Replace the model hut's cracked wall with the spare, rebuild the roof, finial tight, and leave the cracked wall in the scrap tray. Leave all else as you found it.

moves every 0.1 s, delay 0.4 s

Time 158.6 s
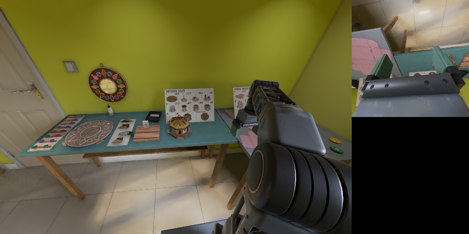C534 R572586348500600500401500488094e536541272

hold
R500501501500504500500
R499503503500511500500
R498505507500521500500
R498507510500530500500
R498508511500536500500
R497508511500538501500
R497508511500538501500
R498508511500537500500
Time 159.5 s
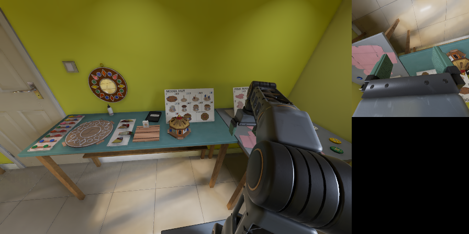C534 R571587350500600499401500512094e536541273

R498508511500536500500
R497508511500536500500
R497508511500537500500
R498509512501537500500
R498509512501538500500
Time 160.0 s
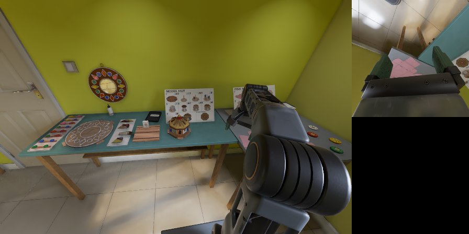C534 R570592356500600499433500574094e538542278

R497508511500538500500
R498506509500532500500
R499505506500523500500
R499503504500513500500
hold
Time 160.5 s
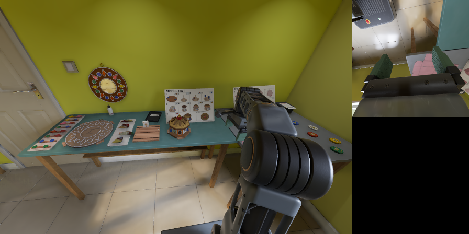C534 R569597363500600500498500600094e539543283

hold
hold
B503500503
B512500511
B525500522
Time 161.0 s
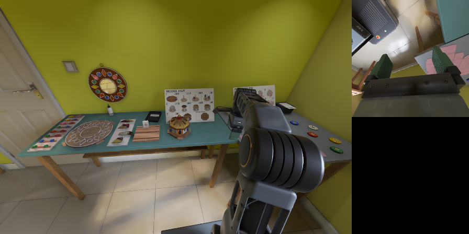C534 R568598365500600500527500596094e540544286

R499501502 B537501532
B546502541
B554502547
R499500500 B559503550
B562503553
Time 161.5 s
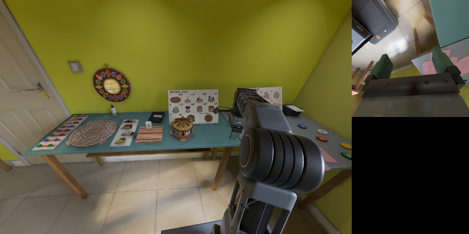C534 R568598365500600500527500596094e540544284

B563503554
B561503551
B556503547
B549502541
B540502532
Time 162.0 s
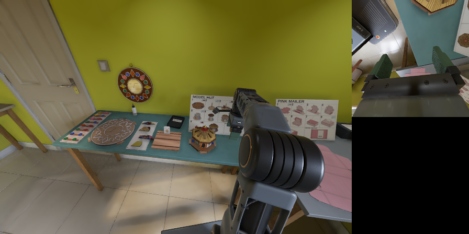C534 R568598365500600500527500596094e539544286

B529501524
B517501514
R502499499 B506500504
hold
R500500499
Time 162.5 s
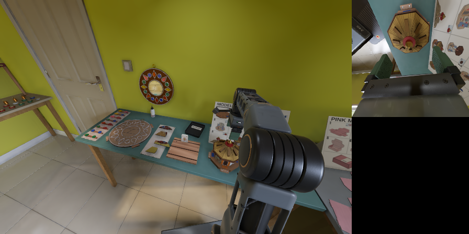C534 R568599365500600500527500596094e540544286

hold
hold
hold
R501502498500507500476 B500500500
R503505495500515500500
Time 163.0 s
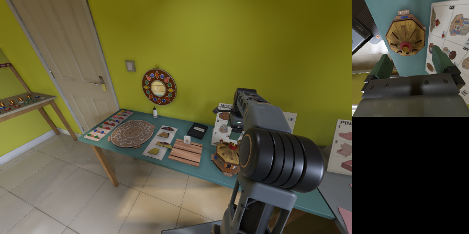C534 R568599365500600500527500596094e540544286

R506509492500525500500
R507511490500533500500
R507512488500536500500
R506513489500537500467
R504514492500537500500
R503516496500537500500
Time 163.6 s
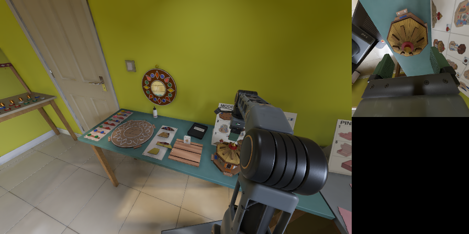C534 R569600363500600500542500591084e540544285

R502517499500537500500
R500517500500536501500
R499516500500533500500
R500515500500529500500
R500511500500520500500
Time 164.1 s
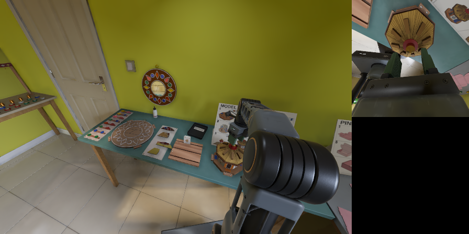C534 R572608358500600500593500536043e540543282

R500507500500511500500
R500503500500505500500
hold
hold
R500500500
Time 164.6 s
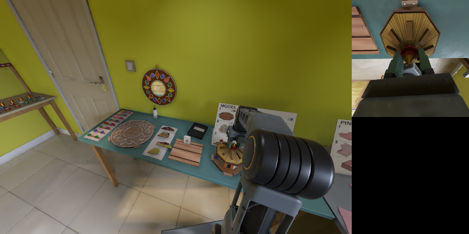C534 R572617358500600500598500481038e540544284

hold
hold
R500499501
R499499501499500500462
R499499501
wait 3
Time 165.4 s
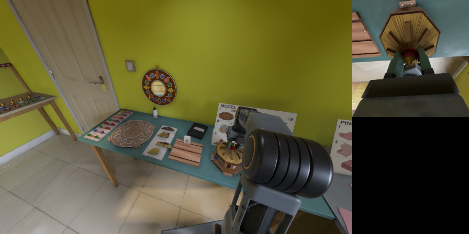C534 R572617358500600500597500476038e540544284

hold
R500500500500498500500
R500500500500489500500
R500500500500477500500
R500500500500465500500
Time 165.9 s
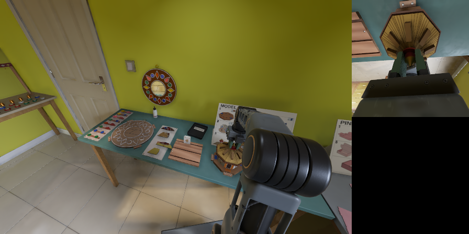C534 R572617359500600499597500476023e540544285

R500500500500456500500
R500500500500450500500
R500500500500447501500
R500500500500446501500
R500500500500445500500
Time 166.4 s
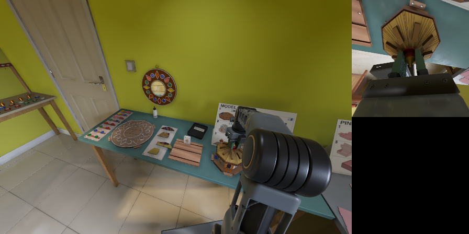C534 R572617359500600499600500508023e540544285

R500500500500445500500
R500500500500445501500
R500500500500445501500
R500500500500445500500
R500500500500445500500
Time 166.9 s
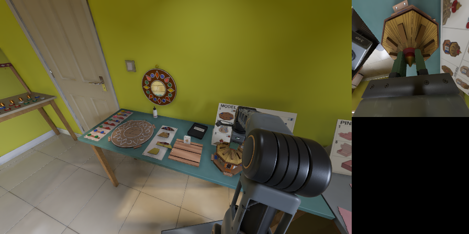C534 R572617359500600499547500588023e540544284

R500500500500445500500
R500500500500445500500
R500500500500445500500
R500500500500446500500
R500500500500446500500
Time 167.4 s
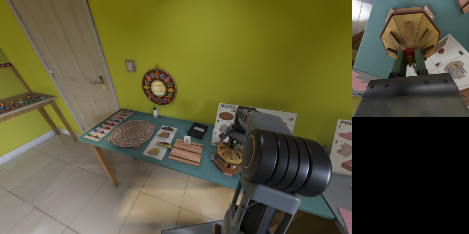C534 R572617359500600500447500585023e540544284

R500500500500445500500
R500500500500445500500
R500500500500445500500
R500500500500445500500
R500500500500445500500
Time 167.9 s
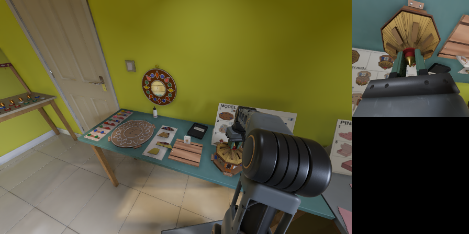C534 R572617359500600499401500486023e540544284

R500499500500445500500
R500499500500445500500
R500499500500445500500
R500499500500445501500
R500499500500447501500
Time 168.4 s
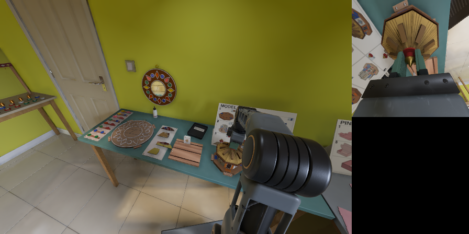C534 R572617359500600499463500407023e540544284

R500499500500452500500
R500499500500459500513
R500499500500472500500
R500499500500485500500
R500499500500494500500
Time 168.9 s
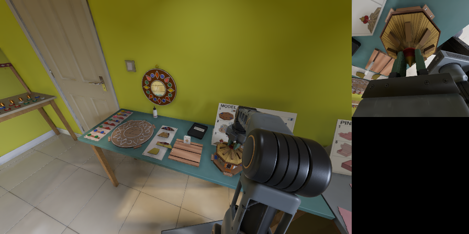C534 R572617359500600499552500415023e540544284

hold
hold
R500501500500500500500
hold
hold
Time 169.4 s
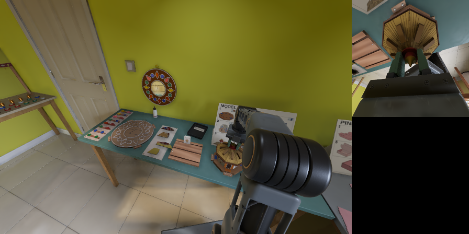C534 R572617359500600499585500447035e540544284

hold
R500500500500511500500
R500500500500524500500
R500500500500535500500
R500500500500543500500
R500500500500549500500
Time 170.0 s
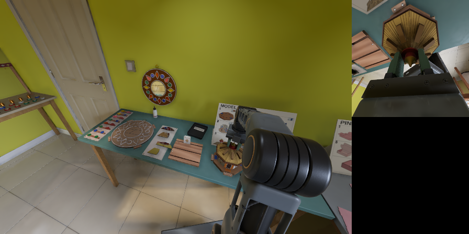C534 R572617359500600499585500447036e540544284

R500500500500553500500
R500499500500555500500
R500499500500555500500
R500500500500555500500
R500501500499555500500
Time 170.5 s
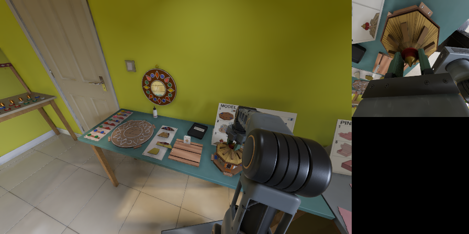C534 R572617359500600500531500405036e540544284

R500500500499555500500
R500500500500555500500
R500500500500554500500
R501500500500554500500
R501500500500555500500
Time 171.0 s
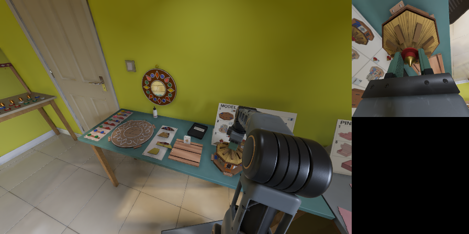C534 R572617359500600499433500426036e540544284

R500500500500555500500
R499500500500555500500
R500500500500555500500
R500499500500555500500
R500500500500555500500
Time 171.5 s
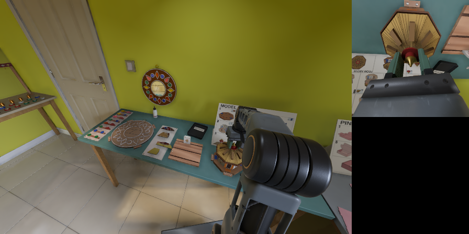C534 R572617359500600500402500520036e540544284

R500500500500555500500
R500500500500555500500
R500500500500554500500
R500500500500554500500
R500500500500555500500
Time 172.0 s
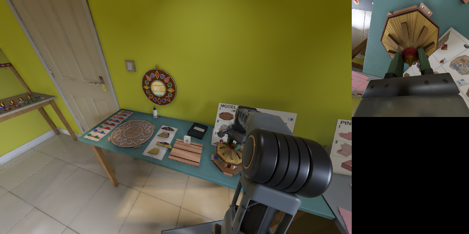C534 R572617359500600500469500595036e540544284

R500500500500555500500
R500500500500555500500
R500500500500554500500
R500500500500548500500
R500500500500540500464
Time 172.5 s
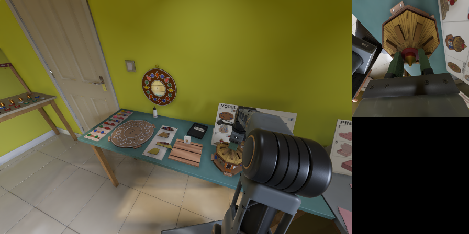C534 R572617359500600500566500575036e540544284

R500500500500528500500
R500500500500516500500
hold
R500500500500501500500
hold
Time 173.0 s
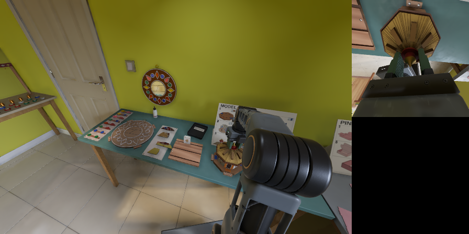C534 R572617359500600499600500491036e540544284

hold
hold
hold
R500500500500489500500
R500500500500477500500
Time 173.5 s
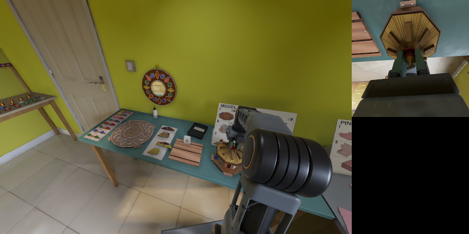C534 R572617359500600500597500477023e540544284

R500500500500465500500
R500499500500456500500
R500499500500451500500
R500499500500447500500
R500499500500445500500
R500499500500445500500
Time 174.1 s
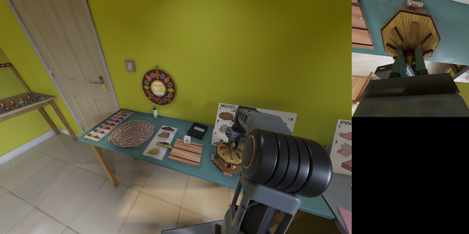C534 R572617359500600499600500509023e540544284

R500499500500445500500
R500499500500445501500
R500499500500446501500
R500499500500446500500
R500499500500445500500
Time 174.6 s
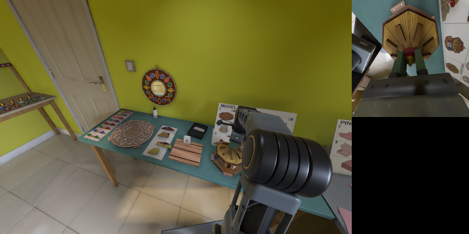C534 R572617359500600499546500589023e540544284

R500499500500445500500
R500499500500445500500
R500499500500445500500
R500499500500445500500
R500499500501445500500
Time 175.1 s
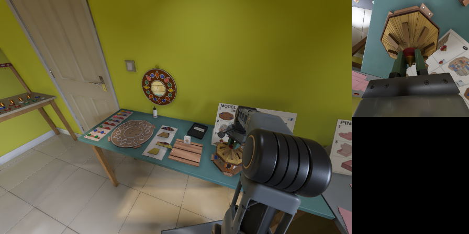C534 R572617359500600499447501585023e540544284

R500499500501445500500
R500499500500445500500
R500499500500445500500
R500499500500445500500
R500499500500446500500
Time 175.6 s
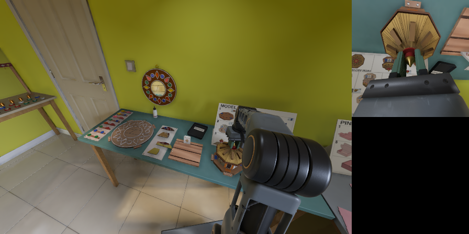C534 R572617359500600499400500507023e540544284

R500499500500446500500
R500499500500445500500
R500499500500445500500
R500499500500445500500
R500499500500446500500
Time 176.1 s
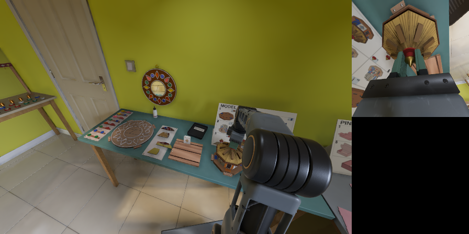C534 R572617359500600499453500412023e540544284

R500499500500452500500
R500499500500460500513
R500499500500472500500
R500499500500484500500
hold
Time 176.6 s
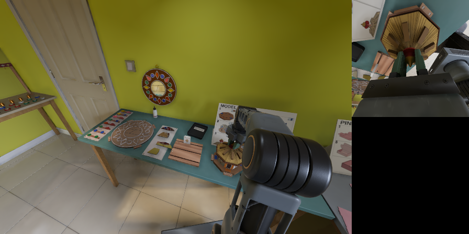C534 R572617359500600499552499415023e540544284

R500500500500499500500
hold
hold
hold
hold
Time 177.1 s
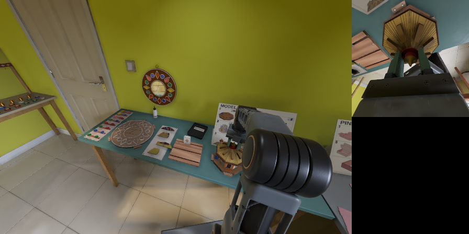C534 R572616359500600499585500447036e540544284

R500501499500511500500
R500500500500523500500
R500500500500535500500
R500500500500544500500
R500500500500549500500
R500500500500553500500
R500500500500555500500
R500500500500555500500
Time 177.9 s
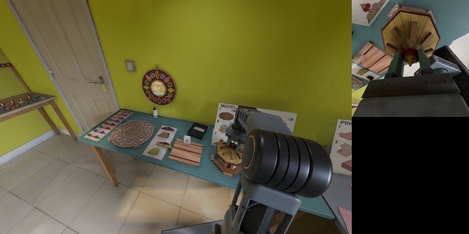C534 R572617359500600500563500423036e540544284

R500500500500555500500
R500500500500555500500
R500500500500554500500
R500500500500554500500
R500500500500555501500
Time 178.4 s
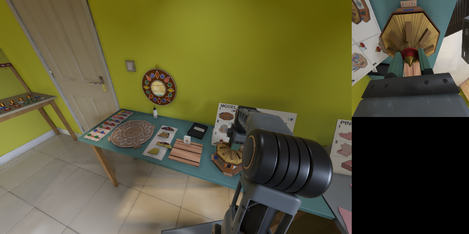C534 R572617358500600500469500405036e540544284

R500500500500555501500
R501500500499555500500
R500500500499555500500
R500500500500555500500
R500499500500555500500
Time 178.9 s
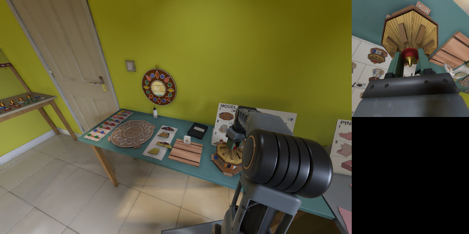C534 R572617358500600500402500479036e540544284

R500499500500555500500
R500500500500554500500
R500500500500554500500
R500500500500555500500
R500500500500555500500
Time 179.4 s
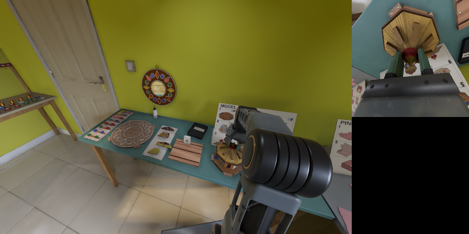C534 R572617358500600499433500574036e540544284

R500500500500555500500
R500500500499555500500
R500500500499555500500
R500500500500555500500
R500500500500553500500
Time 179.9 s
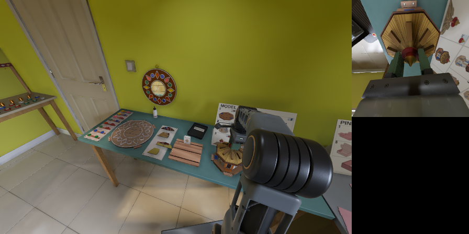C534 R572617358500600500530500595036e540544284

R500500500500548500500
R500500500500541500464
R500500500500528500500
R500500500500515500500
R500500500500506500500
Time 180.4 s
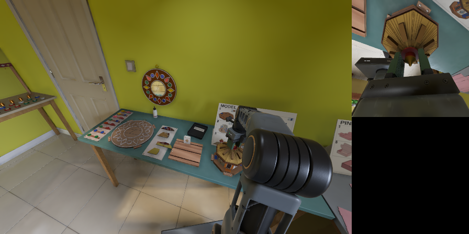C534 R572616358500600499597501522036e540544284

hold
hold
hold
hold
hold
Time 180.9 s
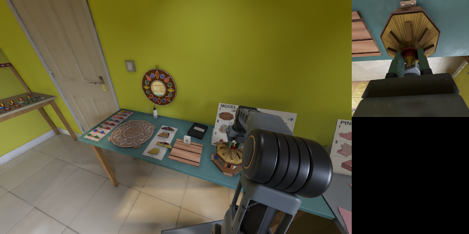C534 R572617358500600500597500477029e540544284

R500500500500489500500
R500500500500477500500
R500500500500465500500
R500500500500456500500
R500500500500451500500
R500500500500447500500
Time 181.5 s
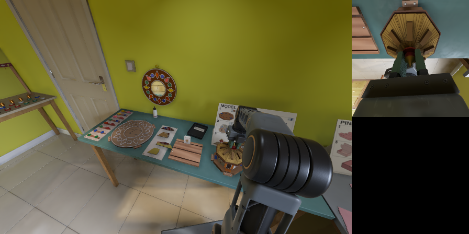C534 R572617358500600500599500488023e540544284

R500500500500445500500
R500500500500445500500
R500500500501446500500
R500500500501445500500
R500500500500445500500
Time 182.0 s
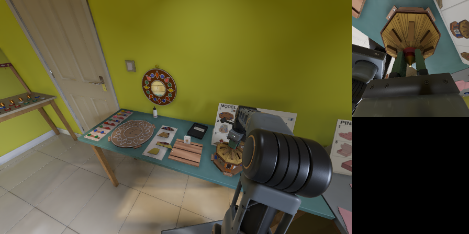C534 R572617358500600499571501570023e540544284

R500500500500445500500
R500500500500445500500
R500500500500445500500
R500500500500445501500
R500500500500446501500
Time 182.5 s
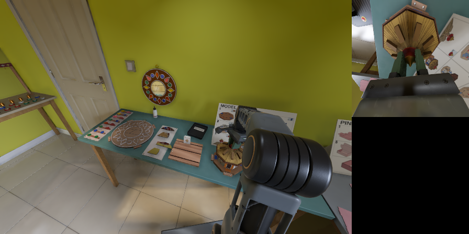C534 R572616359500600499475501597023e540544284

R500500499500446500500
R500500499500445500500
R500500500500445501500
R500500500500445501500
R500500500500445500500
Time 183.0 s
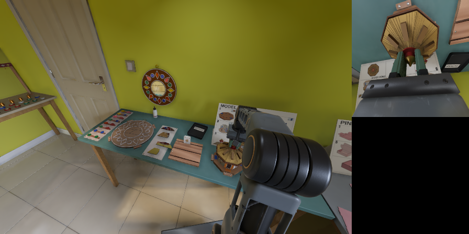C534 R572616359500600499404500528023e540544284

R500500500500445500500
R500500500500445501500
R500500500500445501500
R500500500500445500500
R500500500500446500500
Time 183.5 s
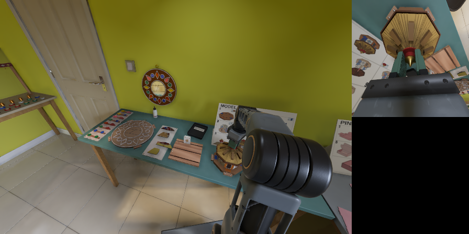C534 R572616359500600499428500430023e540544284

R501500500500446500500
R501500500500446500500
R500500500500451500500
R500500500500459500513
R500500500500473500500
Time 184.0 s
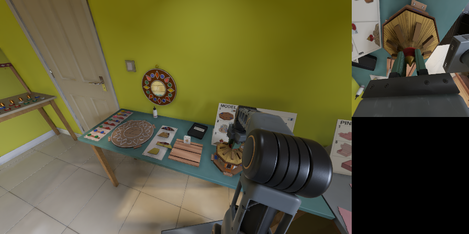C534 R572616359500600499514499401023e540544284

R500500500500485500500
R500500500500493500500
hold
hold
hold
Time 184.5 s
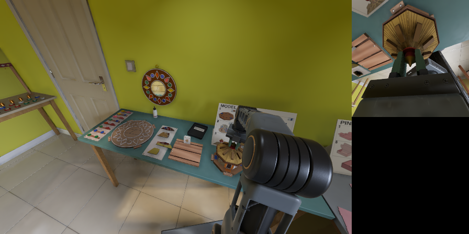C534 R572616358500600499583500444023e540544284

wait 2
R500500500500511500500
R500500500500524500500
R500500500500535500500
R500500500500543500500
R500499500500549500500
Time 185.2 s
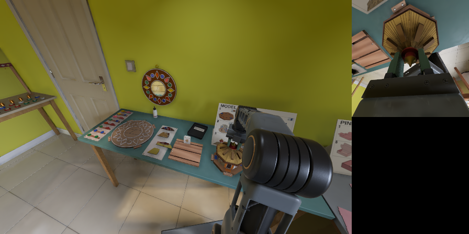C534 R572616358500600499584500445036e540544284

R500499500500553500500
R500500500500555500500
R500500500500555500500
R500500500500555500500
R500500500500555500500
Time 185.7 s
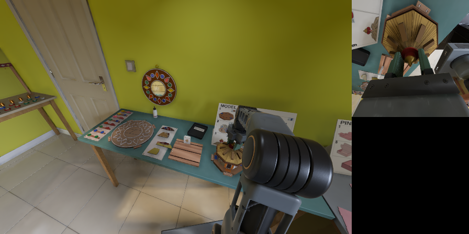C534 R572616358500600500521500402036e540544284

R500500500500555500500
R500500500500555500500
R500500500500555501500
R500500500500555501500
R501500500499554500500
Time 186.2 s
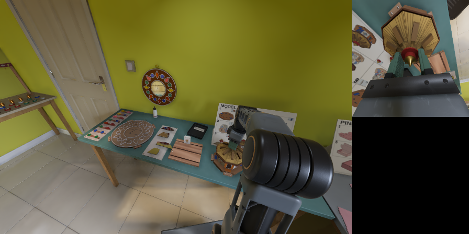C534 R572616358500600500426500433036e540544284

R500500500499554500500
R500500501500555500500
R500500500500555500500
R500500500500555500500
R500500500500555500500
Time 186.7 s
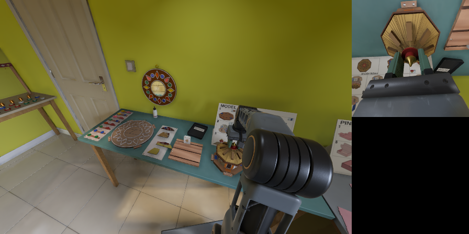C534 R572616358500600499402500520036e540544284

R500500500500555500500
R500500500500555500500
R500500500500555500500
R500500500500554500500
R500500500500554500500
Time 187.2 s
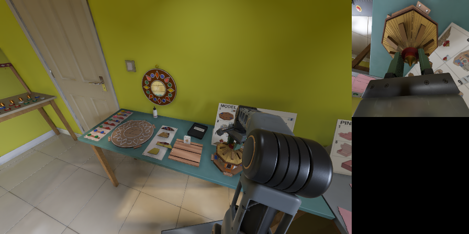C534 R572616359500600500479500598036e540544284

R500500500500555500500
R500500500500555500500
R500500500500554500500
R500500500500548500500
R500500500500540500464
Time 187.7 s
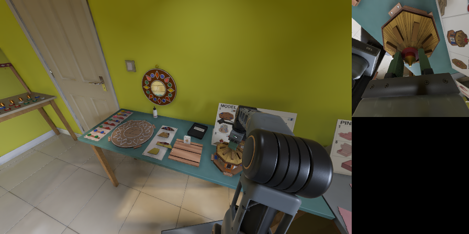C534 R572616359500600500574500568036e540544284

R500500500500528500500
R500500500500516500500
hold
R500500500500501500500
hold
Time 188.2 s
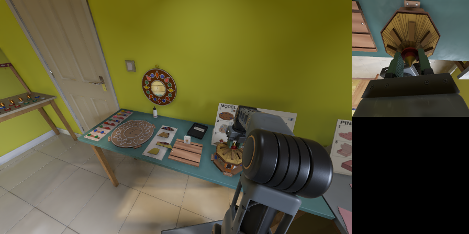C534 R572616359500600500599500486036e540544284

hold
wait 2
R500500500500489500500
R500500500500477500500
R500500500500465500500
R500500500500456500500
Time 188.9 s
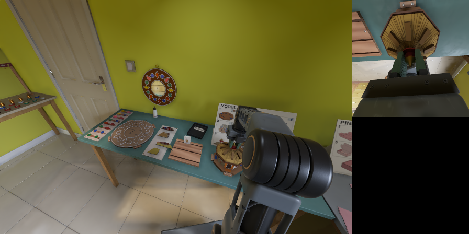C534 R572616359500600500597500477023e540544284

R500500500500451500500
R500500500500447500500
R500500500500445500500
R500500500500445500500
R500500500500446500500
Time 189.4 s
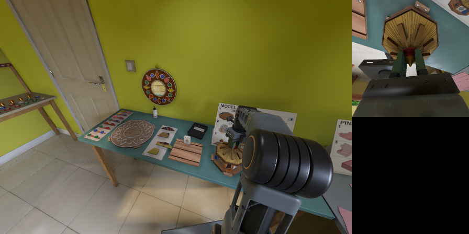C534 R572616359500600500593500535023e540544284

R500500500500445500500
R500500500500445500500
R500500500500445500500
R500499500500445500500
R500499500500445500500
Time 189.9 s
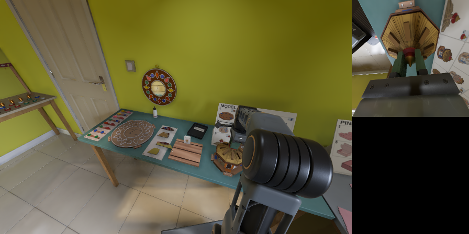C534 R572616359500600500527500596023e540544284

R500499500500445500500
R500499500500446500500
R500499500500446500500
R500499500500445500500
R500499500500445500500
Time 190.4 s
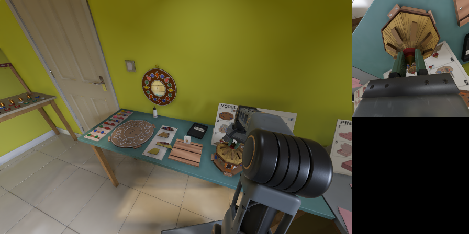C534 R572616358500600499430500572023e540544284

R500500500500445500500
R500500500500445500500
R500500500500445500500
R500500500500445500500
R500500500500445500500
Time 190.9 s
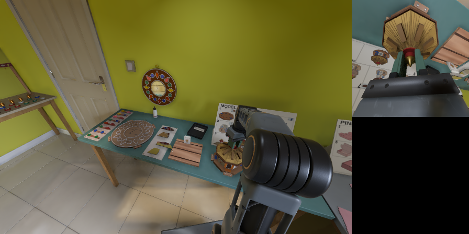C534 R572616358500600499403500476023e540544284

R500500500500445501500
R500500500500446501500
R500499500500446500500
R500499500501446500500
R500500500501451500500
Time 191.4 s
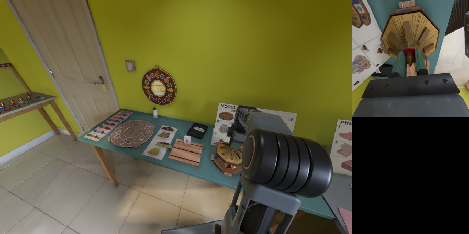C534 R572616359500600499483499401023e540544284

R500500500500460500500
R500500500500473500500
R500499500500484500500
R500498500500493500500
R500497500
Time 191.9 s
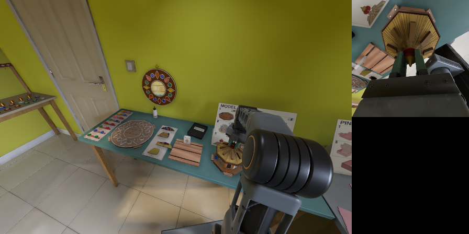C534 R572616359500600500572500430023e540544284

hold
R500499500
hold
hold
R500495500
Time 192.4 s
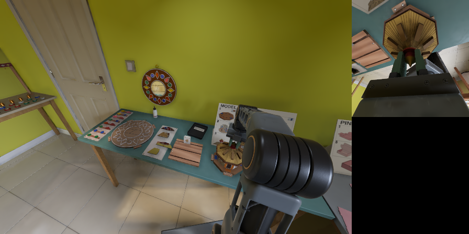C534 R572615359500600500585500447023e540544284

R500489500
R500482500
R500478500
R500481500
R500486500
R500493500
hold
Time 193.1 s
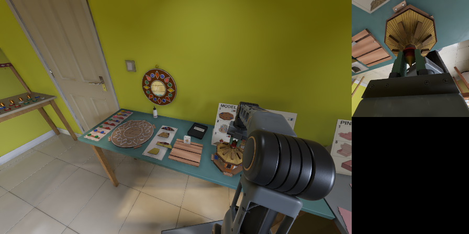C534 R572611359500600500585500447023e540543283

R500500500
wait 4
R500493500
R500485500
R500475500
R500468500
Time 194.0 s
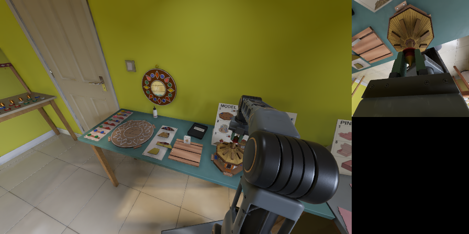C534 R572604358500600500585500447023e539543282

R500467500
R500472500
R500481500
R500489500
R500495501
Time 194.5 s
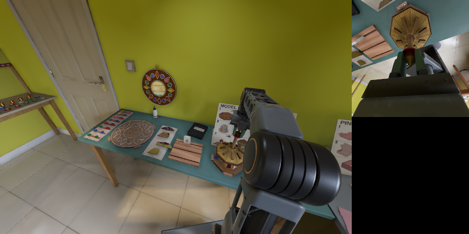C534 R572594358500600500585500447023e539543281

hold
R500500500
hold
hold
hold
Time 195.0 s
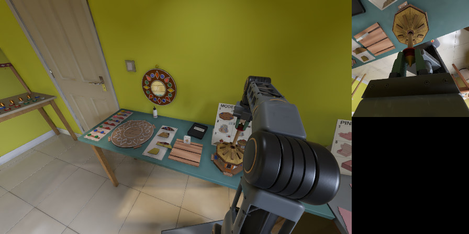C534 R572585359500600500585500447023e539543282

hold
R492499503500504500500
R481499507500508500500
R469500512500513500500
R461503516500517500500
R457508517500519501500
R456513517500520501500
R457516516500520500500
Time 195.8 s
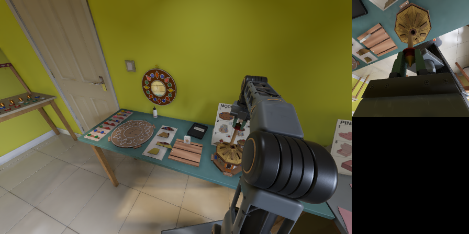C534 R568585360500600500581500442023e539543282

R458518516500520500500
R459519516500520501500
R459520516500520501500
R459520516500520500500
R459520516500520500500
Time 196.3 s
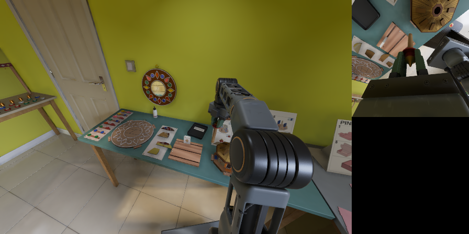C534 R545590369500600499556499417023e534544286

R459520516500520500500
R459520516500520500500
R459519516501520501500
R461518515501519501500
R470514511500515500500
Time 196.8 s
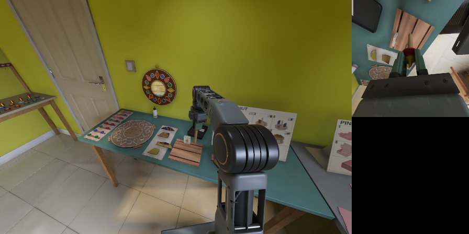C534 R523601379500600499521499402023e529547295

R479510507500510500500
R490504504500505501500
hold
R501500500
hold
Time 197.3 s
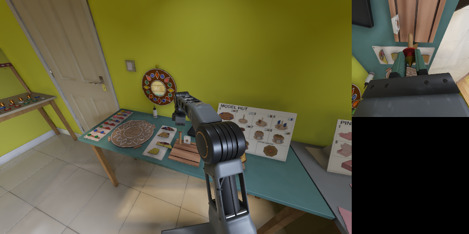C534 R502611387500600499486499401023e521554305

hold
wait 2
R502500504
R503500508
R505502513
R506502515
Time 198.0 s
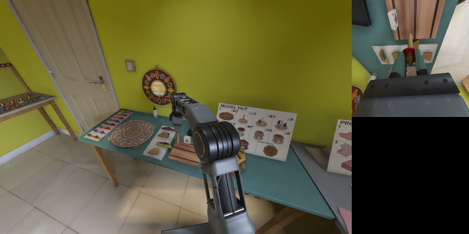C534 R499612388499600499481499402023e520555307

R505504512
R503505507
R502505503
R501506501
R500505500
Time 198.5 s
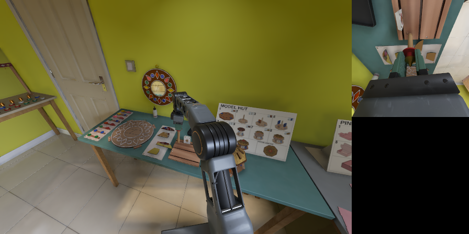C534 R501613393499600499481499402023e520558311

R499504500
hold
hold
hold
R500503500
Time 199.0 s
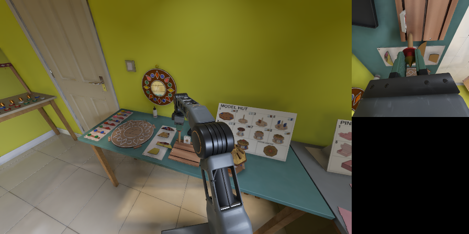C534 R502616395499600499481499402023e520559313

R501506500
R501505500
R500502500
R500502500500500499500
hold
hold
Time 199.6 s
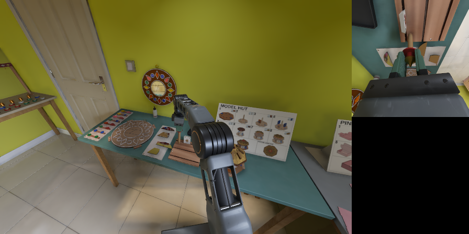C534 R502617395499600499481499402023e520559313

R500501501
R500499501500500500519
hold
hold
hold
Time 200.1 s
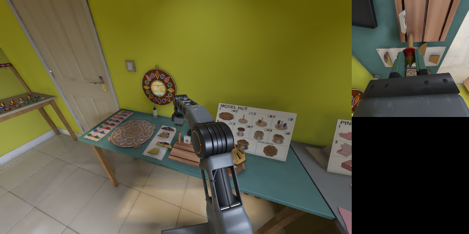C534 R502617395500600500481500402023e520559313

hold
hold
hold
hold
hold
R500496500
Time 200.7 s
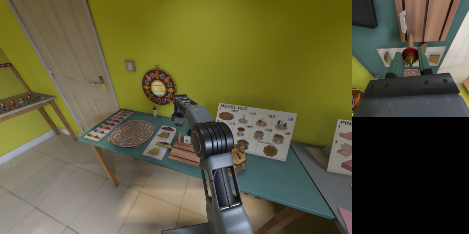C534 R502617395500600500481500402034e520559313

R501491499
R503485499500502500500
R508483498500505500484
R523487494500515500500
R538492489499525500500
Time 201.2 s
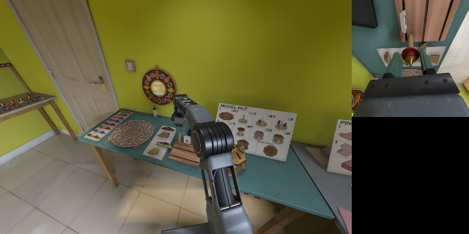C534 R502616395500600500481500402042e520559313

R548497486499531500500
R552502485500534499500
R553504484500534499500
R553505484500534500500
R553505485500534500500
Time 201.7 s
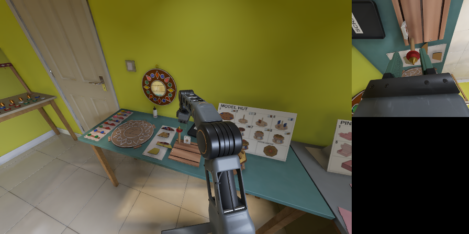C534 R512610392500600500460500408042e524556309

R553505485499534500500
R553506484499535499500
R554507483500536499500
R553507484500536500500
R550508485500534500500
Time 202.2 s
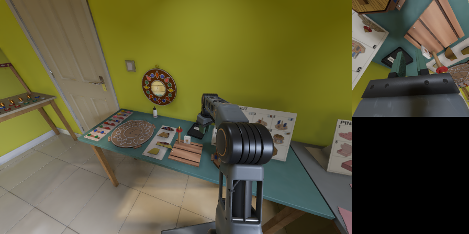C534 R541612383499600500412500452026e534550300

R539507488500526499500
R526505492499517499500
R513503496499509500500
R504501499500503500500
hold
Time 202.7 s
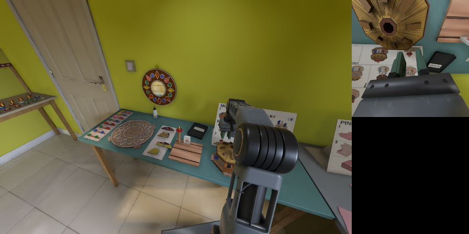C534 R570616374499600500402499517026e543548296

hold
hold
hold
hold
R500506501
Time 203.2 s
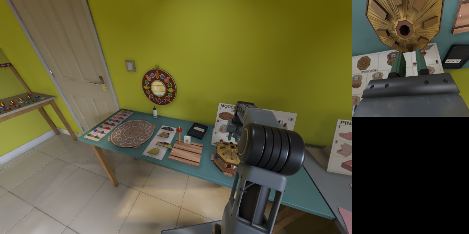C534 R577617371500600500406500534026e545549296

R500511501
R500513501
R499511500500499500500
R499507500
hold
hold
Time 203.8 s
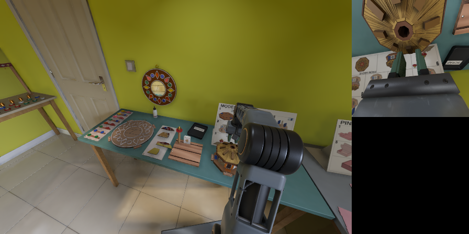C534 R577620372500600500406500533026e545549297

R500500500500500500474
hold
hold
hold
hold
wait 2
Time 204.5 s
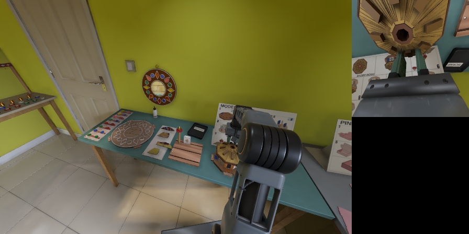C534 R576623372500600500405500533020e545550297

hold
R500497500
R501495501
R501494503
R503495507
R507494517
R514493526
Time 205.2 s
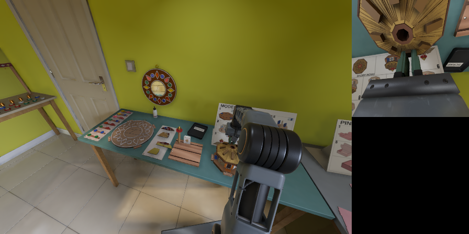C534 R576622372500600500405500533009e545549297

R525495527
R535498521
R540507506
R539517490
R534525479
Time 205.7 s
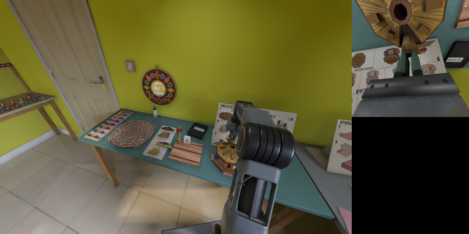C534 R580619379500600499405500533009e548553303

R528530473500501499500
R523533471
R519533471
R513530477
R508525485
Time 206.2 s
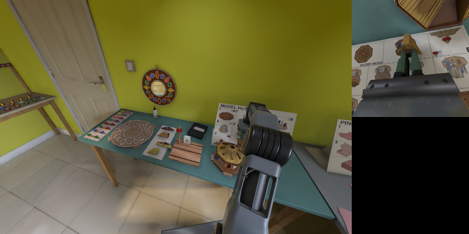C534 R600625379499600500405499533009e558560308

R504517493
R501509498
hold
hold
R499501500
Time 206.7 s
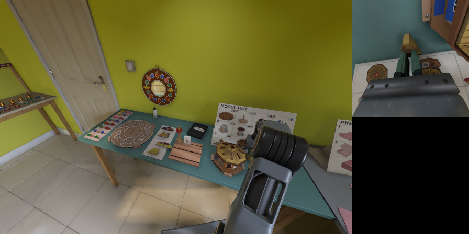C534 R609642366500600500406500533009e562559304

R499499500500500500517
hold
hold
hold
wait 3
R500496500
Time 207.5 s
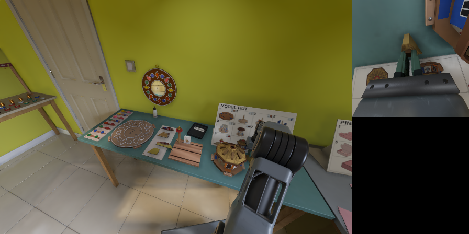C534 R609643365500600499406500533009e562559304

R499490499
R495478496
R489468492
R482461488
R476460485
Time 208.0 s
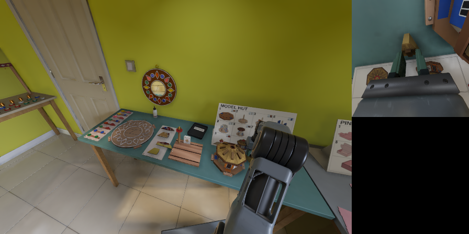C534 R609643365500600499406500533026e562559304

R469462483
R464468482
R459477481
R456487480
R454496480
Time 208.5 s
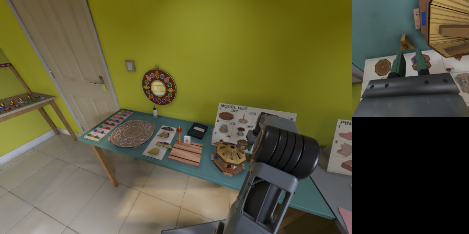C534 R601625360500600500406500533026e554551295

R455503481
R464506485
R477506491
R489505496
hold
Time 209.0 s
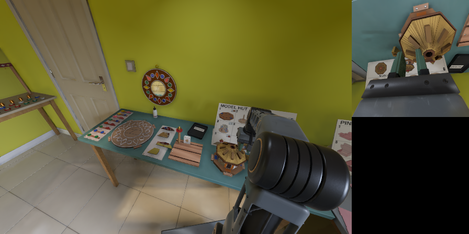C534 R579615350501600500406501533026e540542279

hold
R500500500
hold
hold
hold
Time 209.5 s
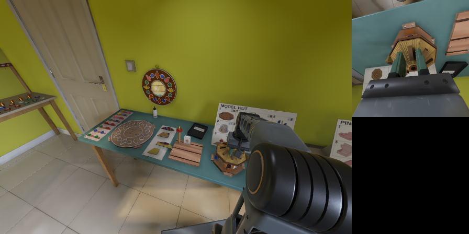C534 R567617346500600500406500533026e536541272

R500506500
R500511499
R500513499
R500512500
R500508500
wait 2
R500500500500500500474
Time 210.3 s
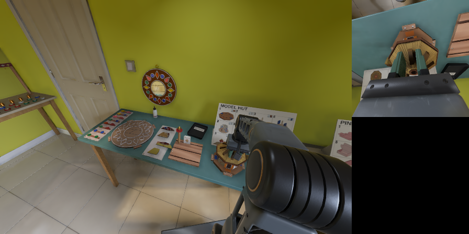C534 R567621345500600499406500533026e536541273

hold
hold
hold
hold
hold
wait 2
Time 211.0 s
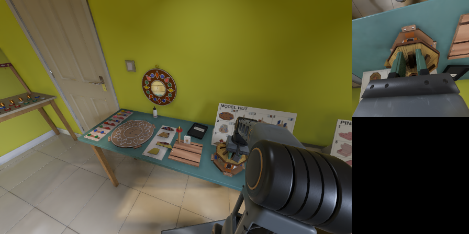C534 R567623345500600499406500533026e536541274

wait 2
R500497501
R500495500
R499494497
R497494492
R491494481
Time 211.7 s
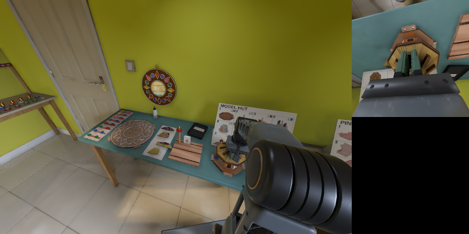C534 R567623345500600499406500533009e536541274

R483494471
R472498468
R464505473
R461518488
R462530504
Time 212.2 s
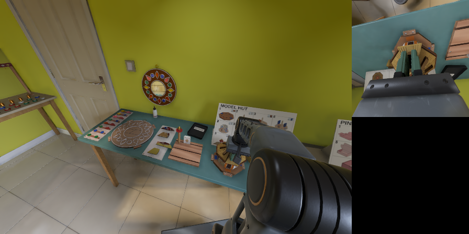C534 R565620341500600499406500533009e534541269

R468537518
R474538525
R481535524
R488529519
R494519511
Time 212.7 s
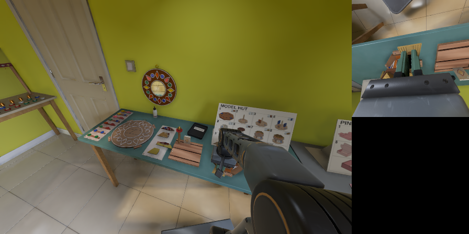C534 R547627332501600499406501533009e531541258

R498510504
R500504500
hold
hold
R500501500500500500517
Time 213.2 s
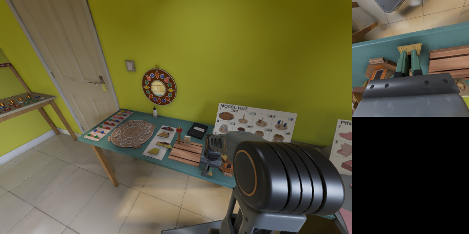C534 R538643342500600499406500533009e533541276

hold
hold
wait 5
R500497501
R501493501
R503486501498506501516
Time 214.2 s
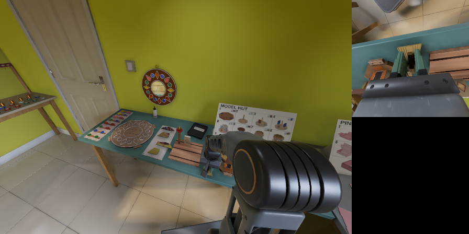C534 R538644342500600499406500533025e533542277

R506478502495515503500
R510472504492523504500
R514469506490529506500
R516469508490532508500
R517470509491533510500
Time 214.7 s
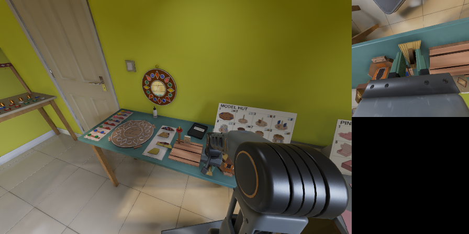C534 R539639343499600497408500540026e533541275

R518472510492534510500
R521475511493533511500
R523479513495532512500
R526485516496533513500
R529490518498534513500
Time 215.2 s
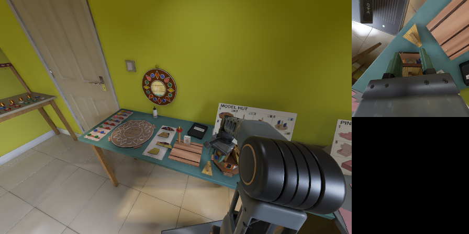C534 R547622346479597487445499583042e535542278

R531494519500533513500
R527497517501529511500
R520500513502521508500
R512501507502513504500
hold
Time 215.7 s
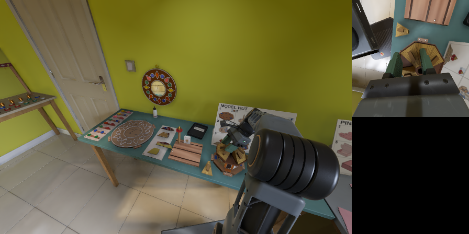C534 R560614354454589499500500600042e543544284

R500500501500501500500
hold
R500500500
hold
hold
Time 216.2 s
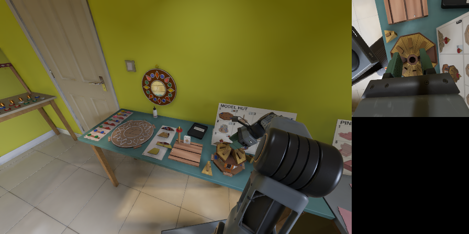C534 R569613359446582519534500594042e548546286

hold
R499505500
R499510500500499500500
R500512500
R500511500
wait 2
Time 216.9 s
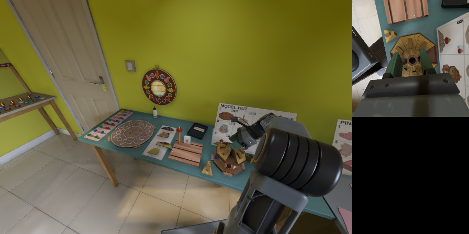C534 R569614359446582519533501594042e548546286

R500500500500500500460
R500500500500500500460
R500500500500500500460
hold
R500500500500500500461
hold
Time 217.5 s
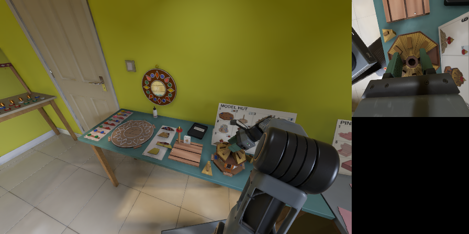C534 R569618359446582518533501595042e549546287

hold
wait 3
R500497500
R502494499
R509489494
R517488486
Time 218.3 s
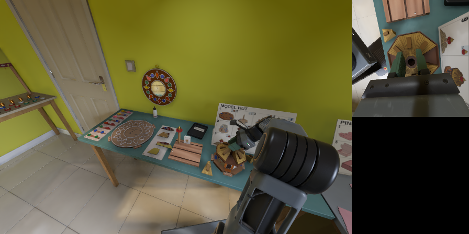C534 R569618359446582518533501595027e549546287

R527490477
R534494470
R536499467
R536503467
R536508469
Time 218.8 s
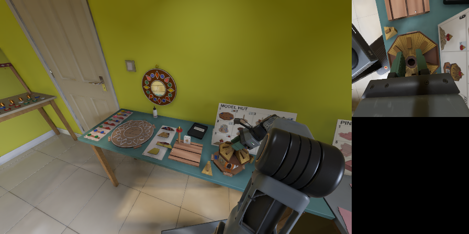C534 R571615357446582518533500595027e550546285

R536514472
R535522477
R535528481
R533532485
R529533489
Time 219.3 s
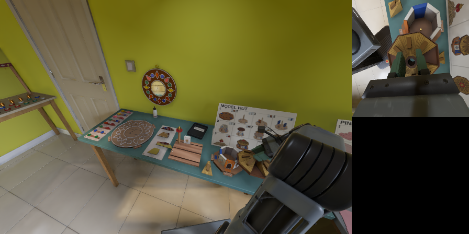C534 R591614339446582519533500594027e555546282

R520528493
R511521497
R504513499
R502507500
R500503500
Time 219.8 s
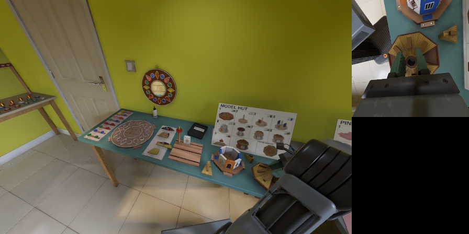C534 R609629329445582518533501595027e569553284

hold
hold
R500501500500500500515
hold
hold
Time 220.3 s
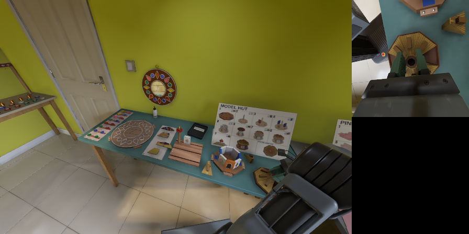C534 R613636328445582518533501595027e574556285

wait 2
R499500500
R499498500
R499495500500499500500
R494490503500496500500
R485485507501491502500
R474484512501485504480
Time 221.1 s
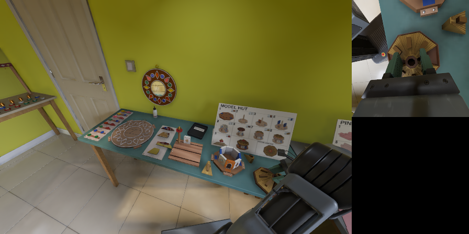C534 R613636328445582518533501595042e573556285

R464486517501479505500
R457489519500476505500
R455491519500475506500
R455493520499474506500
R456495520499474506500
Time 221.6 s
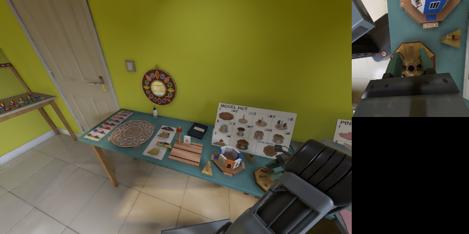C534 R606630331441580512520500598042e570555287

R462498517499478506500
R473500511499485504500
R485501507499491502500
hold
hold
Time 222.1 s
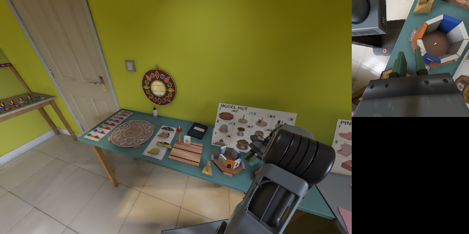C534 R584626341435574484476501597022e562554296

hold
R500500500
hold
hold
hold
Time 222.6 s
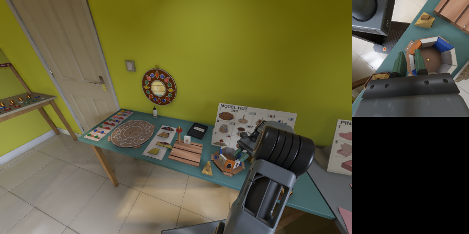C534 R574626346436571469456500590022e560556301

R500504500
R500508500
R500511500
R500510500
R500506500
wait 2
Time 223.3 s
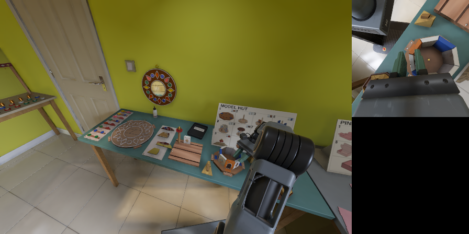C534 R574628346436571469457500590022e560556301

R500500500500500500478
hold
hold
hold
hold
hold
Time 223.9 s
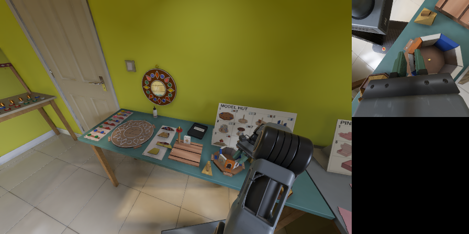C534 R574630346436571469457500590022e561557302

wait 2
R501500497
R503499494
R503498495
R502496497
R501493498
R501490498
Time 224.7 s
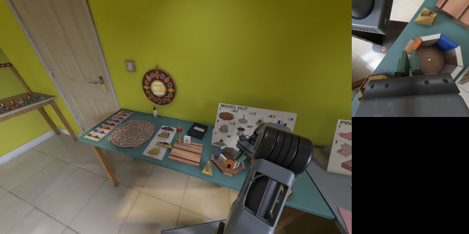C534 R574630345436571470457500590009e561557301

R501491498
R501494498
R500498500
hold
hold
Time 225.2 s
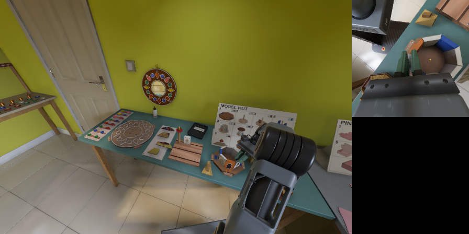C534 R575628344436571470457499590009e560556300

hold
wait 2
R501495497
R503488493500501500500
R503475488500504500500
R499464488501507501500
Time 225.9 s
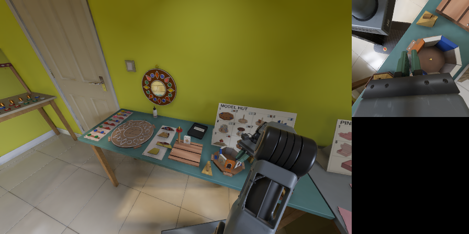C534 R575627344436571469457500590009e560556300

R488461498502510501500
R477466512503511501500
R470477527505512502500
R468489537507512503500
R469499545508513502500
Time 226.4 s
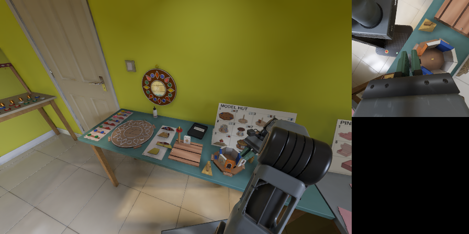C534 R575614340434571475464499593009e557551294

R471506549509513502500
R473511549511513502500
R476514549512514501500
R478515549513514500500
R480517550514513499500
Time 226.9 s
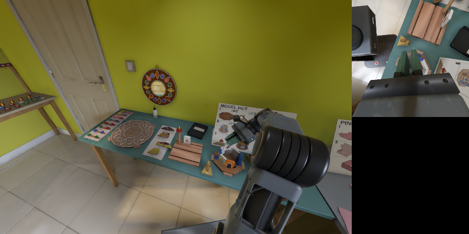C534 R559607358429570499486487598009e550548291

R482518550515513498500
R483519549515514498500
R483520550516514497500
R484521551516515496500
R485521550516515495500
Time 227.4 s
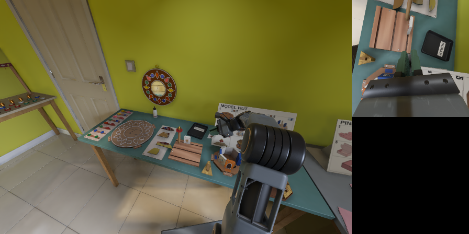C534 R547614385432566532509465593009e548550297

R486521549516514494500
R488522546516514493500
R490523541514513493500
R494523527509509494500
R497522515505506496500
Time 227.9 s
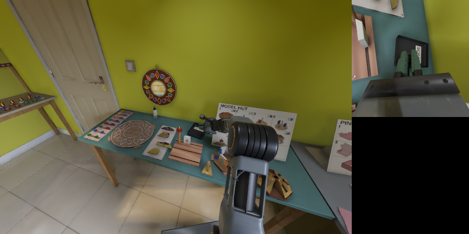C534 R538625413449555566528439574009e544555308

R499516506
R500510502
R501504500
hold
hold
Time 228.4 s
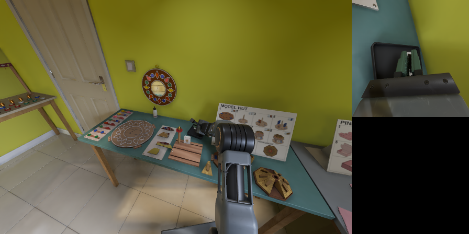C534 R534636429467546582533424556009e540564319

hold
R500500500500500500540
R500500500500500500540
R500500500500500500540
R500500500500500500540
R500500500500500500540
R500500500500500500538
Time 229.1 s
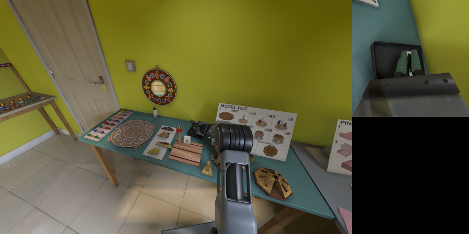C534 R534638429467546582533424556009e540565320

hold
hold
hold
hold
R501499498
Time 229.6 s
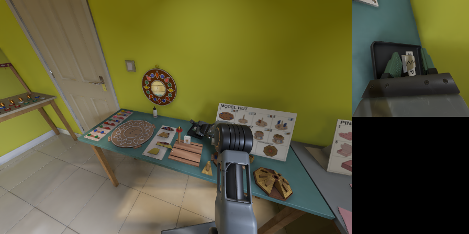C534 R534638429467546582533424556050e540565320

R502497495
R503494490
R504491485499499501500
R500486479493498504468
R491481473485496509500
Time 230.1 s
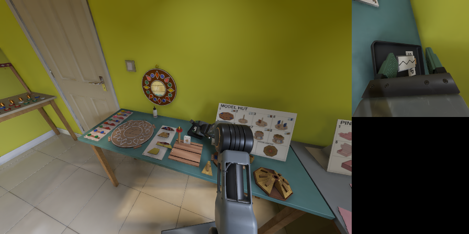C534 R534637428467546582533424556066e540565320

R483479469478493512500
R478481466473492513500
R474484464470492513500
R468491463469492513500
R466499466470492511500
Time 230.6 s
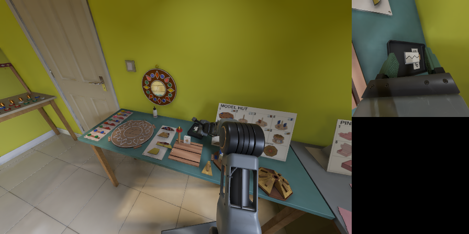C534 R533631419461552576536433565062e540558312

R470504475476494508500
R479505484484496506500
R489503493492497503500
hold
hold
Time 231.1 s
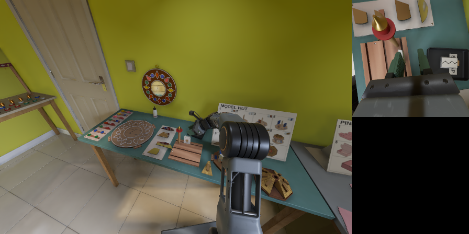C534 R517625398436571531534489593034e538554307

hold
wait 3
R499505499
R499511499
R499513500
R499511500
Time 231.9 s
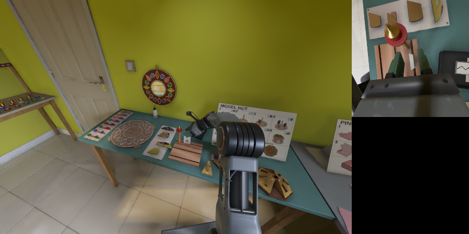C534 R513626396433571522531501595034e537555309

R499506500
hold
hold
R500500500500500500466
hold
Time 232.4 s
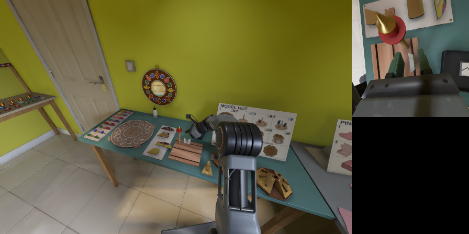C534 R512631395433571522531501595034e537556310

hold
hold
hold
hold
hold
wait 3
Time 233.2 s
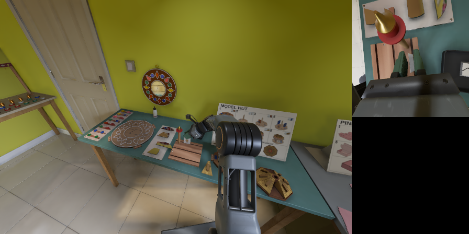C534 R512631395433571522531501595013e537557311

R500496500
R501493499
R505489493500499500500
R511486486500496500500
R520485474500493500500
R527487465500490500500
R531488460500488500500
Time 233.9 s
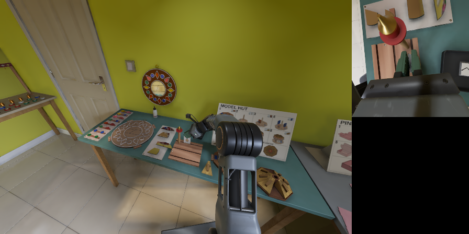C534 R512630395433571522531501595009e537556310

R531489458500488500500
R531489457499488500500
R531489457499487500500
R531489457500487500500
R531489457500487500500
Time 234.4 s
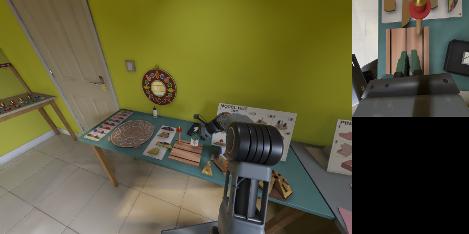C534 R524623380430571513518500598009e540550300

R532489457499487500500
R533490458499487500500
R535492461500487500500
R538497465500487500500
R542507476499488500500
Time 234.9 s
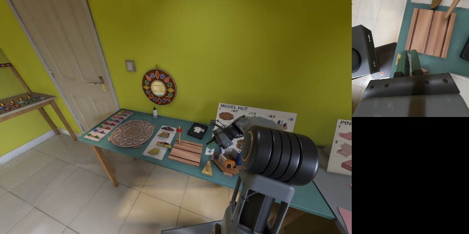C534 R540616356429571497495499600009e543546289

R543516488499488499500
R541524502500488499500
R535529512500490500500
R523526517500493500500
R511518518500495499500
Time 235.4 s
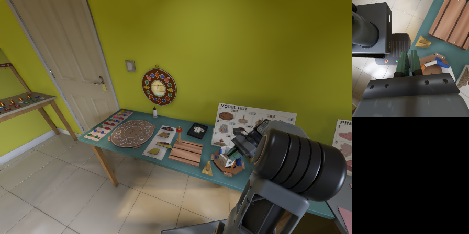C534 R560614337431570481473500596009e548545285

R502509514
R498505509
hold
hold
hold
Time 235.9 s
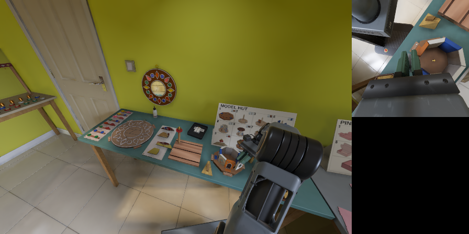C534 R575626342436570469457500590009e560555298

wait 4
R499500502
R499501504
R499504504
R499506502
R499506501
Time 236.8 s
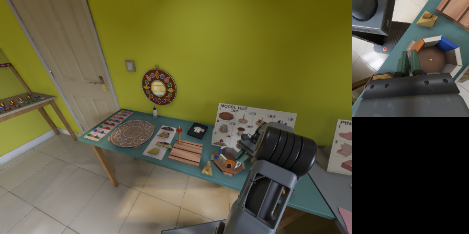C534 R575627344436571469457500590009e560556300

R500506500
R500507500
R500507500
R500507500
R499506500500500500500
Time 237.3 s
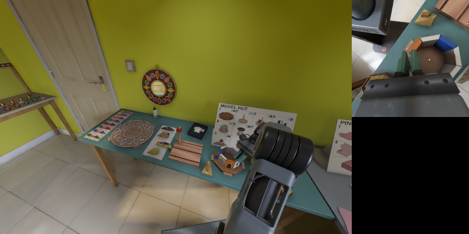C534 R574629346436571469457500590009e560557301

hold
hold
R499509500
R499511500
R500510500
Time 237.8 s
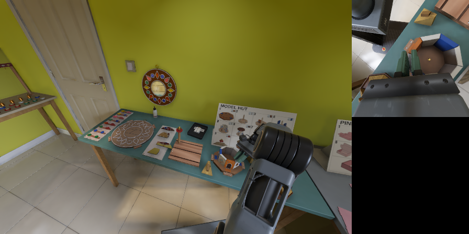C534 R575630346436570469457500590009e561557302

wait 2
R500505499
R500501499500500500513
hold
R500500499
hold
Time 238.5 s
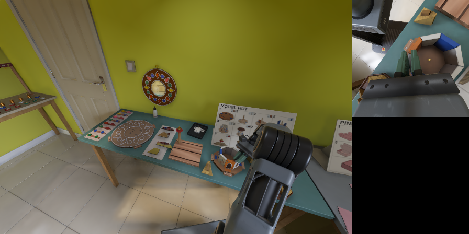C534 R575631346436570470457500590009e561557302

R500499500
R500497500
R502493500500501500500
R510490496500506499500
R521488491501512497520
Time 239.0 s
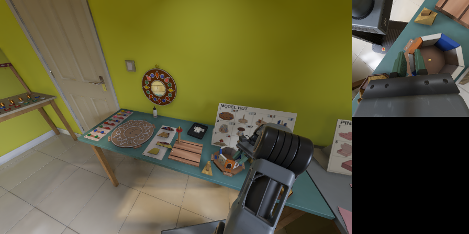C534 R574631345436570470457500590022e561557302

R532492486501519496500
R540498482501524495500
R545503480501525494500
R546506480500526494500
R545509481500526494500
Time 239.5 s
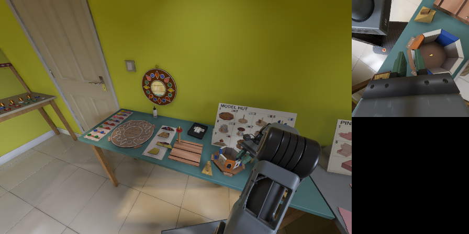C534 R579627344435572476466500594022e562555298

R542510482499524494500
R531508486499518495500
R520506491499511497500
R510503496500506498500
R503501499500502499500
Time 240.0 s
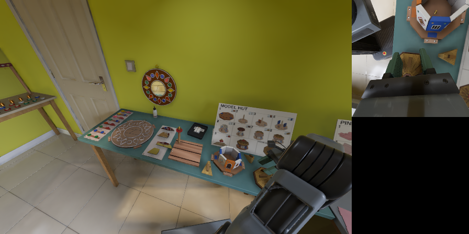C534 R600628334438578505508501600042e569554288

hold
hold
hold
R500500500
hold
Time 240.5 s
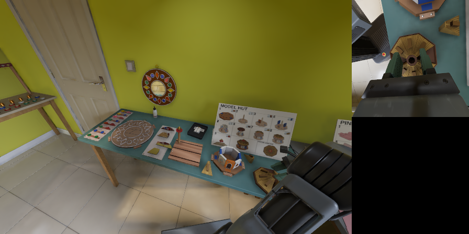C534 R613631328446582519533500594042e572555284

hold
R500505500
R500510500
R500512500
R499510500
R499506500
R500502500
hold
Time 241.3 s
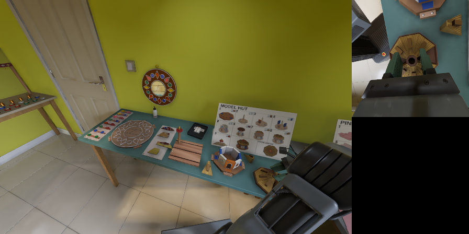C534 R613633328446582518533500595042e573555285

R500500500500500500460
R500500500500500500460
R500500500500500500460
hold
R500500500500500500467
hold
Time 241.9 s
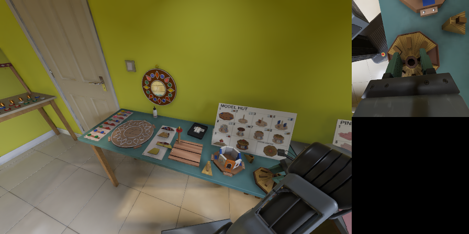C534 R613636328446582518533500595042e573556285

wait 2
R499497500
R498492500
R492482502
R484474505
R475467509
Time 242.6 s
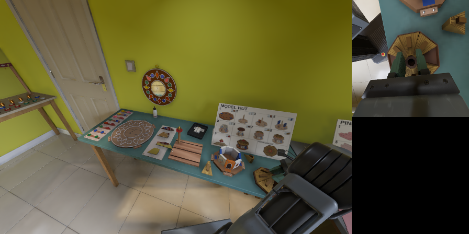C534 R613636328446582518533500595027e573556285

R468465513
R465468517
R464474522
R464482528
R463489532
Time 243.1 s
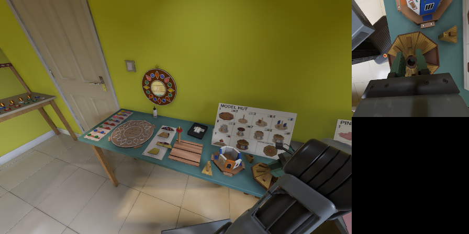C534 R606625331446582518533500595027e566551283

R462495535
R463500535
R466503531
R470504525
R481505516
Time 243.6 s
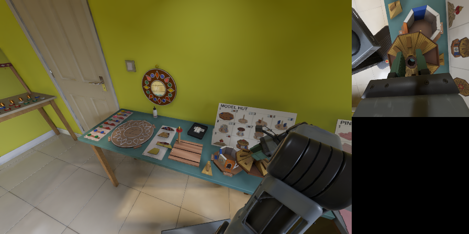C534 R586613344446582518532501595027e553546282

R492506507
hold
hold
hold
R501501500
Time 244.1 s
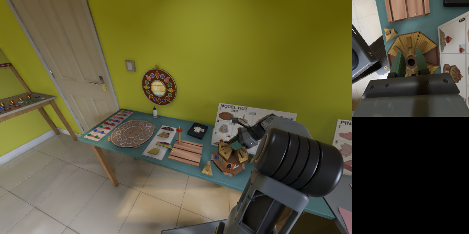C534 R569615359446582518532500595027e549546286

R500502501
R500504501
R500505500
R500504499
R500502500
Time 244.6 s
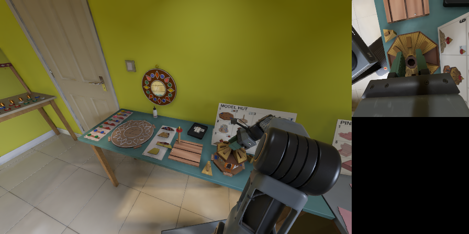C534 R569616359446582518533500595027e549546287

hold
hold
R500501500500500500515
hold
hold
hold
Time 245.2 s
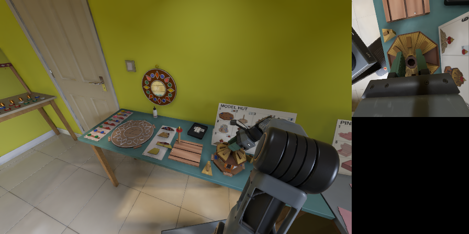C534 R569618359446582518533500595027e549546288

hold
hold
R500497500
R500493500500499500500
R495490497500494498492
R487489491499485495500
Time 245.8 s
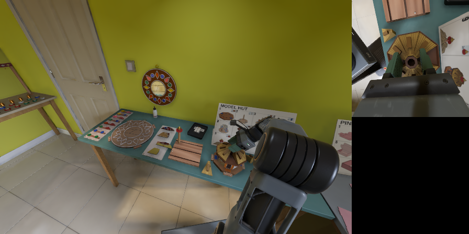C534 R569618359446582518533501595042e549546288

R479492486498477491500
R474497484499472489500
R471503483500469488500
R471507483502467487500
R473512483504466487500
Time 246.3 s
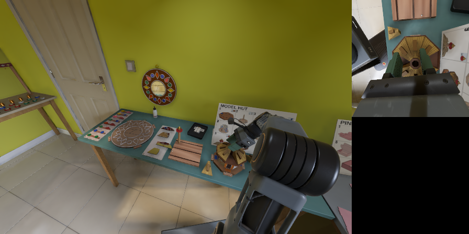C534 R565614357448585509517500598041e547546286

R476518485505466488500
R479523488506467489500
R482526491508468490500
R484528492509468492500
R484530493510467493500
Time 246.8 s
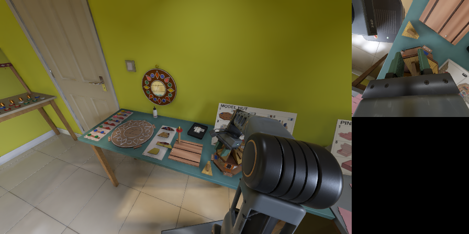C534 R550618348473595487457500590034e538543280

R487527494510471494500
R491519496508479496500
R495511498505488498500
hold
R499501500
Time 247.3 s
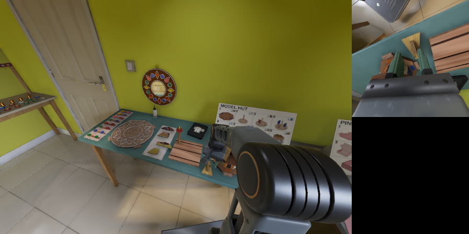C534 R540634343497600494412500547034e533541275

R500500500
hold
hold
hold
hold
R501501501500500500492
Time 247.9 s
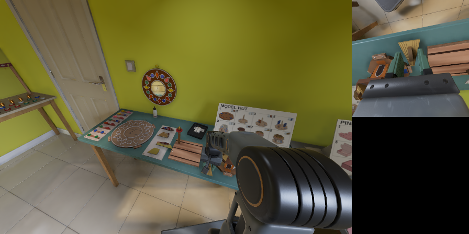C534 R538638342500600500406500533034e532541273

R502503502
R502508503500501500500
R501512502
R500513501
R500510500
R500505500
R500503499500500500474
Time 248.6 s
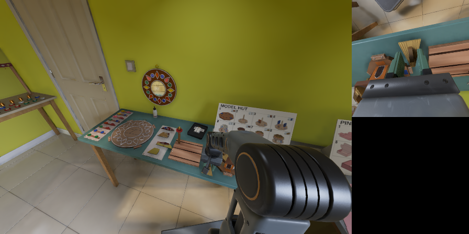C534 R539640343500600500406500534032e533541275

hold
R500501500
hold
hold
hold
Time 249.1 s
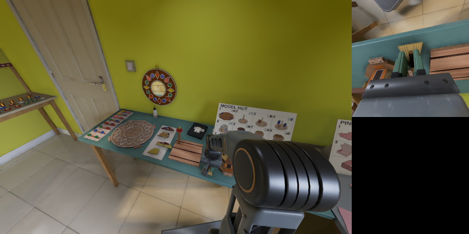C534 R539644343500600500406500534013e533542277

R500496500
R502489497
R506476489
R512465481
R519460476
R526461476499500500500
R534467484
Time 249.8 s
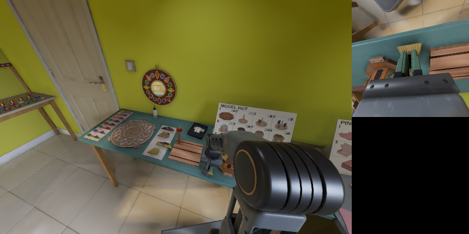C534 R539642343500600500406500534009e533541275

R541475496499499500500
R541488514
R535499527
R523504526
R511503518
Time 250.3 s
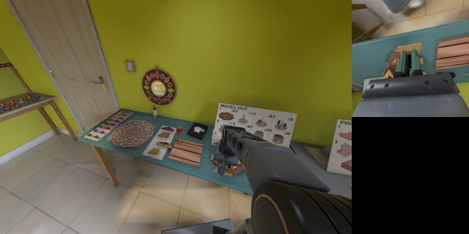C534 R551622332499600500406499534009e530541257

R504501509
hold
hold
hold
hold
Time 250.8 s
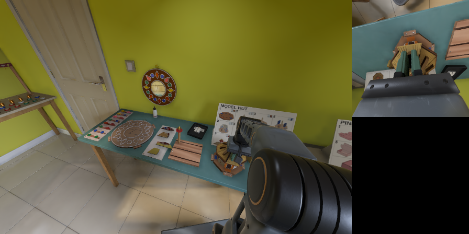C534 R566619341499600499406499534009e534541270

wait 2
R500501502
R501502504500499499500
R502504506
R503504507500499500500
R502503506
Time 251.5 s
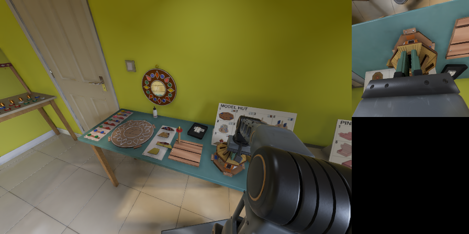C534 R566620342499600499406500534009e535541270

R501503503
R500504501
R500505500
R500504500
hold
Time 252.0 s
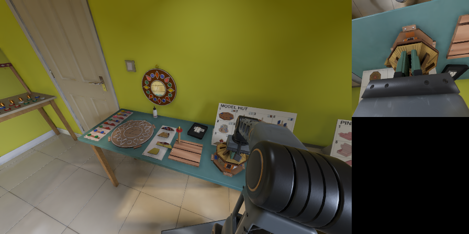C534 R567621345500600499405500532009e536541273

hold
R500501500500499500517
hold
hold
hold
hold
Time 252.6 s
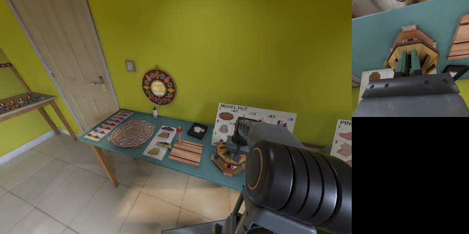C534 R568623345500600500405500532009e536541274

hold
hold
hold
R501498500
R501495501
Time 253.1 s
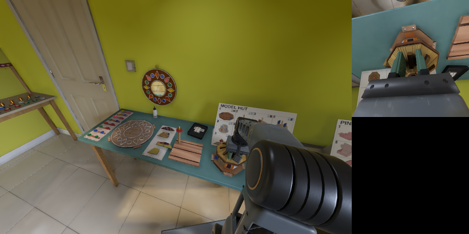C534 R567623345500600500405500531026e536541274

R506489503500501500508
R516484507
R529484512
R540489517
R545496520
R546504521
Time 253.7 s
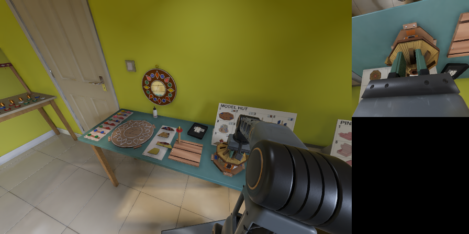C534 R570619346500600500405500532026e536541274

R544514521
R540524520
R534533519
R528539518500501499500
R521537514
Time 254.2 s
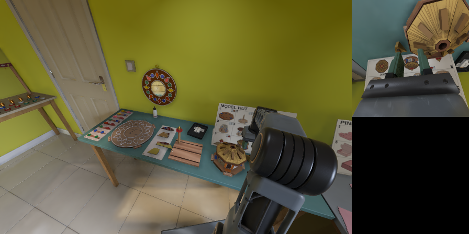C534 R592617356500600499405500532034e546545286

R513529509
R507517505501500500500
R503507502
hold
hold
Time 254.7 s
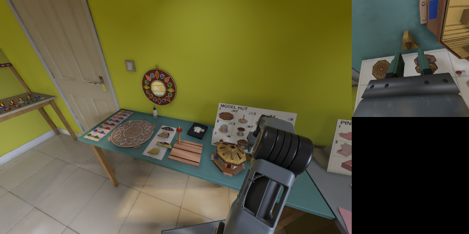C534 R608635365500600499406500533034e559556301

hold
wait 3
R499506500500500500492
R499511500500501500500
R499514500
R499513499500501500500
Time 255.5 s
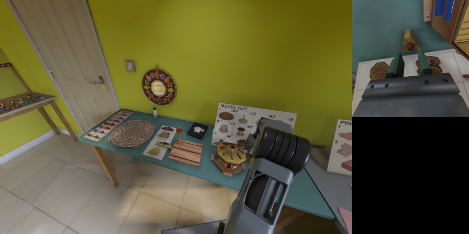C534 R609638365500600500406500533034e561558303

R500508499
hold
R500500500500500500474
hold
hold
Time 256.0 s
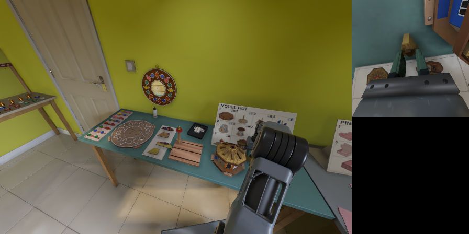C534 R609643365500600500406500534026e562559304

hold
hold
hold
R500496501
R499491503
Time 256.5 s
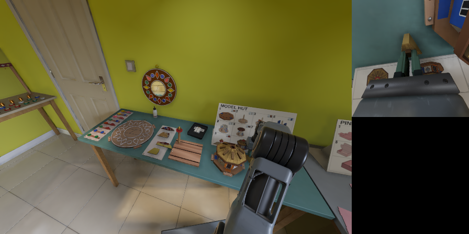C534 R609643365500600499406500534009e562559304

R494482510
R489473518
R483467525500499500500
R478466529
R473467530
R469469527
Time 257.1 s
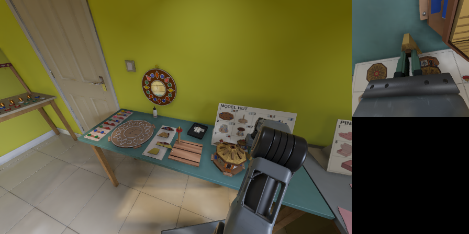C534 R608639367500600500406500534009e561559304

R463476515
R459487502500499500500
R464497486
R472504477
R483505478
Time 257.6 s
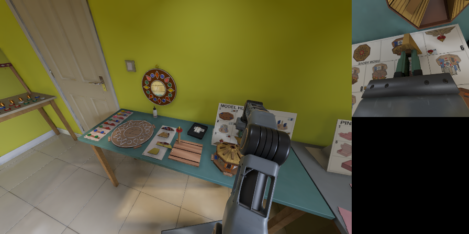C534 R593620383500600500406500534009e556560309

R492503486
R498501494
hold
hold
hold
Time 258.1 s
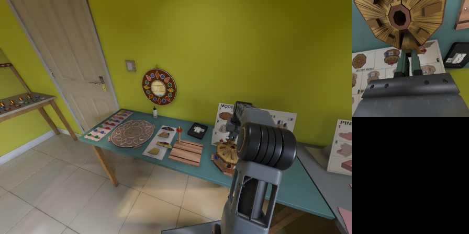C534 R578619375500600500406500533009e547551300

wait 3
R499501498
R499502496
R499503495
R499504495
R499503495
R499502497
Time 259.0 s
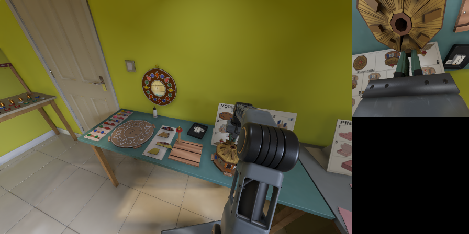C534 R577620374500600500406500533009e546550299

R499504499
R500505500
R500504500
hold
hold
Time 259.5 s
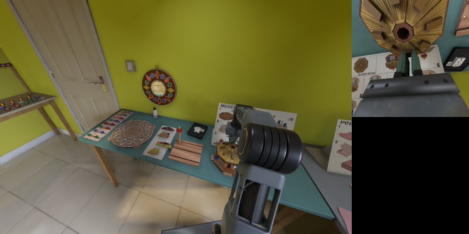C534 R577622372500600500406500533009e545549297

R500501500500500500517
hold
hold
hold
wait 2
R500498500
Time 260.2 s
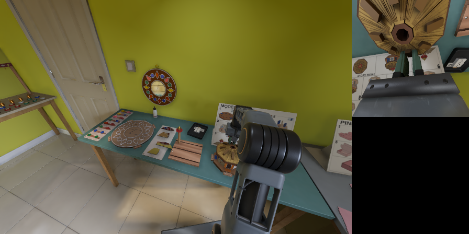C534 R577623372500600499406500533017e546550298

R499494500500499500500
R493489502500495500524
R483485505500488500500
R471484508500479500500
R459486511500471500500
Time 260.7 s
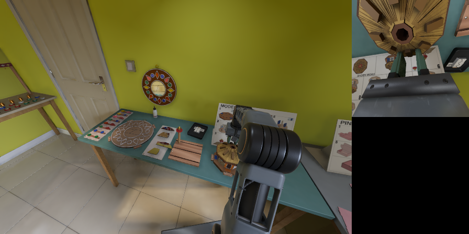C534 R577622372500600499406500533026e546550297

R452487513500467500500
R450488514500466501500
R451489513501466501500
R452490512501467500500
R452491512500468500500
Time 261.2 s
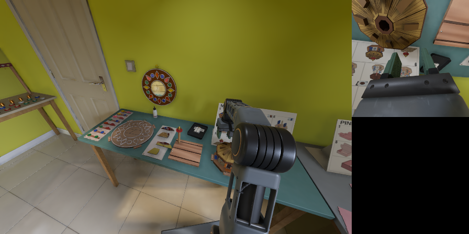C534 R562615376500600499400500496050e541548297

R451494514500467501500
R450497515500467501500
R450497515500469500500
R451498516500470500500
R453500516500472501500
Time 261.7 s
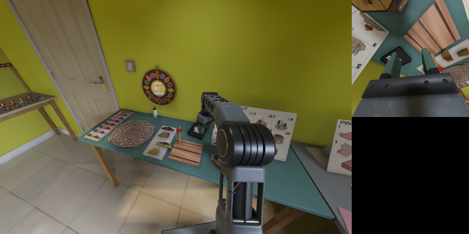C534 R535609384500600500422500437050e533549299

R460501513500477501500
R471502510500483500500
R483502506501490500500
R493501502
R499500500
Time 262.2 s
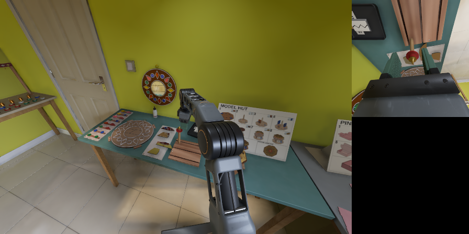C534 R508608392500600499469499405050e524556309

hold
hold
hold
hold
hold
R500504500500500500490
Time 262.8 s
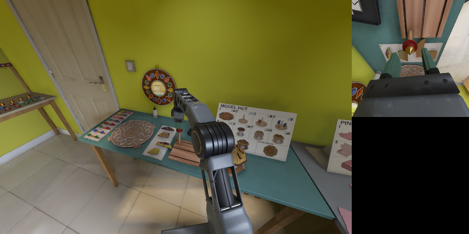C534 R502608395500600500482500402050e520559312

R500509500
R500515500
R500517500
R500515500
R500511500
R501506500
hold
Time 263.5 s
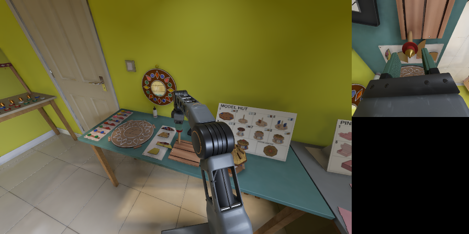C534 R502612395500600500481500402050e520559313

R500500500
R499500500499500500460
hold
hold
hold
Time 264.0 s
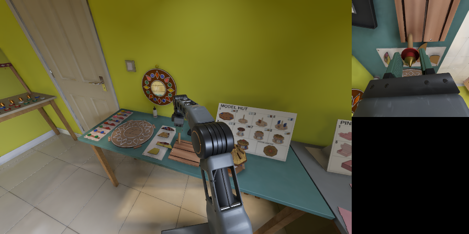C534 R502617395500600500481500402040e520559313

hold
hold
hold
hold
R501497500
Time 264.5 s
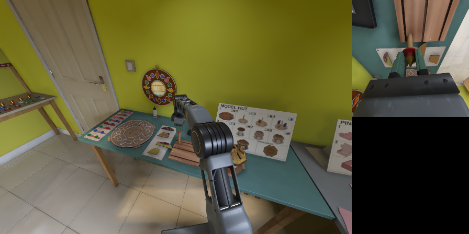C534 R502617395500600499481499402023e520560313

R501493500
R505488498500499500500
R511484496499497500500
R522480491498495501500
R531478487496493501500
R538476484495491500500
R539476483495490500500
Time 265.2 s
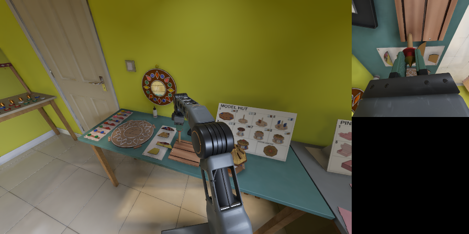C534 R503615394500600499482499402023e521559313

R539475483495491500500
R538475484495491499500
R537475485495491499500
R538475484495491499500
R540477483495491499500
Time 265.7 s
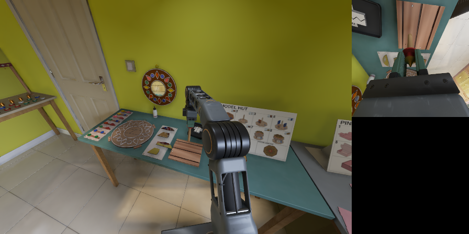C534 R520603387499600492496492400023e527554307

R541481483495491499500
R542486483496491499500
R544491482497491499500
R545496482497491499500
R543500483497491499500
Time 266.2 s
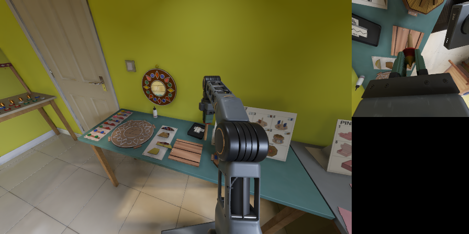C534 R541589378502599483513483402023e534551303

R533502487498493499500
R522503491499495499500
R510502496
hold
hold
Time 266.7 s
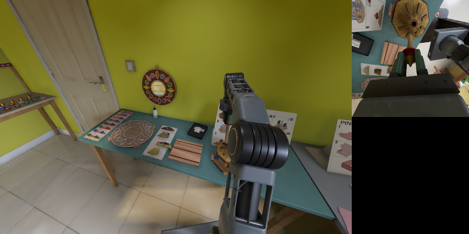C534 R564585368506597478530477407023e540549298

hold
hold
R500500500
hold
hold
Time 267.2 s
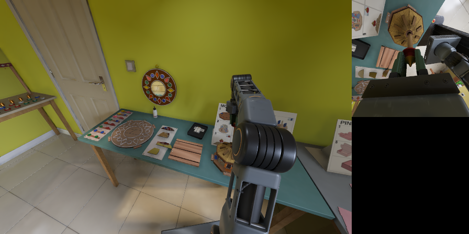C534 R570586365508597477534476409023e542549297

R501503499
R502506497
R501507498
R500506500
R500505500
R500503500500499500500
R500502501499494501500
R500501502499488503500
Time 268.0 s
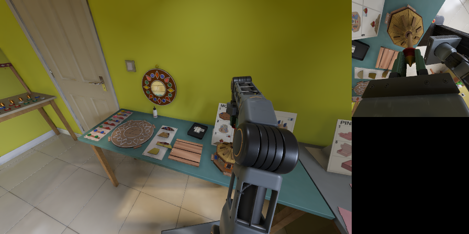C534 R571588364508597477534476409023e542548296

R500501502499485504500
R499501502499485503500
R499501501499485503500
R500500500499485504500
R501501500499485504500
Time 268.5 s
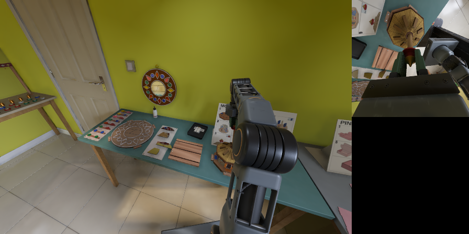C534 R571590365508597477542475413023e542548296

R500502501499486503500
R500501501499491502500
R500500500
hold
hold
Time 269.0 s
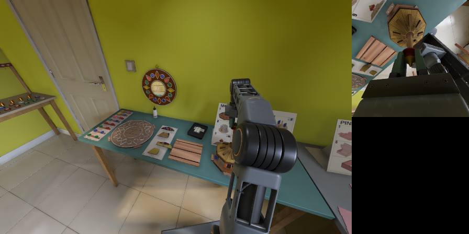C534 R570590365508597477565477427023e542549297

R501500497503499501500
R502499494505497502500
R503499491508494504500
R504500490509493505500
R505501489510492505500
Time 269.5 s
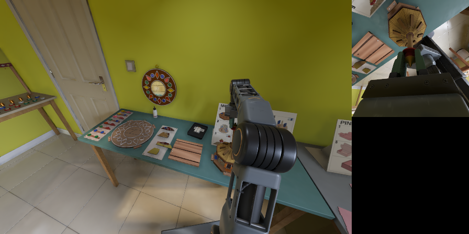C534 R571591365508597477573478435023e542549297

R505504490510492504500
R503511493507494503500
R501519496503496501500
R500524498
R499526499500500500500
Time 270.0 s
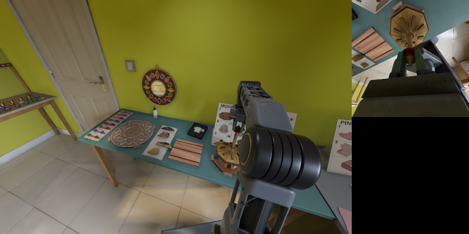C534 R572591361502600492581494442023e540544286

R500528500
R500529500
R500525500
R500519500
R500513500
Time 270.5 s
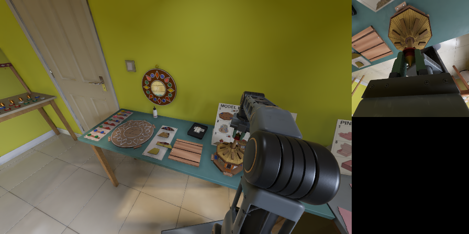C534 R573600358500600499585500447023e540543282

R500508500
R500505500
R500504500
hold
hold
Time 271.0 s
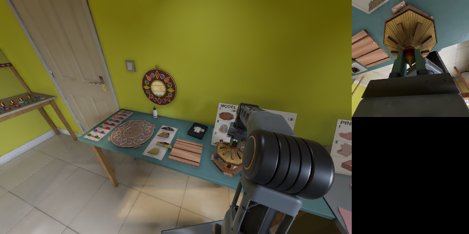C534 R573614358500600499585500447023e540544284

hold
R500501500
hold
R499502500
R499502500500502500500
R500502500500511500500
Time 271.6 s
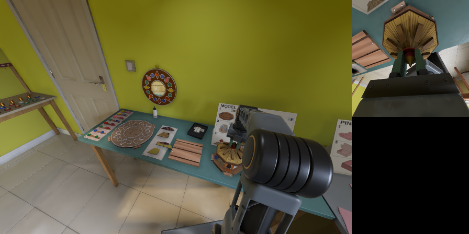C534 R573616358500600499585500447023e540544284

R500501500500522501500
R500501500500534501500
R500501500501544500500
R500501499501550500500
R500501499500554500500
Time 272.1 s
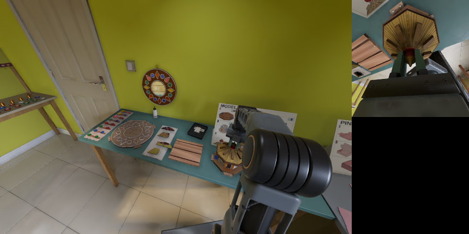C534 R572616359501600499578499437023e540544284

R501501500500555501500
R501501500500555500500
R501501500500555500500
R501501500500556500500
R501501500500556500500
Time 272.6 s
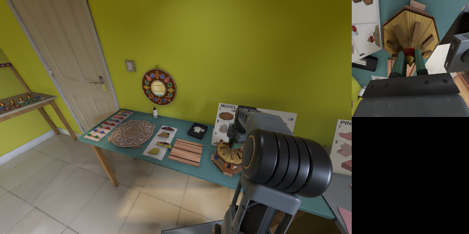C534 R572616358500600499501499400023e540544284

R501501500500555499500
R501501500500555499500
R501501500500555500500
R501501500500555499500
R500501499500555499500
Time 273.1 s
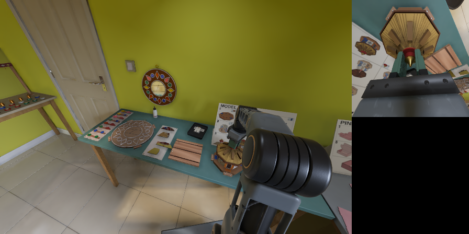C534 R572616359500600499419499441023e541544285

R501501499500556499500
R501501500499556500500
R501501500499555500500
R500501499499554499500
R500501499499555499500
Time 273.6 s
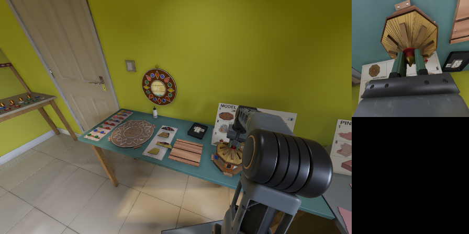C534 R572616358500600500413500549023e540544284

R501501499499555500500
R501501499499555500500
R500500500499555500500
R500500500499555500500
R500500500499555500500
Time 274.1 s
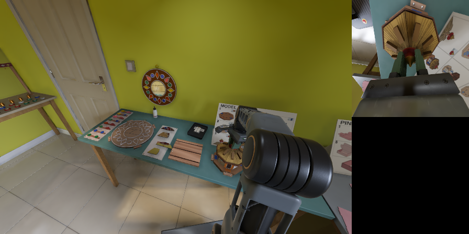C534 R572616359500600500499500600023e540544284

R500500499499555500500
R500500500499553500500
R500500500499548500500
R500500500500541500515
R500500500500528500500
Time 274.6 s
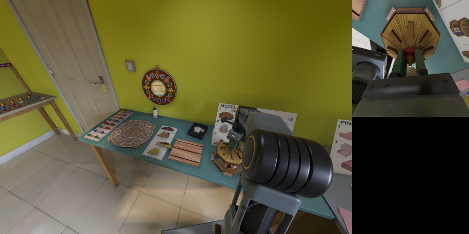C534 R572616359500600500586500550023e540544284

R501500500500515501500
R501500500500506500500
R500500500500502500500
hold
hold
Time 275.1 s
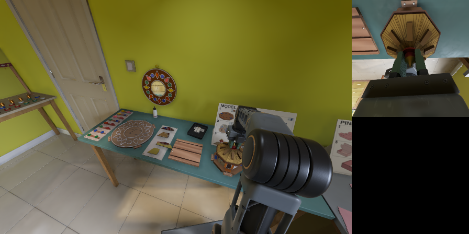C534 R572616358500600499598500480028e540544284

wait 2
R500500500500489500500
R500500500500476500500
R500500500500465500500
R500500500500456500500
R500500500500450500500
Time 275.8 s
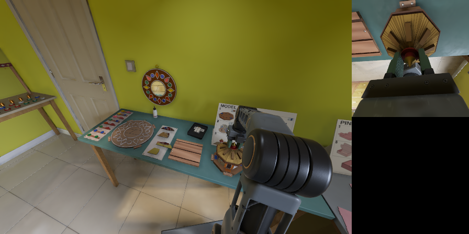C534 R572617358500600499597500476038e540544284

R500500500500447500500
R500500500500446500500
R500500500500445501500
R500500500500445501500
R500500500501445500500
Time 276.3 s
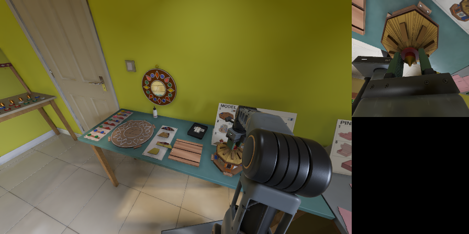C534 R572617358500600499589500545038e540544284

R500500500501445500500
R500500500500446500500
R500500500500446500500
R500500500500445500500
R500500500500445500500
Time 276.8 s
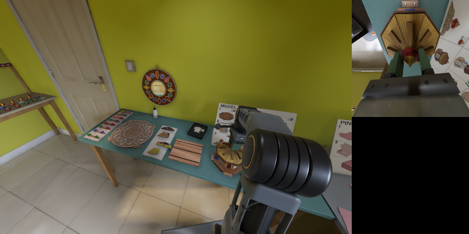C534 R572617358500600500506500600038e540544284

R500500500500445500500
R500500500500445500500
R500500500500445500500
R500500500500445500500
R500500500500445500500
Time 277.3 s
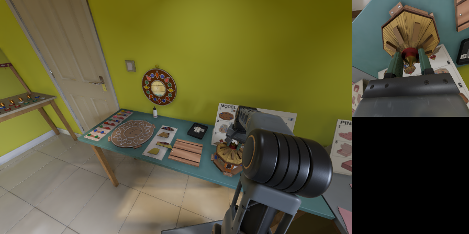C534 R572617358500600500417500556038e540544284

R500500500500446500500
R500500500500446500500
R500500500500445500500
R500500500500445500500
R500500500500445500500
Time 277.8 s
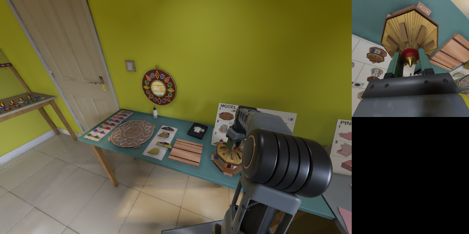C534 R572617358500600499406500465038e540544284

R500500500500445500500
R500500500500445500500
R500500500500446501500
R500499500500452501500
R500500500501460500462
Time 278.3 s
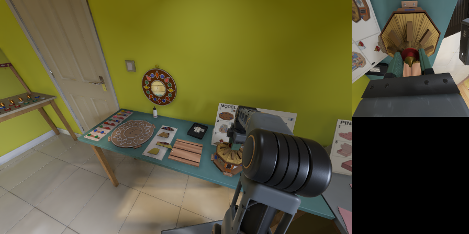C534 R572617358500600499493499400038e540544284

R500500500501473500500
R500500500500485500500
R501500500500493500500
hold
hold
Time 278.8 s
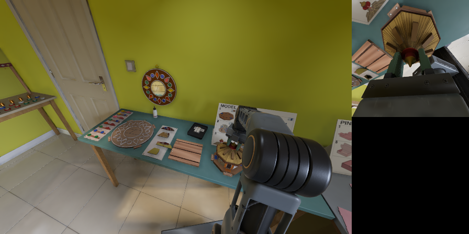C534 R572617358500600499572500430038e540544284

hold
hold
R500500500500512500500
R500500500500524500500
R500500500500535500500
R500500500500543500500
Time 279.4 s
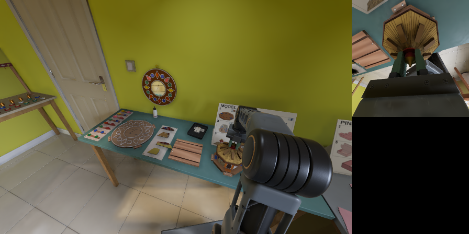C534 R572617358500600500585500447023e541544284

R500500500500549500500
R500500500500553500500
R500500500500555500500
R500500500500555500500
R500500500499555500500
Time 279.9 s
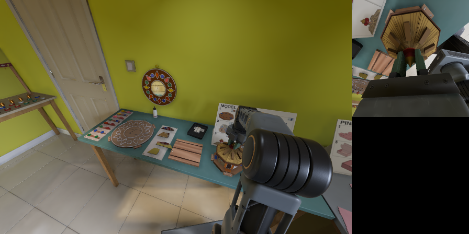C534 R572617359500600500540500409023e540544284

R500500500499555500500
R500500499500555500500
R501500500500555500500
R501500500499555500500
R500500500500554500500
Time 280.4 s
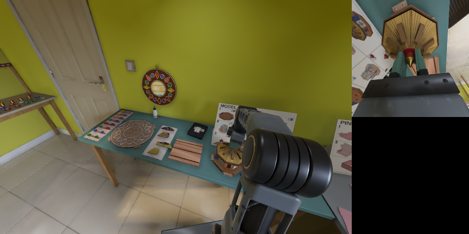C534 R572617359500600499441500419023e540544284

R500500500500554500500
R500500500500555500500
R501500500500555500500
R501500500500555500500
R501500500500555500500
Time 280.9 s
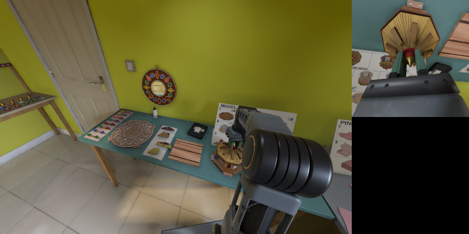C534 R572617358500600500400500510023e540544284

R500500500500555500500
R501500500500555500500
R501500500500555500500
R501500500500555500500
R501500500500555500500
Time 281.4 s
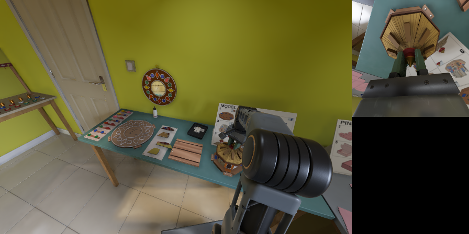C534 R572617358500600500459500591023e541544284

R501500500500555500500
R500500500500554500500
R500500499500554500500
R501500499500554500500
R501500500500549500500
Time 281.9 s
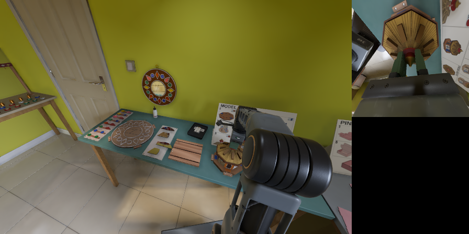C534 R572617359500600500550500587023e541544284

R501500500499540500515
R500500500500527500500
R500500499500516500500
R501500500500507500500
hold
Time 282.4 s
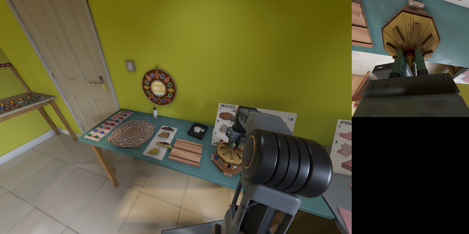C534 R572617358500600500600500505023e541544284

R500500500
hold
hold
hold
R500500500500489500500
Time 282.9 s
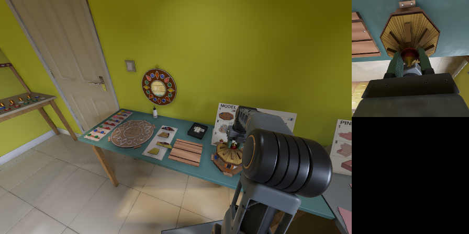C534 R572617358500600499597500477038e541544284

R500500500500476500497
R500500500500465500500
R500500500500457500500
R500500500500451500500
R500500500500447500500
R500500500500445500500
R500500500500445500500
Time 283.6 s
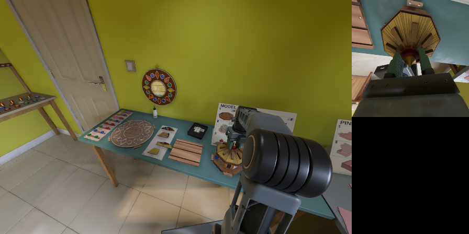C534 R572617358500600499600500509038e540544284

R500500500500445500500
R500500500500445501500
R500500500500446501500
R500500500500446500500
R500500500500445500500
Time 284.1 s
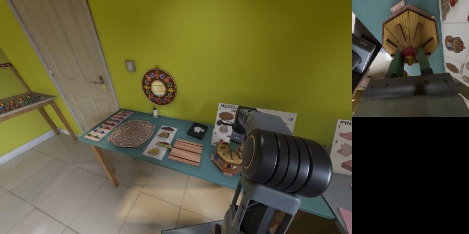C534 R572617358500600499546500589035e540544284

R500500500500445500500
R500500500500445500500
R500499500500445500500
R500499500500445500500
R500500500500445500500
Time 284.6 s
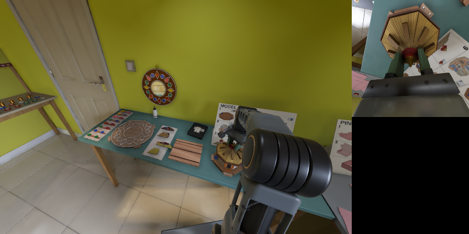C534 R572617358500600499447500585035e541544284

R500500500500445500500
R500500500500446500500
R500500500500446500500
R500500500500445501500
R500500500500445501500
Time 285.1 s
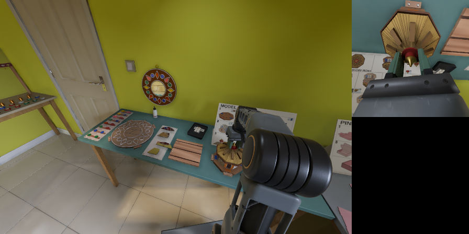C534 R572617358500600499400500506035e540544284

R500500500501445500500
R500500500501445500500
R500500500500445500500
R500500500500445500500
R500500500500447500500
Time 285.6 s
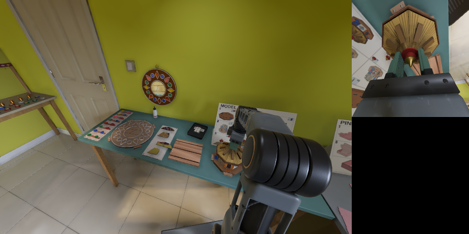C534 R572617358499600499453499412035e541544285

R500500500500452500500
R500500500500459500465
R500500500500472500500
R500500500500485500500
R500500500500494500500
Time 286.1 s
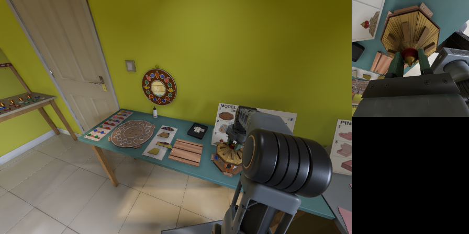C534 R572617358500600499552499415035e541544284

hold
hold
hold
hold
hold
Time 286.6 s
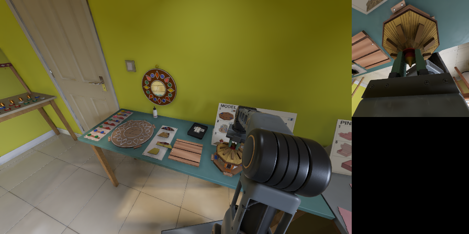C534 R572617358500600499585499447023e541544285

R500500500500511500500
R500500500500523500500
R500500500500535500500
R500500500500544500500
R500500500500549500500
R500500500500553500500
R500500500500555500500
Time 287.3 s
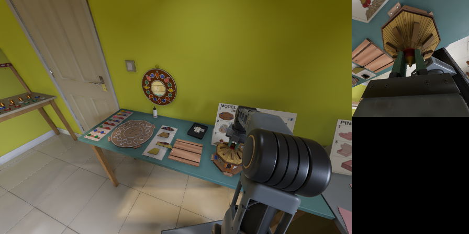C534 R572617358500600499570499428023e541544285

R500500500500555500500
R500500500500555500500
R501500500500555500500
R501500500499554500500
R500500500499554499500
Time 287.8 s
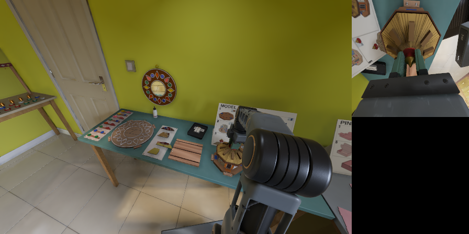C534 R572617358499600499479499402023e541544284

R500500500499555499500
R500500500500555500500
R501500500500555500500
R501500500500555500500
R501500500500555500500
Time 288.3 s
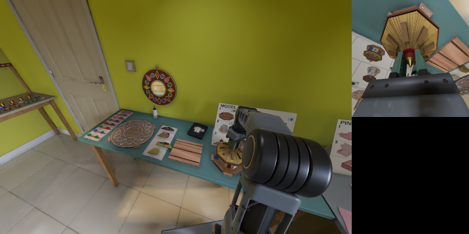C534 R572617358500600499405500469023e540544284

R501500500500555500500
R501500500500555500500
R501500500500555500500
R501500500499554500500
R501500500499554500500
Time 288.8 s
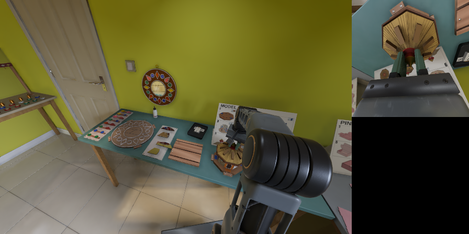C534 R572617358500600500419500558023e541544284

R501500500500555500500
R501500499500555500500
R501500500499555500500
R501500500499555500500
R500500499499555500500
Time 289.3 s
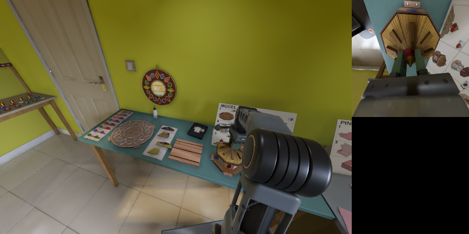C534 R572617359500600500520500598023e541544284

R500500499499554500500
R501500499499548500500
R501500499500540500515
R501500499500528500500
R500500500500516500500
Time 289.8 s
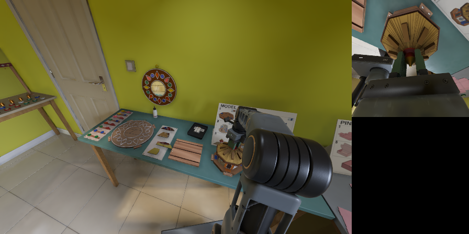C534 R572617358500600500595500532023e540544284

hold
R500500500500501500500
hold
hold
hold
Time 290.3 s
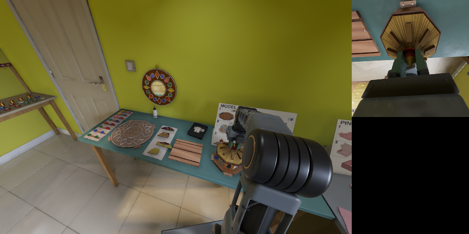C534 R572617358500600500597500477029e540544284

hold
R500500500500489500500
R500500500500477500497
R500500500500465500500
R500500500500456500500
R500500500500451500500
R500500500500447500500
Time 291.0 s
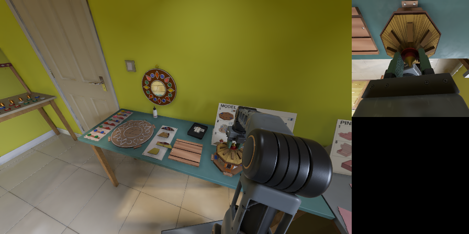C534 R572617359500600500599500488038e540544284

R500500500500445500500
R501500500500445500500
R501500500500446500500
R500499500500446500500
R500499500500445500500
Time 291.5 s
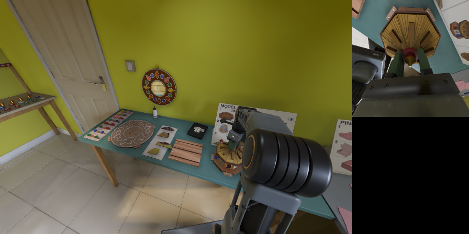C534 R572617358500600500571500570035e540544284

R500500500500445500500
R500500500500445500500
R500500500500445500500
R500500500500445500500
R500500500500445500500
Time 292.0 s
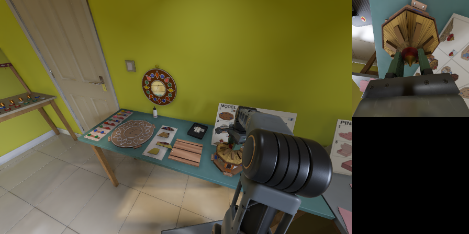C534 R572617359500600500475500597035e540544284

R500500500500445500500
R500500500500446500500
R500500500500446500500
R500500500500445500500
R500499500500445500500
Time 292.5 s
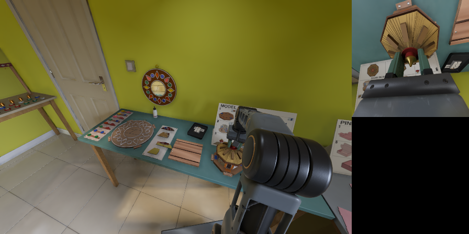C534 R572617358500600500404500527035e540544284

R500499500500445500500
R500500500500445500500
R500500500500445500500
R500500500500445500500
R500500500500445500500
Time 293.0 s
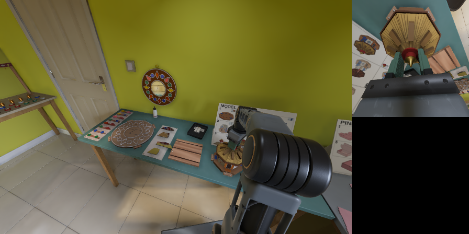C534 R572617359500600499428500431035e541544284

R500500500500446500500
R500500500500447500500
R500500499500452500500
R500500500500459500465
R500500500501472500500
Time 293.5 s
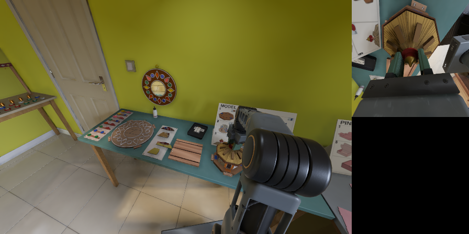C534 R572617359500600499524499403035e541544285

R500500500500485501500
R500499500500494500500
R500500500500498500500
hold
hold
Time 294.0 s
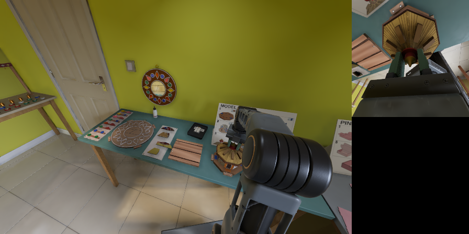C534 R572617358500600500582499442032e540544284

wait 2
R500500500500511500500
R500500500500524500500
R501500500500535500500
R501500500500544500500
R500500500500550500500
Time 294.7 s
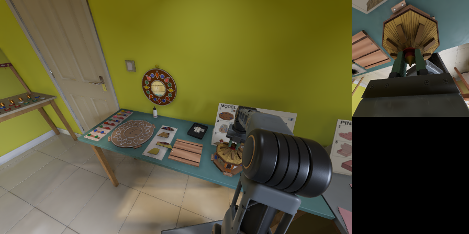C534 R572617358500600499584500445023e540544284

R500500500500553500500
R500500500500554500500
R501500500500555500500
R501500500500555500500
R500500500499555500500
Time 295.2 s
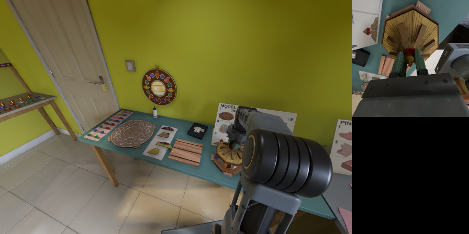C534 R572617358500600500521500402023e540544284

R500500500499555500500
R500500500500554500500
R501500500500554500500
R501500500500555500500
R500500499500555500500
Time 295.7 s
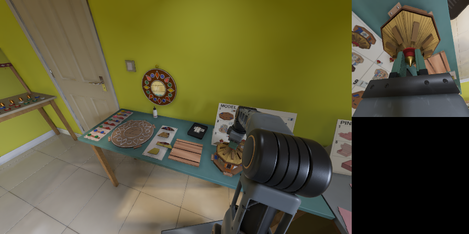C534 R572617359500600500426500433023e540544284

R500500499500555500500
R500500500500555500500
R501500500500556500500
R501500500500556501500
R501500499500555501500
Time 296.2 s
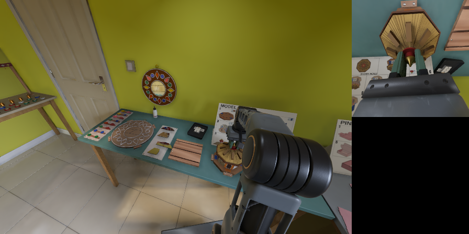C534 R572617358500600500405500530023e540544284

R501500499500555500500
R500500499500556500500
R500500499500556500500
R501500499499556500500
R501500499499556500500
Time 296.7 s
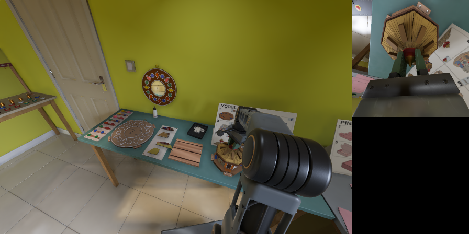C534 R572617358500600500477500597023e541544284

R500500499500556500500
R500500500500556500500
R500500500500555500500
R500500500500550500500
R501500501500542500500
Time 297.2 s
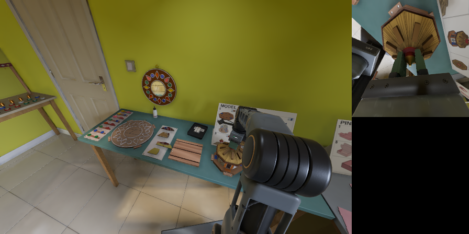C534 R572617358500600499573501568023e541544285

R501500501499529500500
R501500500500517500500
R501500500500508499500
hold
R501500500500501500500
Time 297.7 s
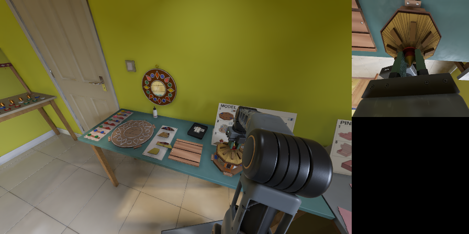C534 R572617358499600500599501487023e541544284

hold
hold
R501500500500500500515
hold
hold
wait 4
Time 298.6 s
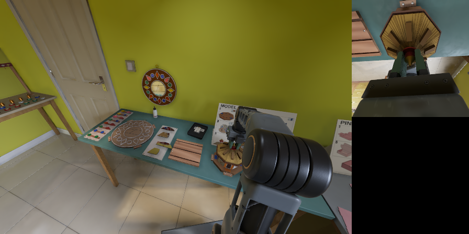C534 R572617358500600499597500477023e541544284

hold
R500500500500490500500
R500500500500479500497
R500500500500469500500
R500500500500460500500
R500500500500455500500
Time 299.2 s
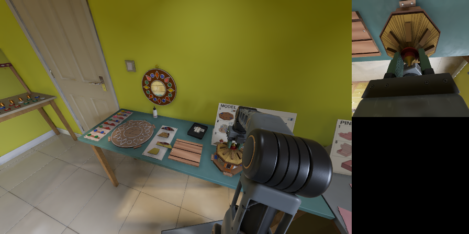C534 R572617358500600499598500479038e541544284

R500500500500452500500
R500500500500450500500
R500500500500450500500
R500500500500450500500
R500500500500450501500
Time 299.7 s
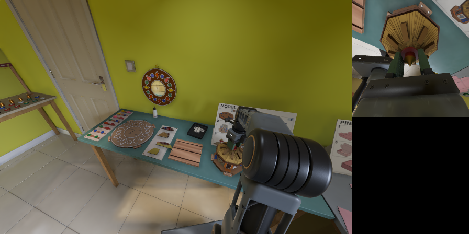C534 R572617358500600499588500547035e540544284

R500500500500450501500
R500500500500451500500
R500500500500451500500
R500500500500450500500
R500500500500450500500
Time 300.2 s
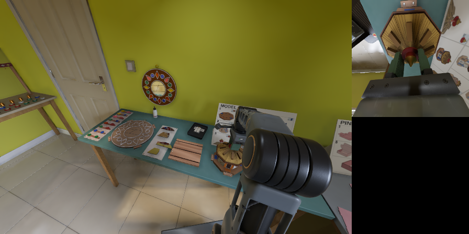C534 R572617358500600499512501599035e541544284

R500499500500451500500
R500500500500456500500
R500500500500463500465
R500500500500475500500
R500500500500486500500
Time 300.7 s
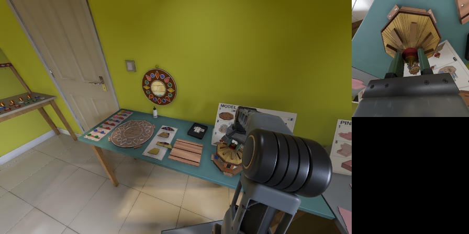C534 R572617358500600499427501568035e541544284

R500500500500494500500
hold
hold
hold
hold
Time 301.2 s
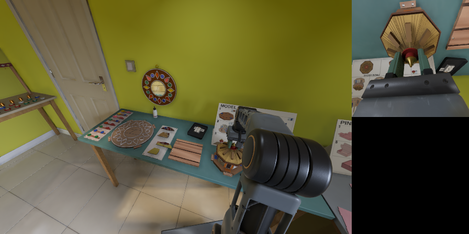C534 R572617358500600499403500525035e540544284

hold
hold
hold
R501500500500510500500
R501500500500522500500
R501500500500533500500
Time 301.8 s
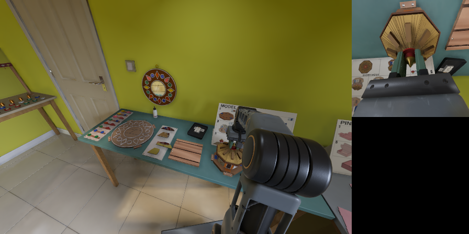C534 R572617358500600499403500523023e541544284

R501500500500541500500
R501500500500547500500
R501500500500550500500
R501500500500551500500
R501500500500552500500
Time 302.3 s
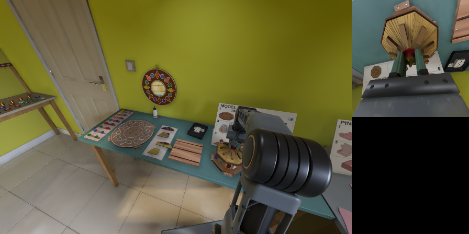C534 R572617358500600499413500549024e541544284

R501500499500552500500
R501500499500551500500
R500500499500551500500
R500500499499552500500
R500500499499552500500
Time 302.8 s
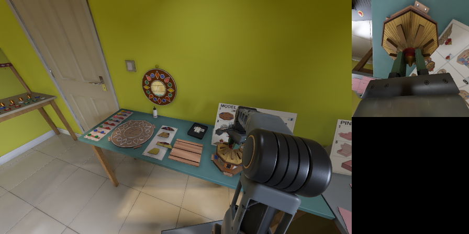C534 R572617359500600500486500599024e541544284

R500500500500551500500
R500500500500551500500
R500500500500550500500
R500500500500545500500
R501500500500538500500
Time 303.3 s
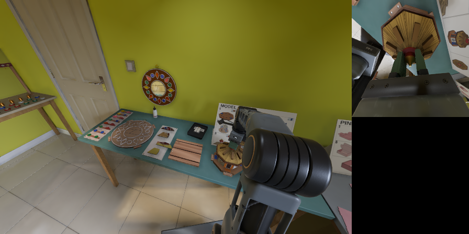C534 R572617358500600499573501569023e541544284

R501500501500526500500
R501500501500515500500
R501500501500508500500
hold
hold
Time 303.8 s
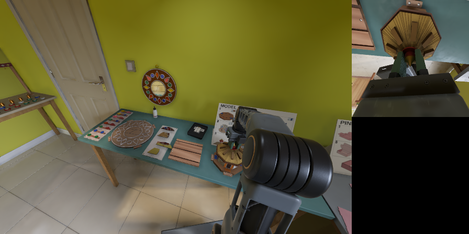C534 R572617358500600500600500497024e540544284

R501500500500501499511
hold
R501500500500500500500
hold
hold
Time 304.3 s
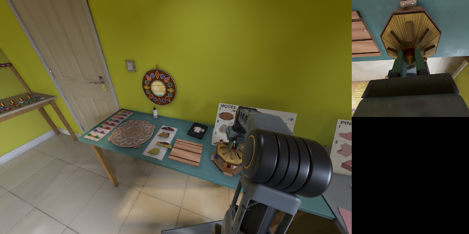C534 R572617358499600500597500477023e541544284

hold
R500499500500500500536
R500494500
R500487500
R498478497
R497470493
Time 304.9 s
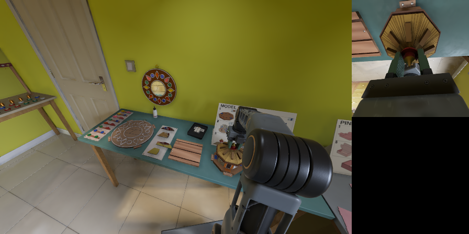C534 R572617358500600500597500477034e540544284

R494466486
R492469480
R493475482
R495483487
R498492494499500500500
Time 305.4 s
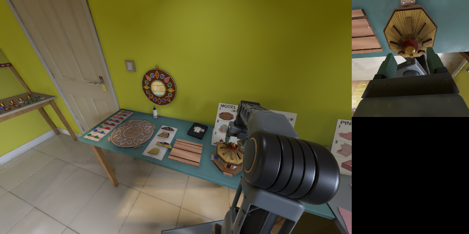C534 R572610357500600500597500477070e539543281

R499497498
hold
hold
hold
hold
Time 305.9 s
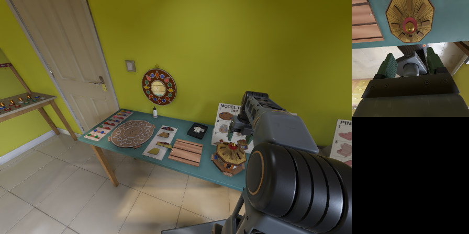C534 R568596349500600500597500477070e535541272

hold
hold
hold
hold
hold
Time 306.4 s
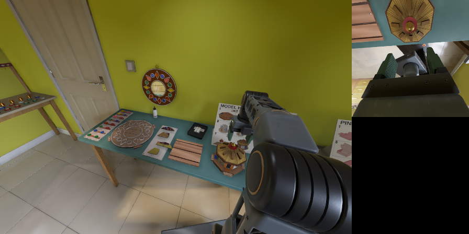C534 R568596349500600499597500477070e535541272

hold
hold
hold
hold
hold
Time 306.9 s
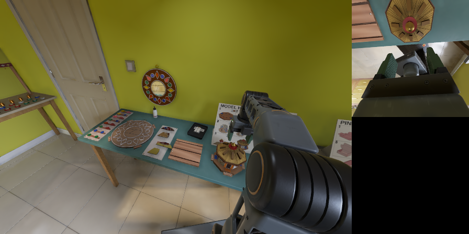C534 R568596349500600499597500477070e535541272

done
